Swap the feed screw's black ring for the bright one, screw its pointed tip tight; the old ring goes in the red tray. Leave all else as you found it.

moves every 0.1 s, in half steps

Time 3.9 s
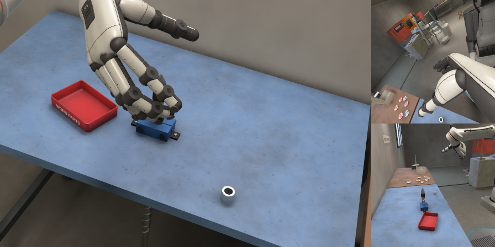C542 R510617415588546493482519404136t521485675i530648677m506649678r482650673l460647646e436587352

R500500498
hold
Ri501500500m501500500r500485502l500497502
Ri503500500m502500500r501441491l502469509
Rm503500500r502417458l509424494
Ri502501500r503434425l510416453
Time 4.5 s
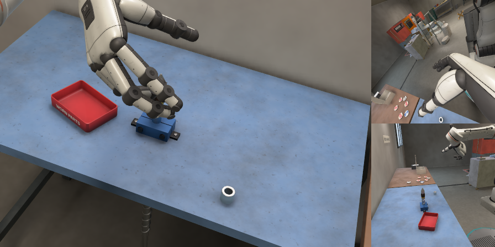C542 R510617415588546493482519404136t521485675i533648677m508649678r484570643l467583648e436587352

Rr501474440l505452435
Rr501495474l502489452
Rr501500497l500500484
Ri501499500r501500494l501500494
R500502504t500506502i501494501m500494500
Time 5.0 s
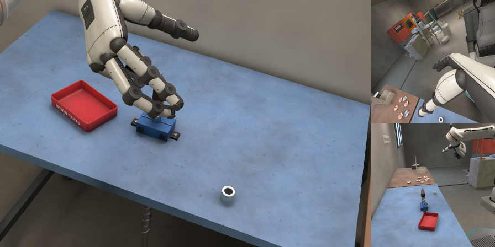C542 R510617415588546493482519404136t521484675i533644678m509649678r486557596l470555586e436587352

R498506512t500511501i500490500m500488500
R497514526498496504500t500511501i500494499m500488500
R497522538494490506500t500511500i500496498m500488500
R495526546490484510500t500511500i500493499m500488500
R495524548488478514500t500511500i500489500m500488500
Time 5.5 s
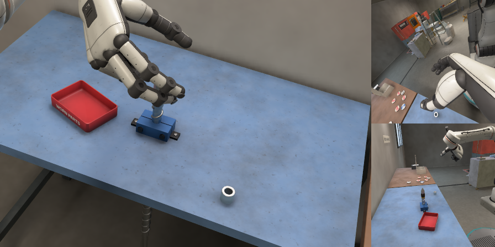C542 R509622425586552497489513401104t522504677i533630678m509628678r486557594l470555585e437588358

R496524550489474518500t500511500i500489500m500488500
R496522550487472520500t500511500i500488500m500488500
R496522552485470520500t500510500i500489500m500488500
R496520550487470520500t500509500i500488500m500489500
R496520550487472520500t500509500i500495500m500495500
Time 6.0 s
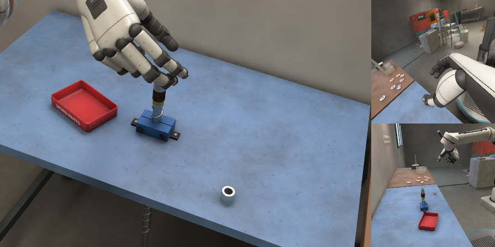C542 R507630440573567509513500401069t522520677i533611678m509609678r486557594l470555585e437590364

R498520552487472518500t500502500i500495500m500497500
R498522554487470518500t500503500i500497500
R498520552487470520500t500499500i500499500
R498520552487472520500t500513498i500494499m500493498r500500498l500501498
R500520552487472518500t500503500i500499500m500499500r500499500l500501500
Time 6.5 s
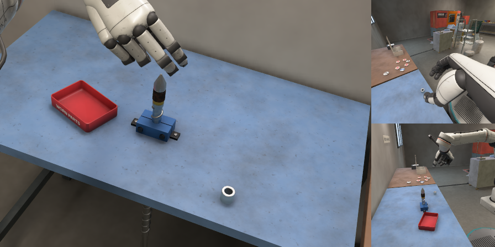C542 R506637456556581515538491408054t522529676i533605678m509604677r486557593l470556584e438593371

R500522552487470518500t500509499i500495499m500497499r500500499l500500499
R498520552487470520500t500496501i500502500m500504501r500500501l500500501
R498522554487472520500
R500524554487472518500
R500524552487470518500l501500500
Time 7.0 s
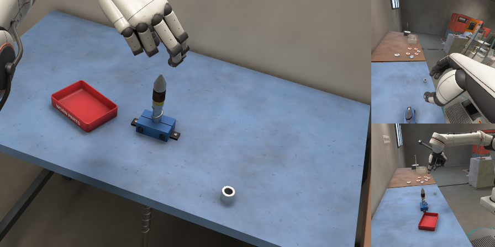C542 R504645471536592515563488423060t522526677i533607678m509607678r486557594l469556585e440597381

R500524550489472520500
R500526552489472520500
R500530552487472518500
R500532550487472518500
R502534550487472520500
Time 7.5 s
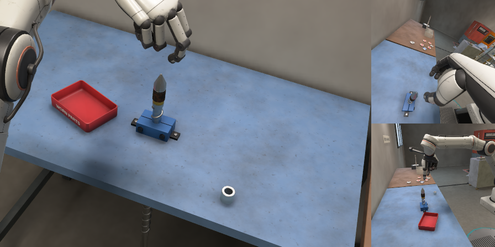C542 R503654485514599507582493443060t522526677i533607678m509608678r486557594l470556585e443606393

R501538546489472518500
R501544544491474518500
R499548536492478514500
R501552524494486508500
R500542510498494504500
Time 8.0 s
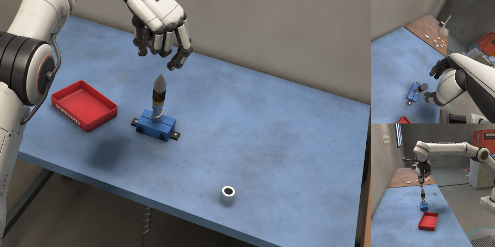C542 R502668495500600499591499459060t522526677i533607678m509608678r486557594l470556585e447616403

R500530502502498502500
R500516498
hold
hold
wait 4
R502496496
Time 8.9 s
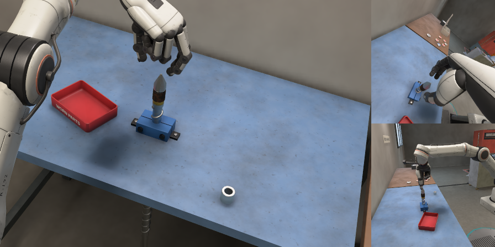C542 R502671495500600500592500460060t522526677i533607678m509608678r486557594l470556585e447615402

hold
hold
hold
R502508494t500505500i500497500m500497500
R506518492t500506500i500496500m500495500
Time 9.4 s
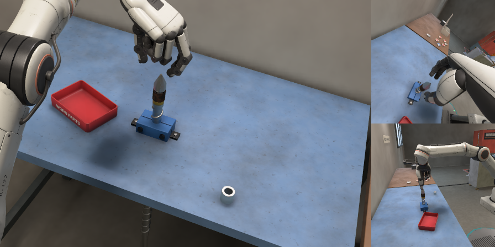C542 R502672494500600500592500460056t522528677i533605678m509606678r486557594l470556585e447615402

R508530488t500506499i500496500m500495500
R510540488t500505499i500496500m500495500
R506538492t500504500i500496500m500495500
R502532496i500496500m500495500
R500522498t499503500i500496500m500495500
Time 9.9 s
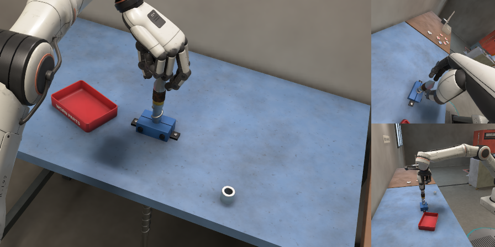C542 R504682493500600500592500460041t522535677i533598678m509597678r486557594l470556585e448613400

R500516498t499504500i500496500m500495500
Rt500504500i500496500m500495500
R500500498t500504500i500496500m500495500
Rt500504500i500496500m500499500
Rt500504500i500496500
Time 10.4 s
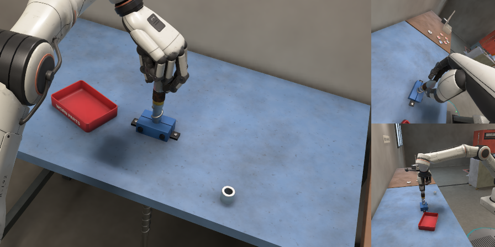C542 R504684493500600500592500460030t521541677i533592678m509593678r486557594l470556585e448613400

Rt500504500i500496500
Rt500504500i500496500
Rt500504500i500501500
Rt500504500i500501500
Rt500502499i500498499m500498499
Rt500506498i500495499m500495498r500500497l500500498
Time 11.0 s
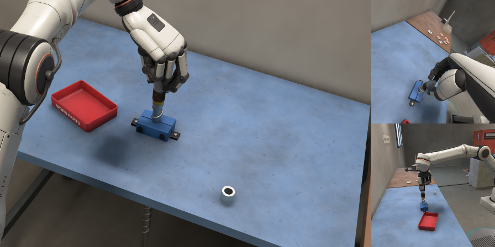C542 R504683493500600500592500460024t522546676i534590678m509593678r486557594l470556585e448613400

Rt501511497i499493499m500493498r500500496l501500496
Rt501512497i499493499m500493498r500500496
Rt501515496i499493498m500492497r500500496l501501496
R502498496500496500500t502525491i498488496m500487495r500500496l501501496
R504498494500492500500t503531488i497485495m499484493r500501496
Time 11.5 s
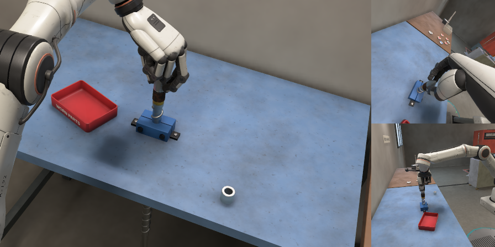C542 R504684493500600500592500462020t522548676i534587678m509591678r486557587l470557578e447613400

R504498492500482500500r500501496l500501497
R506498492500470500500t503537485i497482494m499481492r500501496l500501497
R506498492500452500500t503541482i497480493m500480492r499501496l500501497
R506498494500438500500t502546479i497478492m500479491r499501497l500501497
R506498494500428498500r499502498
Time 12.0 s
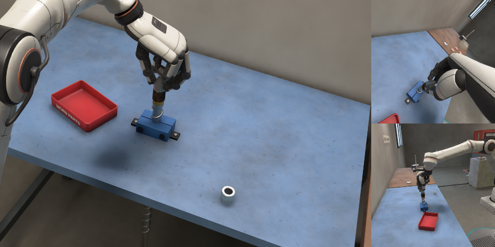C542 R504684492499600499600501502017t529548676i534587678m508587677r486558581l469559573e446603389

R504498496502424498500t496545478m500482491r500502498
R504498498502432498500t494545479m500483492l500501499
R506498498502446500500r500502499
R506498498502468500500
hold
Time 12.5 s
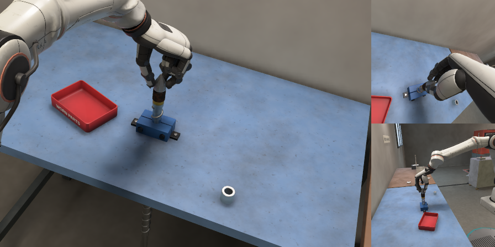C542 R504683492499600499588501548017t526548676i535586677m508588677r486561580l469560572e446596376

hold
R510504500502500498500t497535485i497485494m500485493
R514508500t498512496i499495498m500495498
R524508499t501500500i500501500m500501500
R534510497t500501500i500503501m500502501
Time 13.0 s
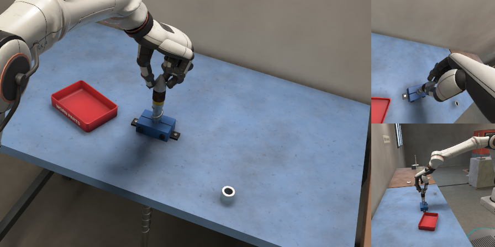C542 R506684492500600500588500548025t528540678i534585677m508587677r486561580l469560572e446596376

R541508483t499503499i500504501m500504501
R535504465t497507498i500504500m500504500
R503502452t496508497i500506500m500506500r500499502l500499502
R463500455t496506497m500504500r500500505
R448496496t496499500m500501501r500499506l500498505
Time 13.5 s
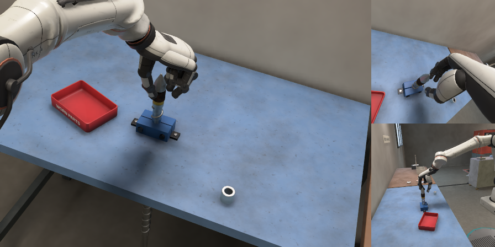C542 R505685484500600500588499547032t524541676i534594678m508594678r486561583l468559574e445593370

R455498541t497498501i499501500r500495506l501497508
R456500571m501499500r500496506
R458502569i499490498r500499507l500501504
R500500552l501500502
R549500527i500499500m500492498r500500503l501500502
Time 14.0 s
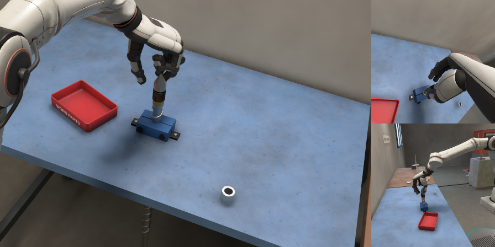C542 R501685499501600499588500547032t522539677i533592677m509594678r486557593l469557583e445598381

R560498488i500501501m500499500r500500501
R541498457l500499501
R532494443t498500500i500501500l500499501
R532498439t491503499
R502500440t490510498
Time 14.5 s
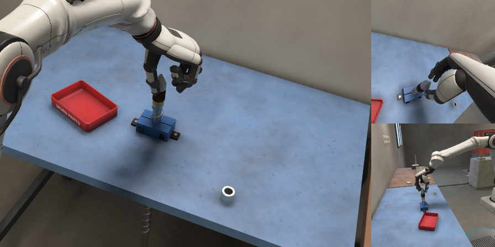C542 R510685488500600500588500547035t521537677i534594678m509593678r486557594l469555584e447595375

R463500451
R448498496t501501500
R457498543
R456500571
R458500571i500490499
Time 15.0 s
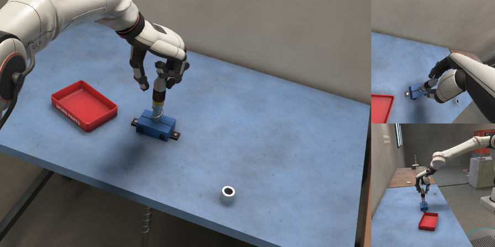C542 R500684494501600500588499547037t521540677i534595678m509601680r486557594l469555584e445595375

R500500552i500495499
R549500527i500499500m500492498
R558498488i500501500m500499499
R541498459
R532496443m500501500
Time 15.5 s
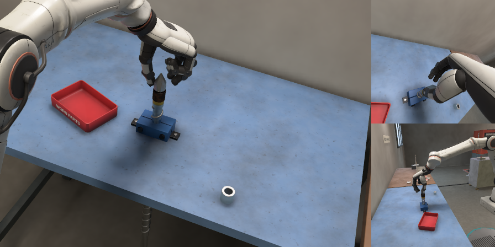C542 R507684494500600500588500548038t529534678i534593678m509593677r486557594l469555584e447598379

R532500439
R504500440t491510498
R463498451
R448498496t500501500
R455498543t502499500
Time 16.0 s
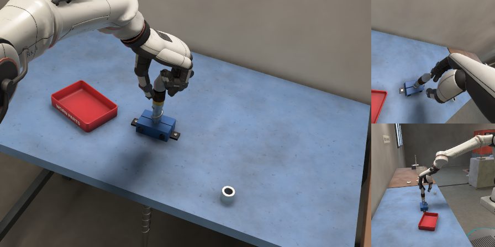C542 R504684485501600501588499547036t520540676i533600679m509594678r486557594l469555584e444592369

R454502571
R456502571i500491498
R500500554i500495499
R549500527i500499500m499492498
R560498488i500501501m500498500
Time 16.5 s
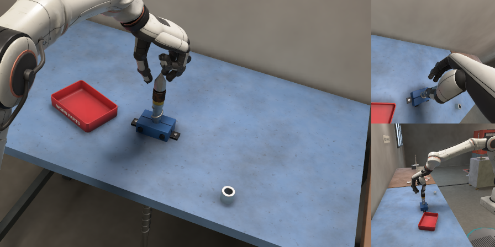C542 R505684499501600499588500547032t521539676i534593678m509593678r486557594l469555584e446599382

R541498457m499500500
R532494443m500501500
R532498441t492504500
R502500440t491510498
R461500451t496508498
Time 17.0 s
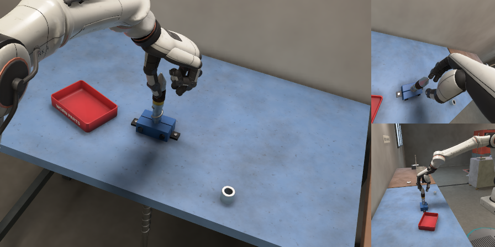C542 R508684485500600500588500547032t520540676i534594679m509594678r486557594l469555584e446594372

R448498496t500501500
R455498545
R456500571t502498500
R458500571t501499500i500490497
R500500552i500495498
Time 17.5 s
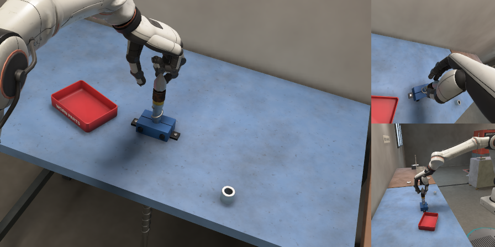C542 R498684497501600500588500547034t521539676i533592677m509597678r486557594l469555584e444596378

R547500527i500499500m500492498
R558498488i500502501m500498500
R541498459
R532496445m500501500
R532498439t492504499
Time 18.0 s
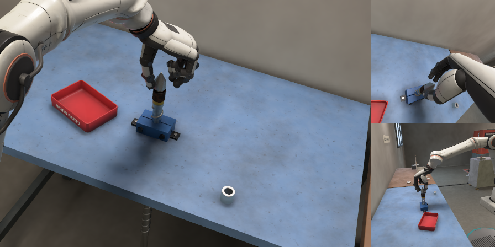C542 R509684491500600500588500547042t525531678i534594678m509593678r486557594l469555584e447596377

R502500440t491510498
R461498451t497507499
R448498496t500501500
R461498541t502499500
R488500550i501496499
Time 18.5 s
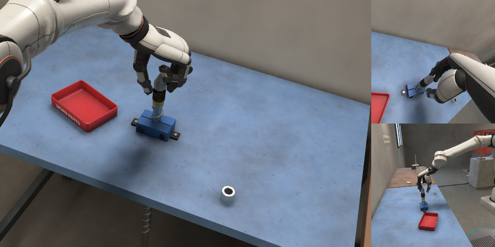C542 R503683489501600500588499547036t521540676i534600679m509594678r486557594l469555584e445593372

R507500532i500491498
R514496512i500493498
R506496502i500499500
hold
Ri500502501
hold
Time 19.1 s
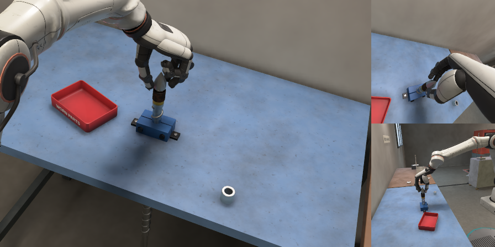C542 R504683492500600500588500548033t521539676i534593678m509594678r486557594l469555584e446595376

hold
R504500498
R508502498
R516502500
R524502495
R530500483
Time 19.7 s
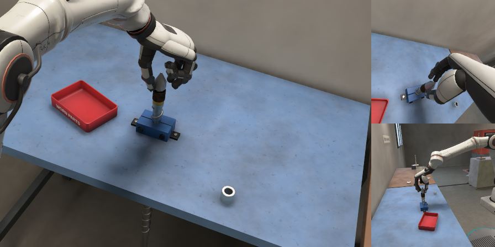C542 R507684492500600500588500548038t522534677i534594678m509594678r486557594l469555584e447596376

R527498467t499506500
R495496454t500508499
R459498453t500504500
R448496496t500501500
R455498545t500499500
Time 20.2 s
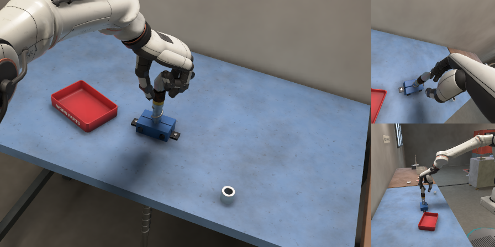C542 R504684484501600501588499547034t521541677i533598679m509594678r486557594l469555584e444592369

R454500573
R456502569i500489498
R500500552m501492498
R549500527i500499500m500490498
R558498490i500501500m500498500
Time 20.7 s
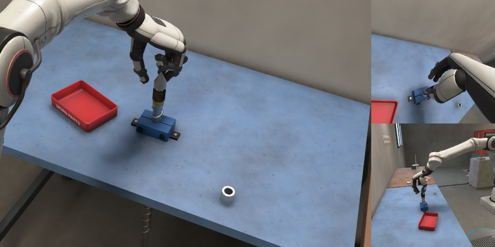C542 R503684499501600499588500547032t521540676i534592678m509593678r486557594l469555584e446599382

R541498459
R532494443i500501500m500501500
R532498439t492503499m500501500
R502498440t492509498
R461498451
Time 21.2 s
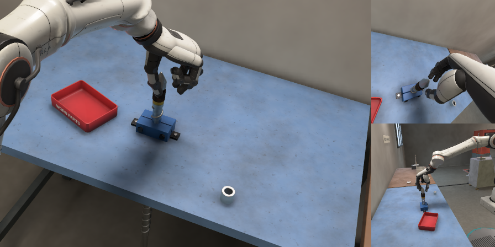C542 R509684486500600500588500547034t520539676i534593678m509594678r486557594l469555584e446594372

R448496498t501501500
R455498545
R454502571
R456502569i500489498
R498500554
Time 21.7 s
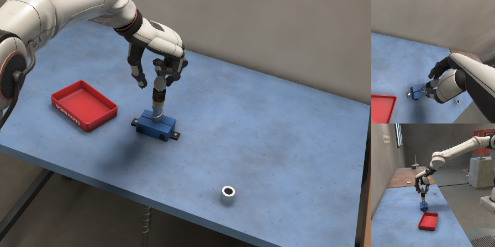C542 R499684495501600500588500547036t521540676i534594678m509601680r486557594l469555584e444596378

R547500529i500499500m500490497
R560498490i500501500m500498499
R541498457
R532494443t499500500i500501500
R530498441t492503499
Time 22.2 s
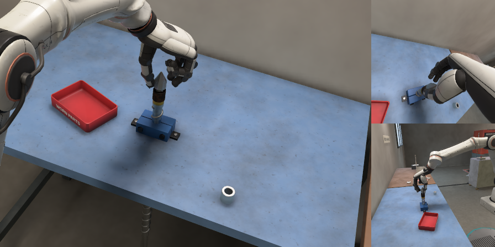C542 R508684492500600500588500548040t527532678i534593678m509593677r486557594l469555584e447596377

R502498442t492509499m500501501
R461498451t498505499
R448496496t501501500
R455498545
R454502573t501499500
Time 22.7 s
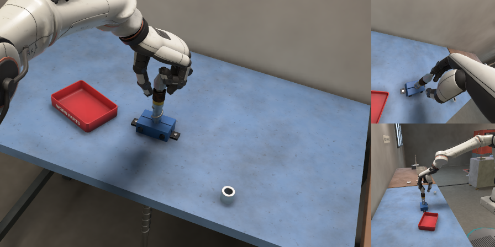C542 R503683488501600501588499547037t521540676i534603679m509594678r486557594l469555584e444593372

R458502569i499489498
R500502550m500492497
R549500527i500499500m500491497
R560498490i500501500m500498499
R541498459
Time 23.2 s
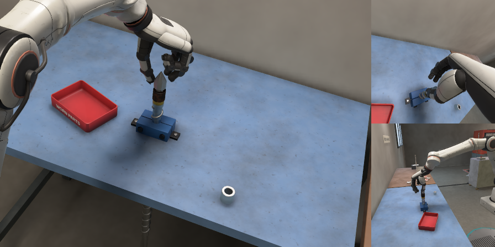C542 R506684498500600499588500548032t522539676i534593678m509592677r486557594l469555584e447599381

R530496443i500501500m500501500
R530498441m500501501
R500498444t496509499
R459500453t499505500
R448498496t500501500
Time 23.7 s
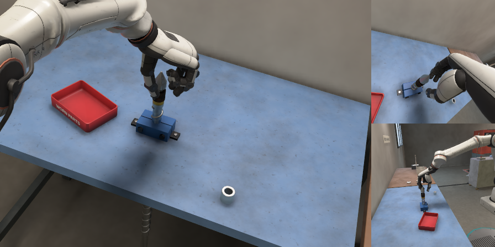C542 R506684484500600501588500548032t520540677i533594678m509594678r486557594l469555584e445592369

R461498541t501499500
R486500550
R507500530i500490499
R514496510i500492499
R508496502i500498500
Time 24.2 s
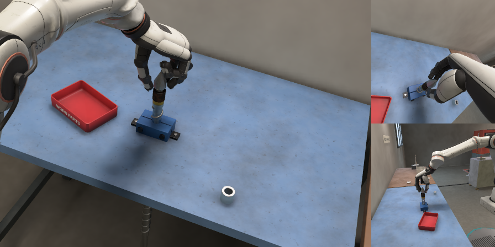C542 R504684491500600499588500547032t521540677i534592678m509594678r486557594l469555584e446595376

Ri500501500
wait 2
Ri500501500
R502498500
R506498500
R512500500
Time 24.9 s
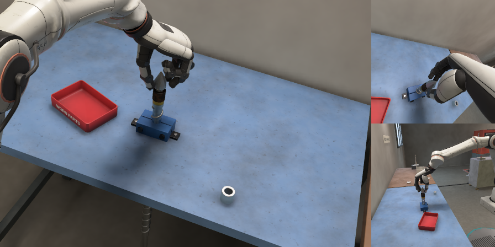C542 R505683492500600500588500548033t521539677i534594678m509594678r486557594l469555584e446595376

R520502499
R528500491
R533500475
R513498460t501507499
R470498449t502506499
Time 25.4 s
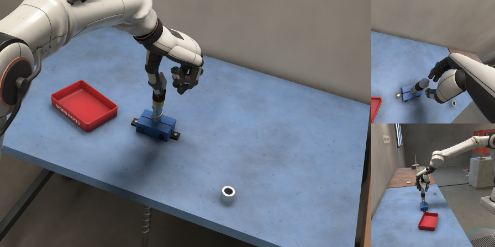C542 R509684486500600500588500548033t521540677i534594678m509594678r486557594l469555584e447594373

R447496472t501501500
R453496523t500499500
R476500551
R499500542i500490499
R515498518i499490498
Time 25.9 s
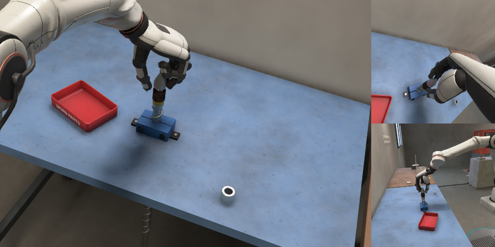C542 R504684491501600499588500547033t521539676i534593678m509594678r486557594l469555584e445595375

Ri499497499
Ri500501500
hold
hold
Rt500504500i500496500m500494499
R500496498
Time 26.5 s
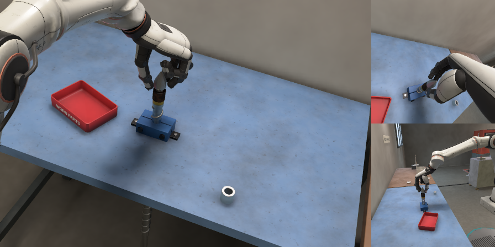C542 R504683492500600500588500548031t521540676i534592678m509592678r486557594l469555584e446595376

R500498498t500504500i500496500m500495500
Rt500504500i500496500m500501500
R500500498t500499500i500496500
R500500498500496500500t500501500i499500500m500499500
R500500498500474500500t500507498i499498499m500495499r500500498l501500499
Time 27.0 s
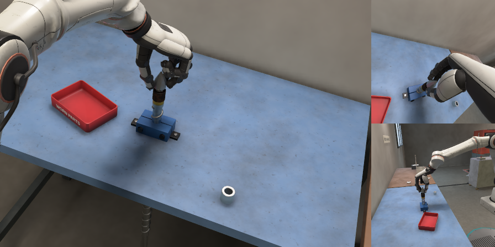C542 R504684492500600500586500551024t521543677i533588678m509589678r486557594l469555584e446595375

R500500496500452502500t501512497i499496498m500494498r500500496l501501496
R500498496500446502500t501509498i500496499r500500496
R500498496502450500500t501510498i500495499r500500496l501501496
R500498496502454500500t501512497m499494498r500500496l501501497
R500498496502454502500t501513496i499494498m499493498r500500496l501501497
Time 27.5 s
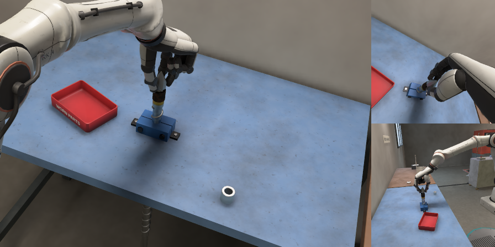C542 R504684491501600499553500585021t522545676i534587678m509588678r486557587l470557578e448593370

R500498498502454502500t501515496i498493498m499492497r500501496l500501497
R502498498502454502500t501516495i498492497m500491496r500501496l500501497
R502498498500454502500r499501496l500501497
R500498498500454502500m500491497r499501497l500501497
R500496498502452502500m500492497r499502498
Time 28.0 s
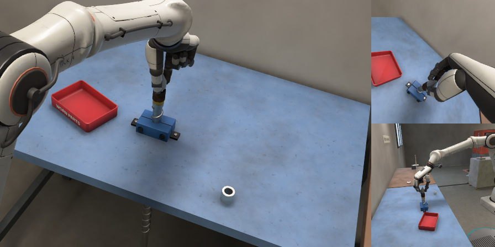C542 R504684491501600499512501599021t522545676i533587677m509588677r486558581l469559573e453595371

R500496496502446502500
R500496498502442502500t500516495r500502498
R500496498500442504500
R500496498500434504500
R500498498500424502500
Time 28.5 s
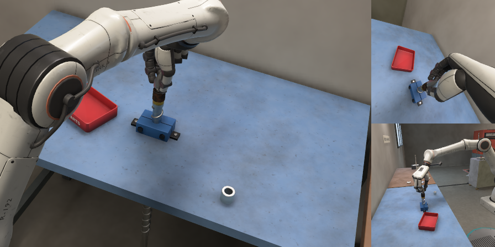C542 R504683491501600500456500590021t521545676i533587677m509588677r486560580l469559573e462601379

R500498498500422502500
R500498496498428504500
R500496496498444504500
R498490498498470502500
R498486498
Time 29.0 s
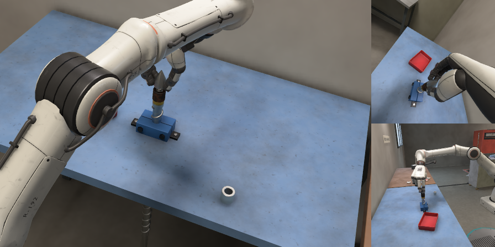C542 R504682491501600501419500558021t521545676i533587677m509588677r486560580l469559573e473616392

R498488498
hold
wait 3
R498496498
hold
R496498498500498500500
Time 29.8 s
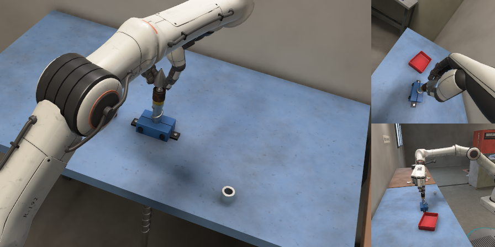C542 R504682491500600500419500558021t521545676i533587677m509588677r486560580l469559573e473617393

R498498498
hold
hold
R498490498
R498480498
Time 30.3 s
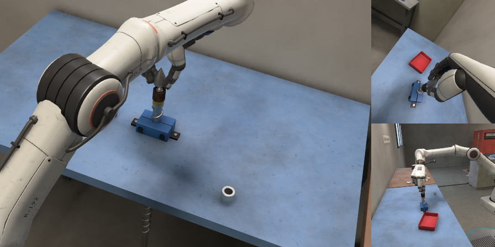C542 R504681491500600500418500558021t521545676i533587677m509588677r486560580l469559573e473617393

R504468500500504500500
R514458504500506500500
R530466509500508500500
R548486515500512500500
R561518520500516500500
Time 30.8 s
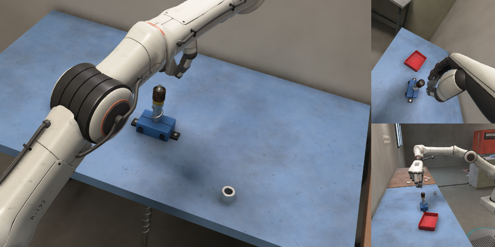C542 R512674494500600500423500564021t521545676i533587677m509588677r486560580l469559573e477623395

R565546522502518500500
R557568520502518500500
R551580516502518498500
R538590511502516498500
R526594507502514498500
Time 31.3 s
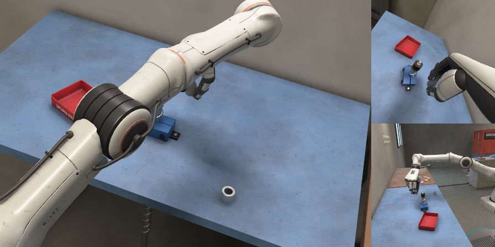C542 R526695498499600499435500576021t521545676i533587677m509588677r486560580l469559573e484635399

R518594505502510498500
R512592504502506498500
R506580502
R502564500
R500546498
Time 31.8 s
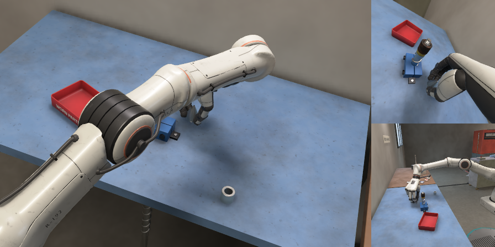C542 R528715500500600499438500578021t521545676i533587677m509588677r486560580l469559573e486638400

R500530498
R498518498
R498514498
R498508498
hold
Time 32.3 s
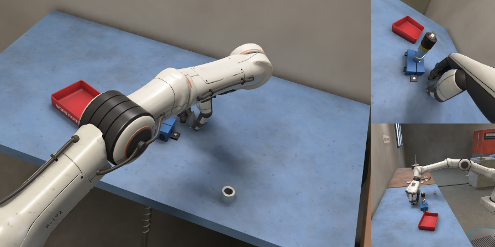C542 R528721499500600500438500578021t521545676i533587677m509588677r486560580l469559573e486639400

hold
R498502498t501510497i499495499m500494498
R498500498t500502500i500499500m500499500
R498498498t500499500i500501500m500501500
Rt500499500i500502500m500501500
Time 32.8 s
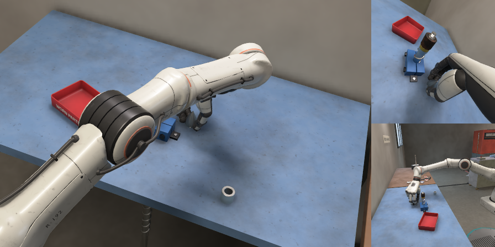C542 R528721500500600500438500578024t521544676i534588678m509590678r486560580l469559573e486639400

R500492498t500498500i500502500m500502500
R500484498t500497500i500502500m500502500
R500474498t500493500i500507500m500507500r500499502l500499502
R498464498t500491500i500509500m500509500r500496505l500498505
R496446498500502498500i500508500r500498508
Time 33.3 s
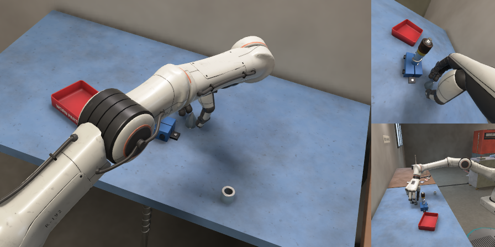C542 R528715499500600500438500578041t521535676i534597678m509598678r486557584l469557576e486638399

R494434498500504496500l501498507
R488432496498512488500r500500503l501499506
R482438495495520478500r500500503l501499505
R474442495493522474500r500500503
R470446495493522472500r500500503l500500502
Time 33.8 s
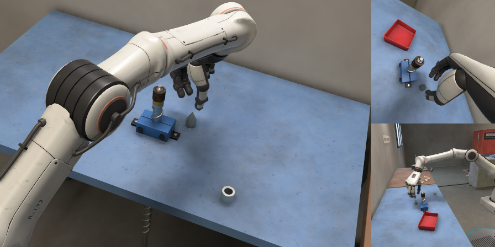C542 R525698498516599495452512587045t521533676i534600678m509600678r486557591l470555584e476620394

R466448495495522470500r500500503
R464448491497520468500r500500503
R462452489503520468500l501500500
R462458489509518468500
R462464487513518470500
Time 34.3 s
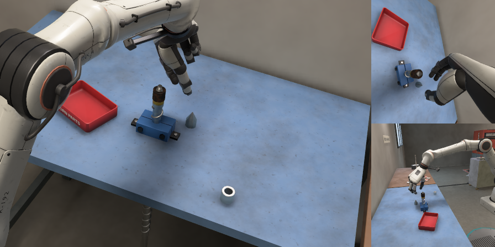C542 R517686496542590491475521595045t521533676i534600678m509600678r486557594l470556585e458602383

R462468487515516472500
R464472487517514475500
R466476487517514477500
R468482487515514478500
R468486489515514480500
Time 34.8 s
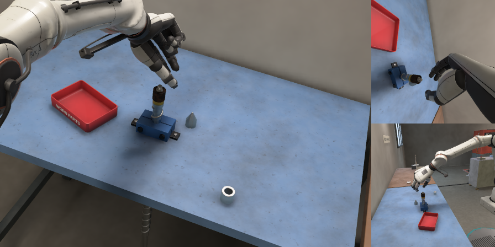C542 R509679493560580497493509599045t521533676i534600678m509600678r486557594l470556585e445593370

R470490489513512482500
R468502489512512484500
R468514491510512486500
R480532493506508490500
R494546496
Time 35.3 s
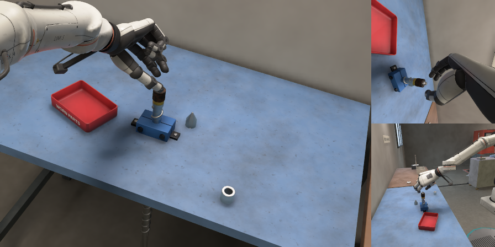C542 R502683492569572498502500600045t521533676i534600678m509600678r486557594l470556585e440591366

R500548498
R500538498500500500500
R500528496
R500522498
R500512498
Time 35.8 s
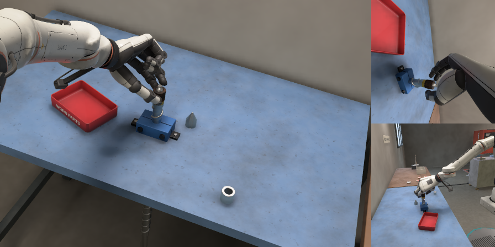C542 R502692492569572498503500600045t521533676i534600678m509600678r486557594l470556585e441593371

hold
hold
hold
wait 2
R502498498
R504498498
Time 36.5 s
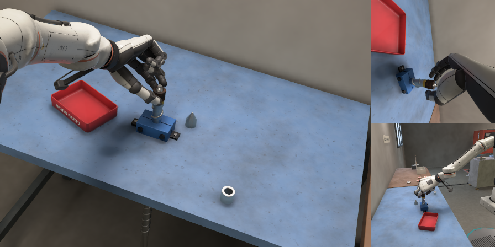C542 R503692492569572498503500600045t521533676i534600678m509600678r486557594l470556585e441593371

hold
hold
hold
R500494498t500504501i500496501m500495500
R500492498
Rt500504500i500495500m500495500
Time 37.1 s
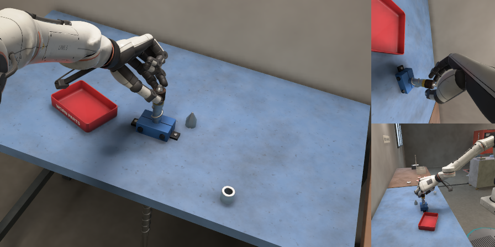C542 R503691492569572498502500600038t521537677i534596679m509595678r486557594l470556585e441593371

Rt500505500i500493500m500495500
R502500498t500505500i500493500m500495500
Rt500505500i500494500m500495500
Rt500505500i500493500m500495500
Rt500502499i500498499m500499499
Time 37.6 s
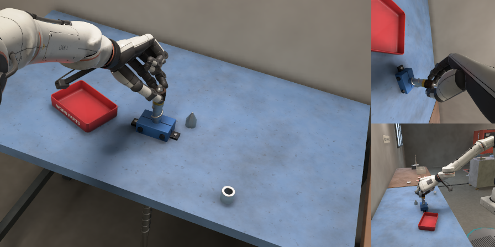C542 R503691492569572498502500600027t521541677i534588679m509589679r486557594l470556585e441593371

Rt501508497i499496498m500497498r500500498l500500499
Rt502515495i499493497m500495497r500500496l500500496
Rt502519495i498491497m500493497r500500496l501500496
Ri498490497r500500496l501501496
Rr500500496l501501496
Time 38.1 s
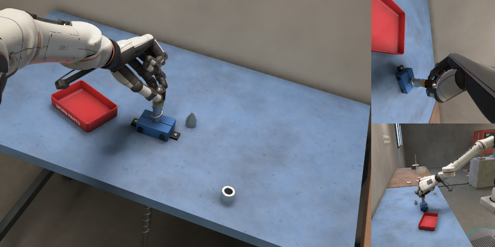C542 R503692492569572498503500600025t521543676i533588678m509589677r486557588l470556580e441593371

Rt502517496m499493498r500500496
R500496498r500501496l500501497
R500486498r499501496l500501497
R500476498
R500466496m500493497r499501497l500501497
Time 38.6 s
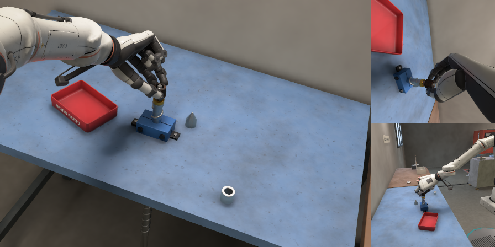C542 R503688492569572498502500600025t521543676i533588678m508589678r486558583l470558575e441592370

R500460498
R500452498
R496452498r500502498l500501499
R480462503500498500500
R460478509500494500500
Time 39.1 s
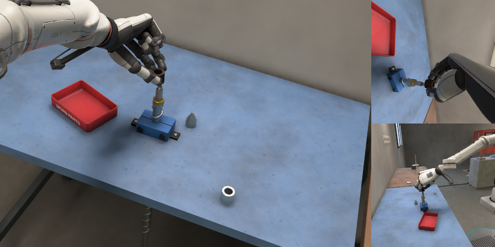C542 R500678492569572499501500600024t521543676i533588678m509588677r486560580l469560572e439591365

R440500514500488500500
R426520516500482502500
R418538516500480502500
R415548519500478502500
R414556517500478502500
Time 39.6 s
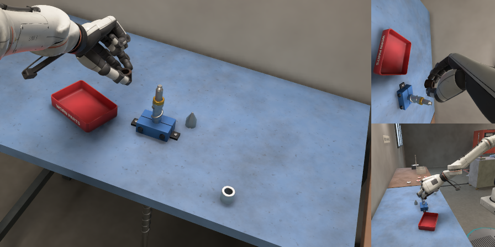C542 R479687499568573511484501599024t521543676i533588678m509588677r486560580l469560572e436591366

R420558516500478504500
R426564514500476504500
R434566512500478504500
R448562510500482504500
R464554507500486502500
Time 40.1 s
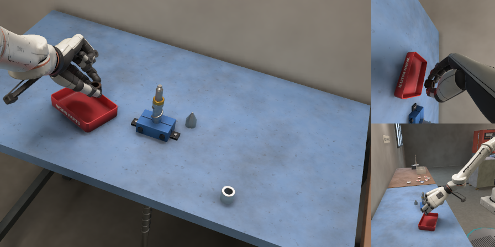C542 R461704504563574523465501594024t521543676i533588678m509588677r486560580l469560572e434593373

R480540503500492502500
R492524500
R498510498
hold
hold
hold
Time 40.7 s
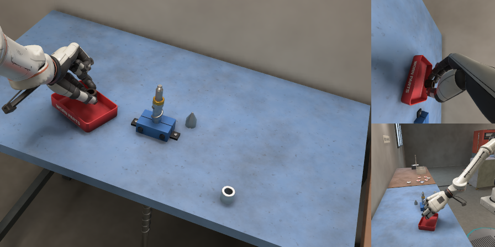C542 R458709504562574524463500593024t521543676i533588678m509588677r486560580l469560572e434595377

hold
R502504498
R500514496
R500526496
R500530496
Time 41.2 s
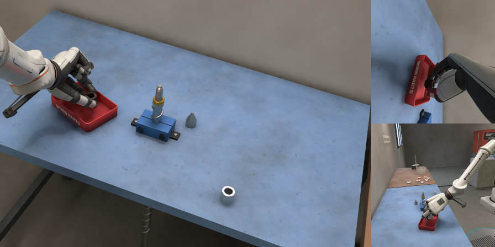C542 R458713504562574524463500593024t521543676i533588678m509588677r486560580l469560572e434596378

R500528496
R500518496
R500514498
R500512498
hold
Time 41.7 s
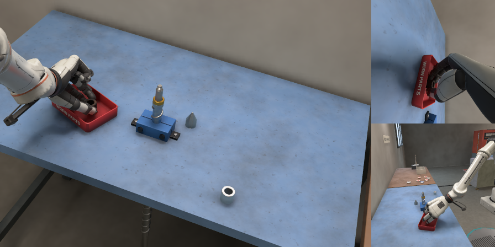C542 R458718504562574524464500593024t521542677i533588678m509588677r486560580l469560572e433598382

hold
Rt501513496i499493498m500495498r500501500
R502500498t500504499i500498499m500498499
R502498498t500499500i500501500m500501500r500499500
Rt500499500i500502500m500502500r500499500
R502494496t500499500i500503500m500502500
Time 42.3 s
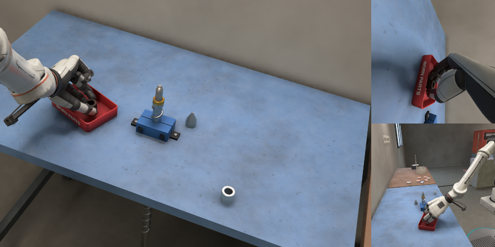C542 R458718504562574524463500593028t521540677i533589678m509590677r486560580l469560572e434598382

R502488498t500499500i500503500m500502500
R500482498t500496500i500505500m500504500r500500502l500499502
R500478498t501497500m500504500r500497504l500500504
R500472498t501499500r500498508l500499505
R502468498l501497508
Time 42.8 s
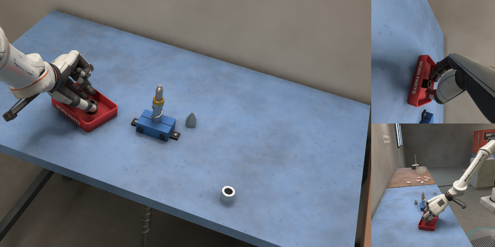C542 R458714504562574524463500593037t521537677i533595678m509595677r486557585l468559576e434596379

R502470498i500501500m500501500r500500504l502496505
R502478498r500500503l501499503
Rr500500503l500500503
Rr500500503l500500503
R500498496r500500503
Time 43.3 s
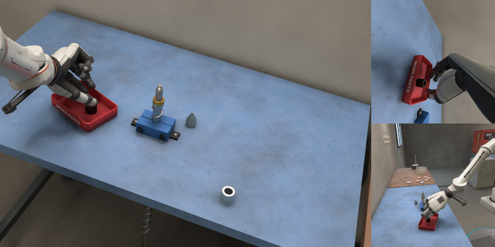C542 R459709504562574524463500593037t521537677i533596678m509595677r486557591l469556584e434595377

hold
R500496498t500497500i500503500m500503500r500500502
R502488496t500491500i500509500m500509500
R504476492t500488500i500512500m500512500
R511460482502504500500
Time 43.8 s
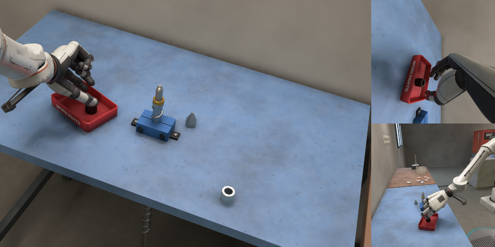C542 R459707503562574524463500593054t521529677i533604678m509604677r486557594l469556584e434594375

R521448469500508500500
R539444451500516502500t500498500
R552448434500524502500
R564460426500530500500
R570468424498532500500
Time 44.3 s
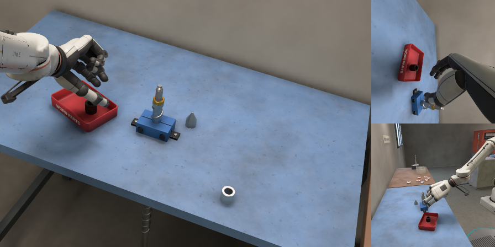C542 R470694489565575515479499598063t521524677i533608678m509608677r486557594l469556584e434589359

R576474426498532500500
R580480428498532500500
R584486429498534500500
R586490433498534500500
R590496435498532500500
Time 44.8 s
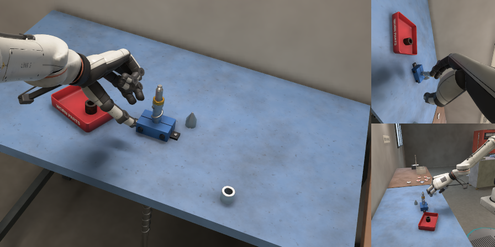C542 R491689468565576495509499600063t521524677i533608678m509608677r486557594l469556584e435587349

R592498439500532500500
R594502443500532498500
R596506445498532498500
R599512449498532500500
R601516453500532500500
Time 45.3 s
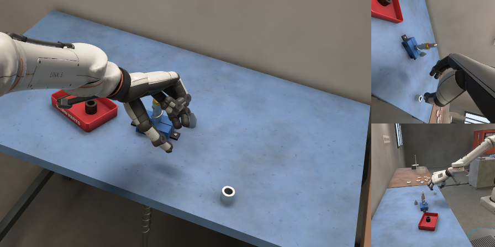C542 R516690452560577476537500593063t521524677i533608678m509608677r486557594l469556584e438587350

R599522457500530498500
R599528461500530498500
R597538467500530498500
R591546473500528498500
R571552482500520498500
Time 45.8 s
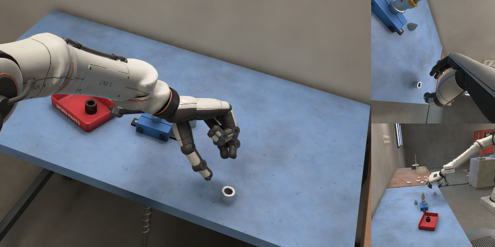C542 R542700441550577461562501579063t521524677i533608678m509608677r486557594l469556584e448591363

R548550489500510496500
R526540493500504496500
R510528498
R502514500
hold
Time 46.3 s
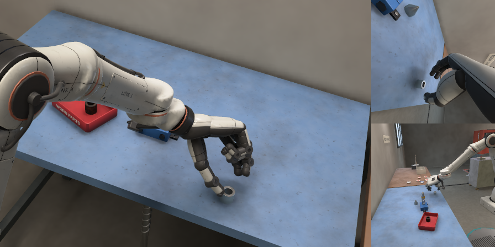C542 R549709439548577458566500575063t521524677i533608678m509608677r486557594l469556584e454594370

hold
hold
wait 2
R498500498
hold
hold
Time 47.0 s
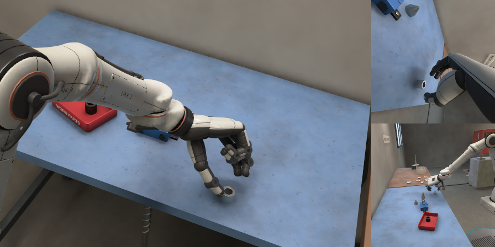C542 R549710439549577458566500575063t521524677i533608678m509608677r486557594l469556584e454594370

hold
R498504496t500506500i500495500m500495500
R496510494i500490500m500490500
R496522494t500505500i500495500m500496500
R498528496t500504500i500496500m500496500
R498530496t500504500i500498500
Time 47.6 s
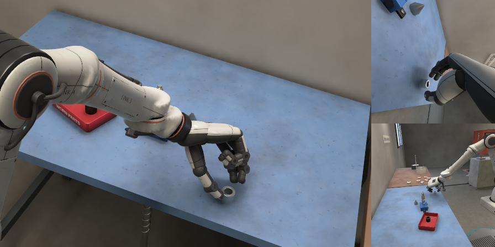C542 R548714439549577458566500575049t521531677i533601678m509601677r486557594l469556584e455595371

R498524496t500499500i500501500m500501500
R498520498t500505499i500498500m500498500r500500499l501500499
R500514500t500503500i500499500m500498500r499500500l501500500
Rt500506499i500498500r500500499l500500499
Rt500500501r500500501l500500501
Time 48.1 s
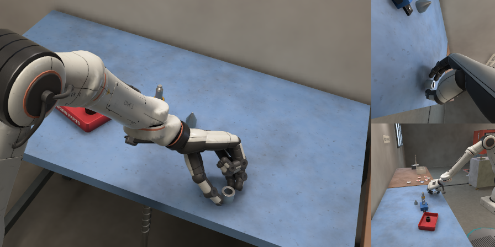C542 R548719439549576458566500575041t521536676i533598678m509598677r486557594l470556584e456597374

Rt500499500
hold
Rt500503500i500498500m500498500
Rt500505500i500496500m500496500r500500499
Rm500496500
Rt500504500i500496500m500496500
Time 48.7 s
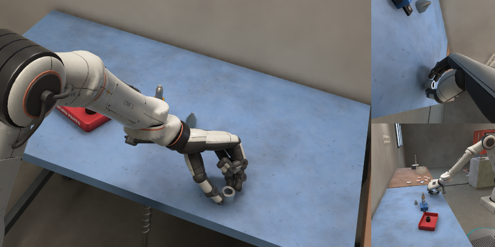C542 R548719439549577458566500575034t521540677i533595678m509594677r486557594l470556585e456597374

Rt500504500i500496500m500496500
Rt500504500i500496500m500496500
Rt500499500i500496500m500496500
Ri500496500m500501500
Ri500496500
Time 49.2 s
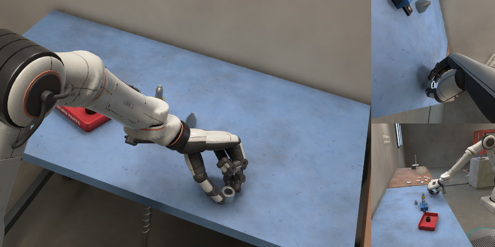C542 R548719439549577458566500576028t521540677i533589678m509591678r486557594l470556585e456597374

Rt500502500i501500500m500499500
Rt501509498i500498499m500495499r500500498l500500498
Rt501515496i499496498m500493498r500500496l501500496
Rt501513497r500500496l501501496
R498488498t501513497i499494499m500493498r500500496l501501496
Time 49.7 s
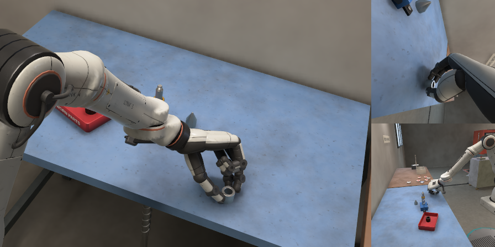C542 R548719439549577458566500575025t522543676i533588678m509590678r486557590l470556581e456597374

R498476500r500500496l501501496
R490460508500498500500t500513496i499493498m499492497r500501496
R481446519500494500500i499494498r500501496l500501497
R467436533500486502500t500516495i499493497m499491496r500501496l500501497
R455432547500478502500t501518495i499493498m500491496r499501496l500501497
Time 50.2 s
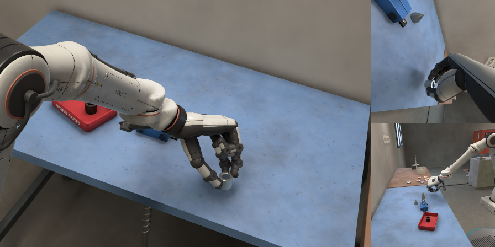C542 R544708443551577461561500579024t522543676i533587677m508590678r486558584l470558576e452593369

R446434556500474502500r499501497l500501497
R444436558502474502500r499502498
R442438562502472502500m500490496r500502498l500501498
R440442564500472504500
R440446566500472504500r500502499
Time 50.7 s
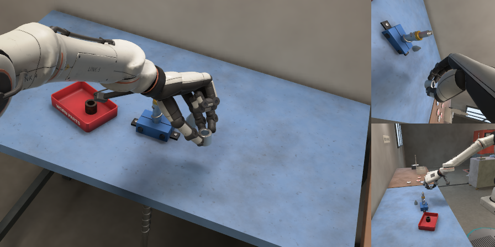C542 R529691461558577475539501592023t522544676i534587678m509590678r486560580l469560572e444590362

R440448566502472504500
R440452566502472504500
R440454566502472502500
R438458568502472502500
R440464566502474504500
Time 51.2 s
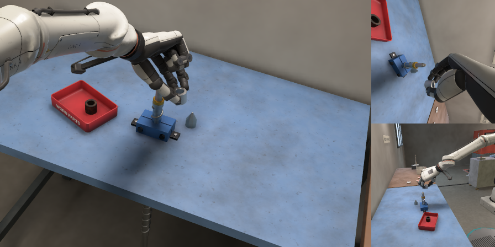C542 R513679480561578491514501599023t522544676i534587678m509590678r486561579l469560572e441589361

R448480558502480504500
R457494547502486502500
R473506529
R486512514
R496510504
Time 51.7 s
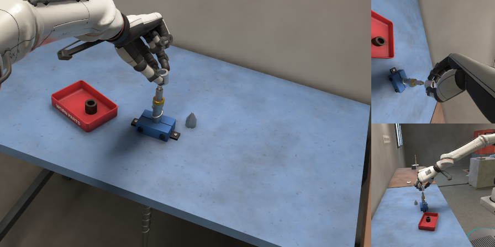C542 R503678492561579498503500600023t522544676i534587678m509590678r486561579l469560572e441591365

hold
hold
Rt500517495
hold
R502498498
hold
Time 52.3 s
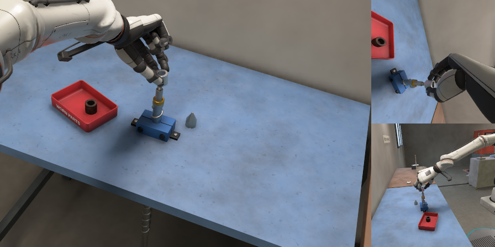C542 R503679492561579498503500600023t522544676i534587678m509590678r486561579l469560572e441591366

R502498496
hold
hold
R500496498
R500500498500498504500
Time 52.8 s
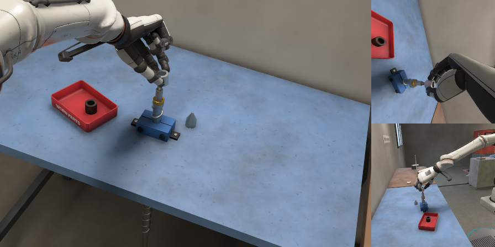C542 R503679492561580498503500600023t522544676i534587678m509590678r486561579l469560572e441591365

R500504496502498510500
R500508496502500514500
R500510496502500512500
R500512498502500508500
R500512498
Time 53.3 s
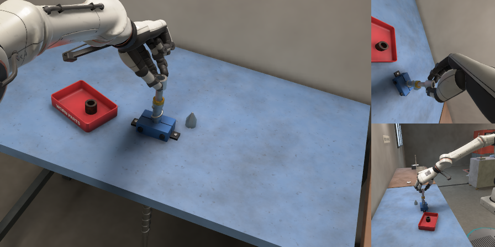C542 R503682492553585500503499600023t522544676i534587678m509590678r486561579l469560572e442591365

R500514498
R500514498
R500516498
R498518496
R498520496
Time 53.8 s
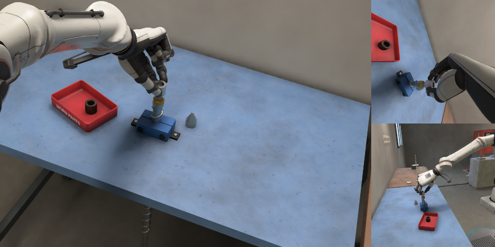C542 R503687492553585500503499600023t522544676i534587678m509590678r486561579l469560572e443591367

R500520498
R500516498
R500512498
R500508498
Rt499517496
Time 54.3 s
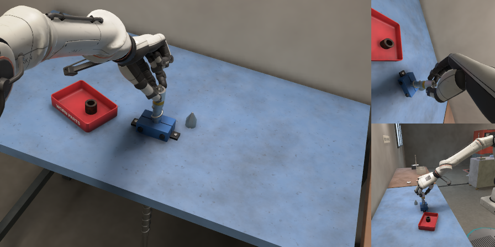C542 R503691492553585500503498600023t522544676i534586677m509590678r486561579l469560572e443592369

hold
hold
hold
Rt500509498i499497499m500495498
R500498498t501500500i500501500m500499500
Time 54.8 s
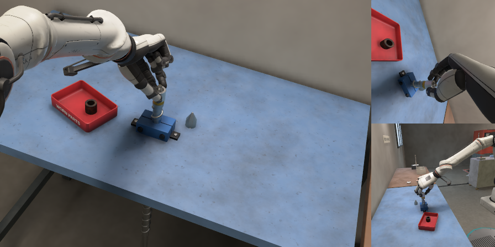C542 R503691492553585500502498600024t520543677i533586677m509590678r486561579l469560572e443592369

Rt500499500m500501500
R500496498t500499500i500502500m500502500
R500492498t500499500i500502500m500502500
R500482498t500498500i500503500m500503500
R500472498t500492500i500510501m500508500r500497504l501498504
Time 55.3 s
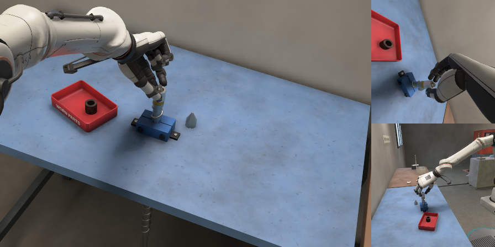C542 R503689492553585500502499600031t521539677i533590678m509594678r486561580l469559572e443592368

R502462498t501488500i500515501m500513500r500495505l500498504
R502448498t501487500i500515500m500513500r500498508l501497508
R506440498500500502500r500499505l500499505
R524456503498498508500i500504500m500503500r500500504l500500504
R542478511498496516500i500502500r500500503l500500502
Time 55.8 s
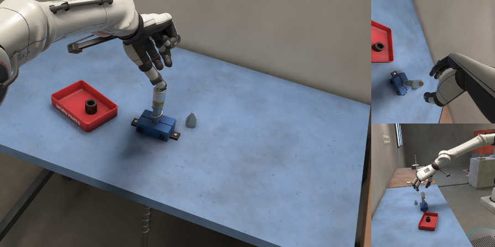C542 R506677493550587500501499600061t521525677i534607678m509608678r486557589l469557581e443591365

R554508514497494522500r500500503l501500502
R558526514497492524500r500500503l501500502
R563544516499492528500r500500503l501500502
R567556516499490532500l500499502
R565570516499488536500
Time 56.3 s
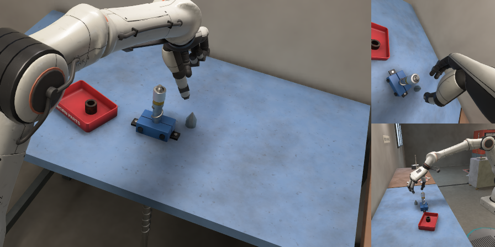C542 R521688497525597500493502600062t521525677i534608678m509608678r486557593l470556584e457599377

R558576514499490536500
R544576509499492532500
R530570505501492526500
R516554502501494518500
R508538500500498510500
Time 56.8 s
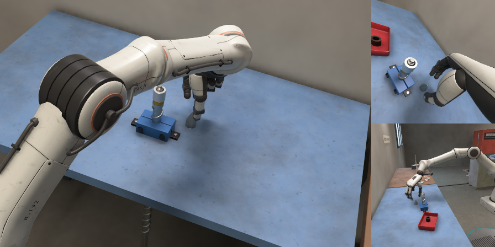C542 R529706500501600500485501599062t521525677i534608678m509608678r486557593l469555584e474615390

R502520500
R500508498
hold
hold
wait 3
R496496498
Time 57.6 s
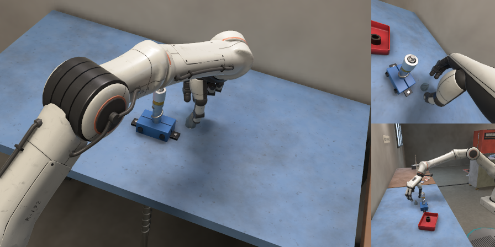C542 R529708500500600500485500599062t521525677i534608678m509608678r486557593l469555584e476617390

hold
hold
hold
R498506500t500503500i500497500m500497500
R498516500t500509500i500492500m500491500
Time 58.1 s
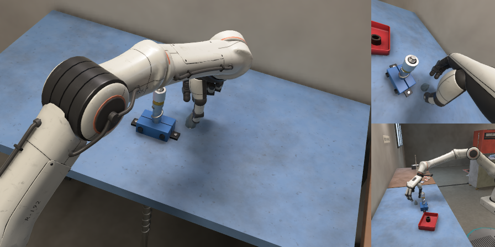C542 R529709500500600500485500599061t521525677i534608678m509608678r486557593l469555584e475617390

R496530498t500502500i500499500m500499500
R494538498t500507499i500498500m500497499r500500499l501500499
R496536498t500502500i500498500m500497500r500500501l501500500
R498530498t500504500i500495500r500500501
R498522498t500503500i500495500m500496500
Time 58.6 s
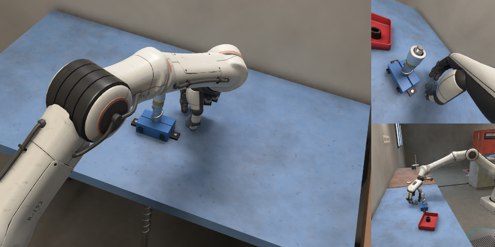C542 R528718500500600500485500599046t522533677i534601678m509600678r486557594l470555584e477619392

R498516498i500499500m500499500
R498508498t500510498i500496499m500495499r500501497l500500498
Rt500502500i500499500m500499500r500500499l500500501
Rt500507499i500495500m500496499r500500498l500500498
Rt500495501i500500501m500501501r500500502l500500501
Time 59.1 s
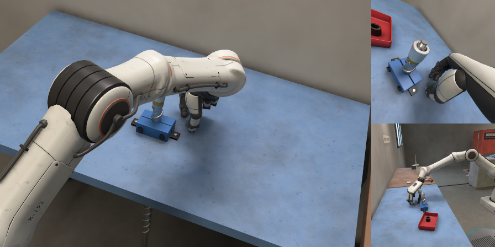C542 R528721500500600500485500599035t522540676i534597678m509596677r486557592l470555584e477620392

Rt500499500i500499500m500498500
Rt500502501i500495500m500496501
Rt500503500m500495500
Rt500504500i500495500m500495500
Rt499504500i500495500m500495500
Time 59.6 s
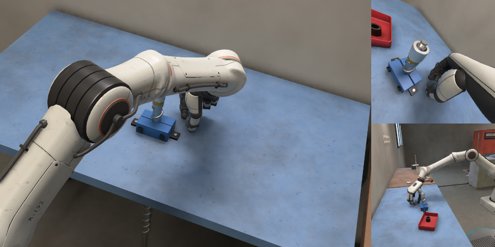C542 R528721500500600500485500599028t522541677i534590678m509591678r486557594l470555585e477620392

Ri500495500m500495500
Rt500499500i500495500m500499500
Ri500495500
Rt500503499i500499499m500498499
Rt501511498i499498499m500495498r499500498l500500498
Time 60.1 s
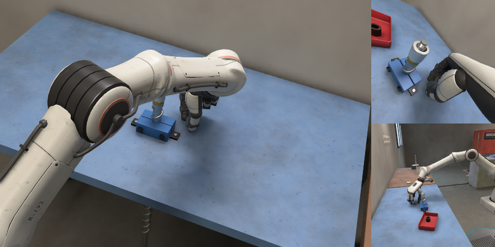C542 R528721500500600500485500599024t521541677i534584678m509588678r486557594l470555585e477620393

Rt501517496i499496498m500493497r500500496l501500496
Ri499495498r500500496l501501496
R500496500i499494498m499493497r500500496l501501496
R500488500m499492497r500500496l501501496
R498474498500502500500r500500496
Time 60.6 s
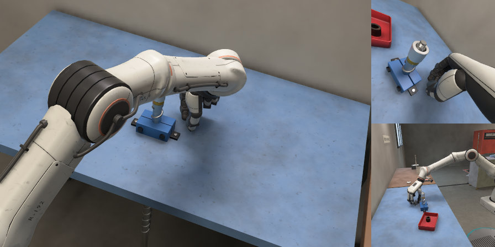C542 R528720500500600500485500599021t522544676i534585678m509588678r486557588l470557579e477620392

R498454498500508500500i499493498r500501496l500501497
R498440498500516500500t501516496r500501496l500501497
R496436498500524500500t501518495i499492498m500491497r499501496l500501497
R494436498500532500500t501519494m500490496r499501497l500501497
R492436498500536498500t501518495r499501497
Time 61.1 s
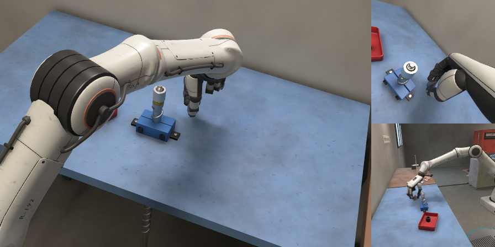C542 R527706500499600500504500600021t522545676i534585678m509588678r486558582l470558574e471612388

R492436496500538498500r500502498l500501499
R490436494500538498500i498491497l500501499
R488436494500536498500
R486436494500536498500r499502499
R482438493498538500500
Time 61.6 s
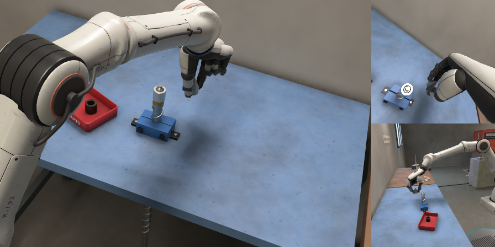C542 R525689499500600501539499592021t522544676i534585678m509588678r486560580l469560572e461602381

R476440491498538500500
R470442489498538498500
R464450485498536498500
R455460483498536498500
R449476482498538498500
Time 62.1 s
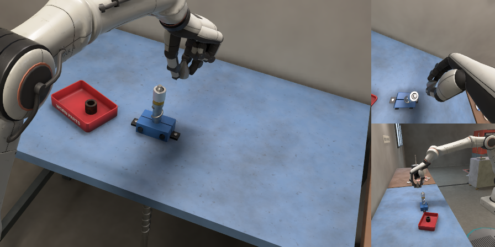C542 R516675496500600501569499573021t522544676i534585678m509588678r485561579l469560572e452596375

R445492482498536498500
R451510481498530500500
R461524483496524500500
R476528489496514500500
R486524494
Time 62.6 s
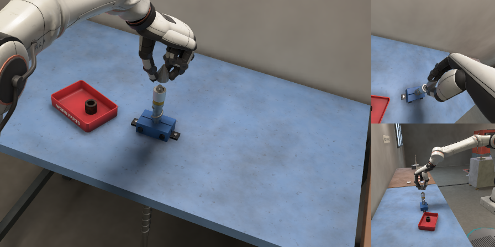C542 R505678492500600501585499553021t522544676i534585678m509588678r485561579l469560572e446594374

R494514496
hold
hold
hold
R500502498
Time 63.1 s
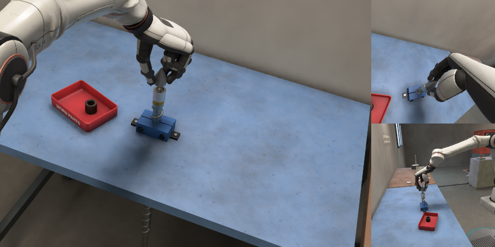C542 R504680492500600500585500553021t522544676i534585678m509588678r485561579l469560572e446595374

R500508498
R500510498
R500510498
R500508498
R500508498500506500500
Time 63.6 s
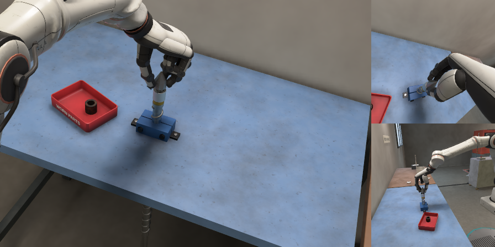C542 R504683492500600500585500552020t522544676i534585678m509588678r485561579l469560572e446595375

R498504498500522500500
R500504498500542500500
R500504498500562500500
R502504498500576500500
R502502498498580500500
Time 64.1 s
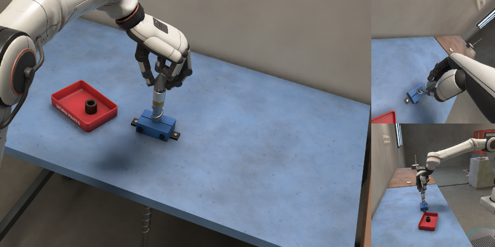C542 R504683492500600501600500503020t522544677i534585678m509588678r485561579l469560572e446600384

R502502498498578500500
R502502498498572500500
R502500498498568500500
R502500498496564500500
R504500498498556502500
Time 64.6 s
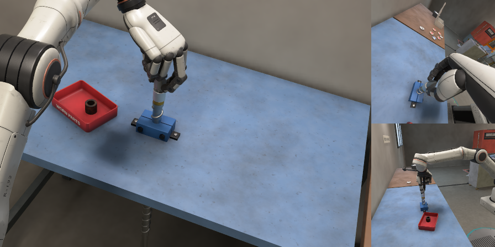C542 R505683492501600500581500442020t521544677i534584678m509588678r485561579l469560572e449618405

R502496498498542502500
R502490498498520500500
R500486498500506500500
hold
hold
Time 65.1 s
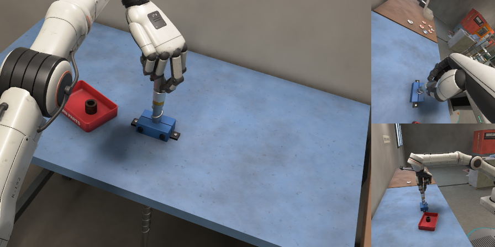C542 R505683492500600500572500431021t521545677i534584678m509588678r485561579l469560572e451629412

R504494494500484500500t502514496i499493498m500491496
R508500492500468500500t501505499i499498500m500496499
R516502494502462500500t499500500i500501500m500501500
R526504499502462500500t499500500i500502500m500503501
R530506515500462500500t500502499i500504500m500504500
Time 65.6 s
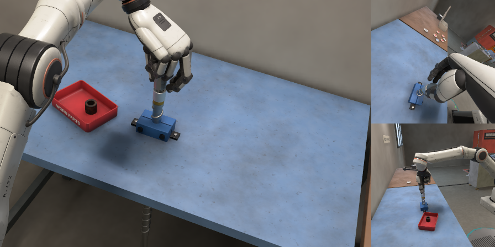C542 R508683493499600500590501456030t521536678i534585678m509589678r485561579l469560572e450617403

R521506531500462500500t500504499i500504500m500504500
R479504539500464498500t500502499i500507500m500505500r500499501l500499501
R441500532502464498500t500499499i500506500m500503500r500498506l501498505
R444498496502466498500t500499500r500498505l500498504
R473498455502468500500r500498509l501498507
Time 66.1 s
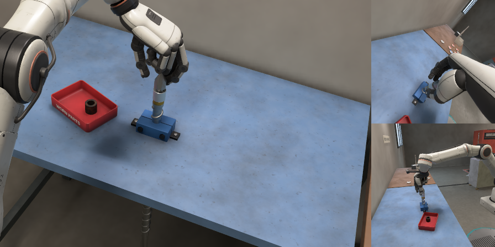C542 R502683498501600499599499488036t521539677i534593678m510600680r485559585l468557576e446611399

R492500426502468502500r500500506l500500505
R495502414500468502500m499491497r500501505l500501504
R512502432500466502500m499491497r500500503l501500502
R545504479500464502500i498491499m500498500l501500502
R557504522500470500500i499494499m500501501r500499502l501499501
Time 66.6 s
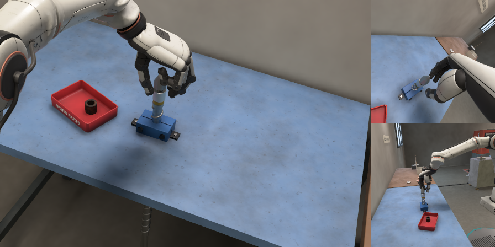C542 R507684486500600500598500520033t521539677i533593678m509592678r486558592l469557583e445596377

R527502547500484500500i500499500r500499502l501499501
R494500554500494500500i500501500m500501500
R484498561t506504499l501499501
R474498553t509510499l500499501
R447500524t506512498
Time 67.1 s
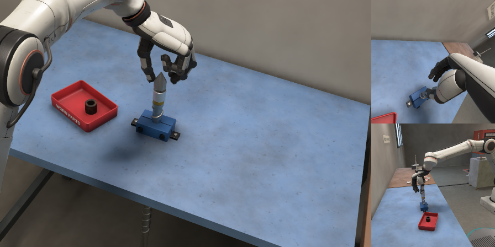C542 R504684500500600499597501525033t522539677i533594678m509594678r486557594l470555584e447602387

R442500486t501504500
R478498449t499499500
R512498428
R519502413m498491497
R526502435m499488496
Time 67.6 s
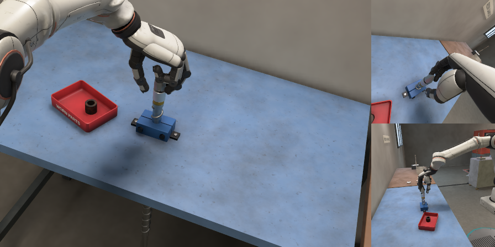C542 R502684485500600501597499525037t522540676i534602679m509594678r486557594l469555584e444595376

R547504483i498489498m500496499
R551502528i499492498m500500501
R521502549i500499500m500502501
R492500554
R484498561
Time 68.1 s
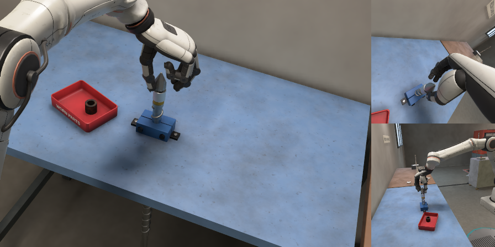C542 R507684494499600499597501525042t517530677i533593678m509594678r486557594l469555584e447599383

R476500553t509510499
R449500524t505511499
R442496486t501503500
R476496449t499499500
R512498428t498498500
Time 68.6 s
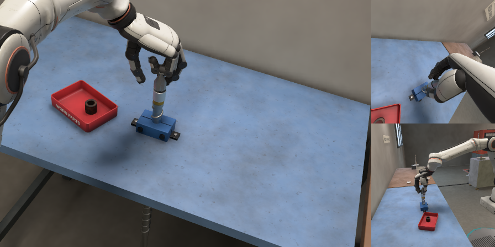C542 R500684494501600500597499526037t523540676i533593678m510604681r486557594l469555584e444599383

R521502411m498490497
R526502435m499488496
R547504483i498489498m500496499
R551502528i499493498m500501500
R521502549i500499500m500502501
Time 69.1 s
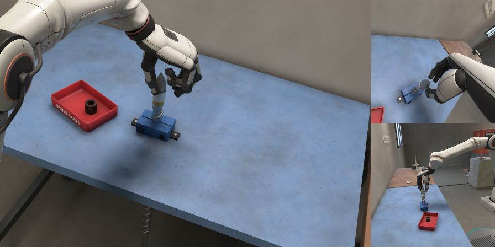C542 R510685488499600500597501525033t520538676i533592677m509593677r486557594l469555584e446597378

R492498556i500501500
R484496561
R476498551t509510499
R449500524t505511499
R442498488t501503500
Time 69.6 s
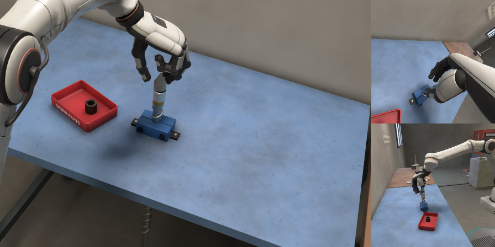C542 R500685499500600499597500525031t523541676i533593678m509594678r486557594l469555584e446602388

R477496451t499499500
R514498426t498498500
R521502409m499491497
R526500433i500498500m499488497
R548502485i498489498m500497499
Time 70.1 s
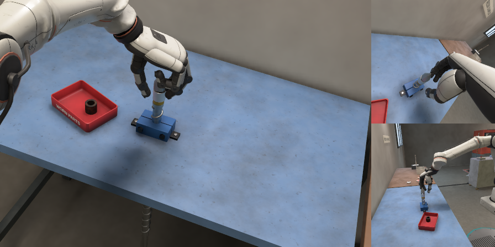C542 R504685484500600501597500525033t521540676i534595678m509592677r486557594l469555584e444594374

R551502530i499492499
R521502549i500499500m500502501
R492500554
R484498561
R476498553t509510499i500501500
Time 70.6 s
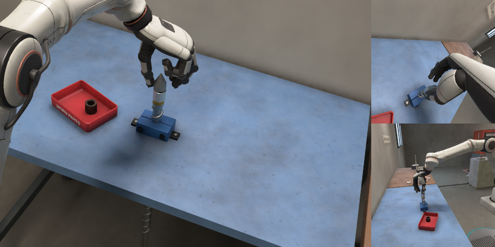C542 R507685498500600499597500525037t520535677i534593678m509594678r486557594l469555584e447601386

R449498524t505510499
R444496486t501503500
R478496449t499499500
R512498428
R519504413m499490497
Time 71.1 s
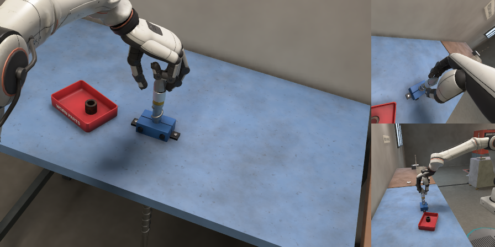C542 R501685490501600501597499526039t522540676i535601679m509599680r486557594l469555584e444597380

R512502428m499487496
R503504458i498488498m500496498
Ri499490498m500501500
Ri499494499
hold
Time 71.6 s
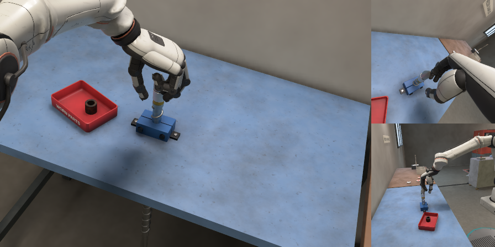C542 R502685482500600500597500525032t522540676i533592678m509593677r486557594l469555584e443594373

hold
hold
Ri501499500
R514496506i501500500
R545496523
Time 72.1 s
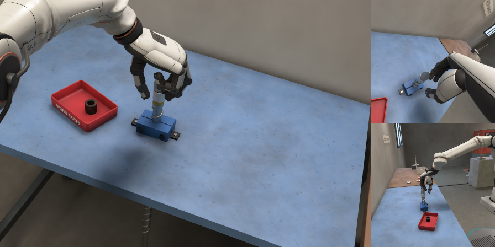C542 R504685483500600500597500525031t522540676i533590677m509593677r486557594l469555584e444594374

R551498538i501502500
R521502549
R492500554i500502500
R484498561
R476498553t509510500
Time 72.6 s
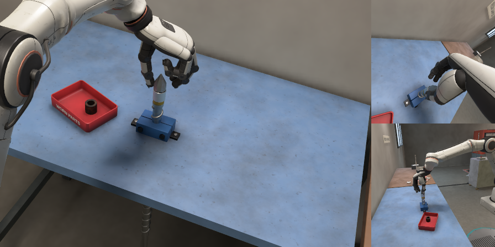C542 R507685498500600499597500525037t521535677i534593677m509593677r486557594l469555584e447601386

R447500524t505511499
R442498486t501503500
R476496449t499499500
R516496443t498498500
R533500461m498491498
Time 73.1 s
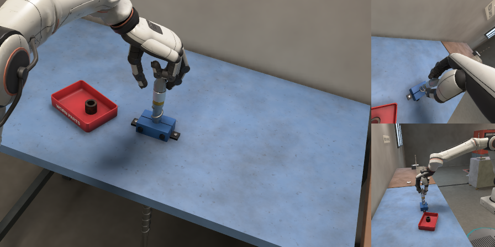C542 R502685492500600500597499526036t522539677i534594678m510600679r486557594l469555584e444598381

R528500489m498488497
Rm499493498
Rm500499500
R502498498m500502501
hold
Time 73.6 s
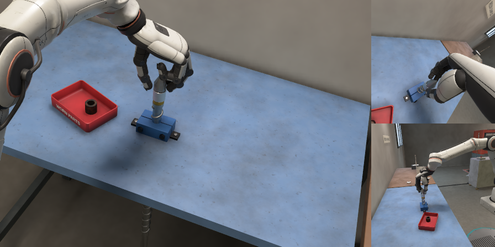C542 R504685492500600500597500525033t522539677i534593678m509593678r486557594l469555584e446598381

hold
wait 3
R502498498t500505500i500497501m500495500
R502496498
Rt500505500i500495500m500495500
R500498498t500499500i500493500m500495500
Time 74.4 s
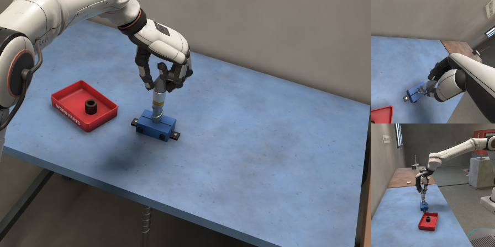C542 R504685492500600500597500525025t522542677i534589678m508589678r486557594l469555584e446598381

R500500498m500499500
R500500498500502500500i500494499
R500500496500514500500t500511497i499496498m500494497r500500499
R498500496500528500500t502529491i497489495m500486494r500500496l501501497
R498498498500542500500t504539486i496483494m499481492l501501496
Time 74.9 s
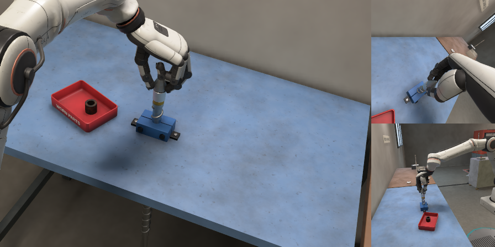C542 R504685492500600500599500510020t520544676i534585678m509587678r486557591l470556582e446600384

R500498498500550500500t505541484i496480493m499480491r500500496
R502498498500552500500t506534488i497483494m499482492r500500496l501501496
R502496496498554500500t509533488r500500496
R502496496498546500500t512536486i497484494m499481491r500501496l501501497
R500498496498534500500t514541483i496482493m499479490r500501496l500501497
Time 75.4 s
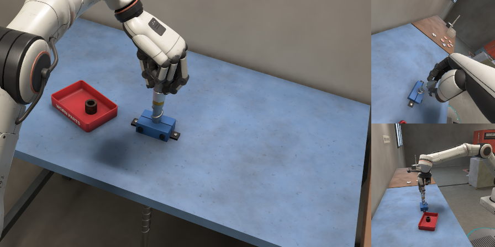C542 R505685492501600501594500465017t513546675i535583677m508586678r486558585l470557577e447610397

R500498496498520502500t517545481i495480492m499477489r500501496l500501497
Rt517546480i494479491m499477489r500501496l500501497
Rt519546480l500501497
Ri495478490r499502498
R500496496t516535486i496483493m501484492
Rt505512497i498494498m501494498r500500501l500500501
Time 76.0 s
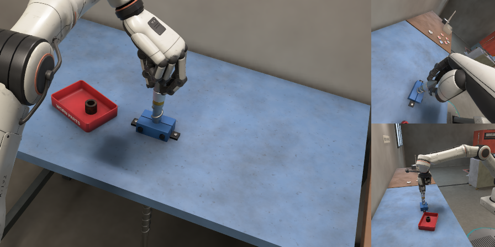C542 R504685492500600500592500461016t513546675i535583677m506584677r486560580l469559572e448613400

R502494498t499499500i499501500m500501500r501499501
Rt500499500i499501500m500501500
R500494496t500499500i499502500m500502500
R500490498500500500500t501499500i500502500m500502500
R500484498t502496500i500506500m500506500r500499502l501499502
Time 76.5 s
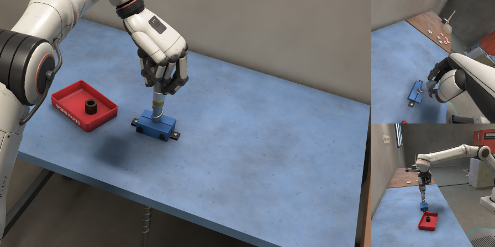C542 R505684492500600500592500460023t512543676i535587678m506587678r487559581l469559573e448613400

R498478498498496496500t506490500i500512500m501511500r500497504l501497504
R496472500496494494500t507486500i499515500m502515500r499499508l500499503
R488462504494490492500t506485501i499516500m502517500r499500507l501498508
R482454507492484488500i499511500m501511500
R468444513490480484500i500506500m501505500r500500503l501499505
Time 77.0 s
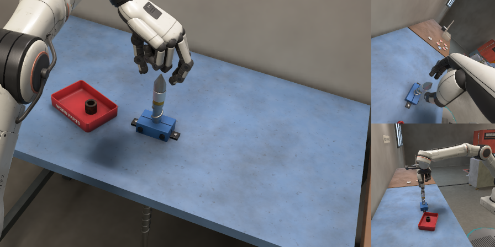C542 R503675493506600495594492468062t520525677i534608678m508609678r486557590l470555582e445612400

R457442519487476482500r500500503l500500502
R447448524487476482500
R443454524487476482500t501500500
R449460522490480484500
R461468517492484488500
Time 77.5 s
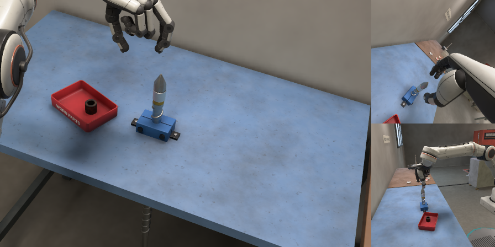C542 R490661499524596488596474490065t521523677i534609678m509609678r486557593l470555584e436613401

R474474511494490494500
R484480506
R494490502500498500500
hold
hold
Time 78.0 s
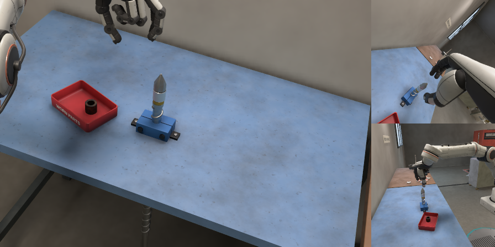C542 R486658501528595486596471496065t521523677i534609678m509609678r486557593l470555584e434614403

hold
hold
hold
hold
hold
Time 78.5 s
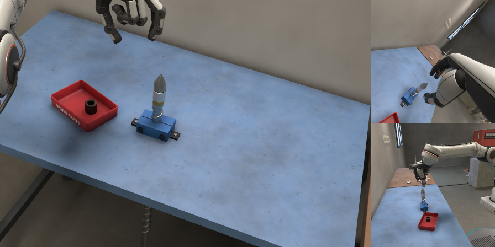C542 R486658501528595486596472496065t521523677i534609678m509609678r486557593l470555584e434614403

hold
hold
hold
hold
hold
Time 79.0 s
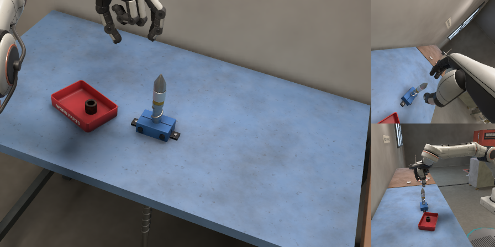C542 R486658501528595486596472496065t521523677i534609678m509609678r486557593l470555584e434614403

done
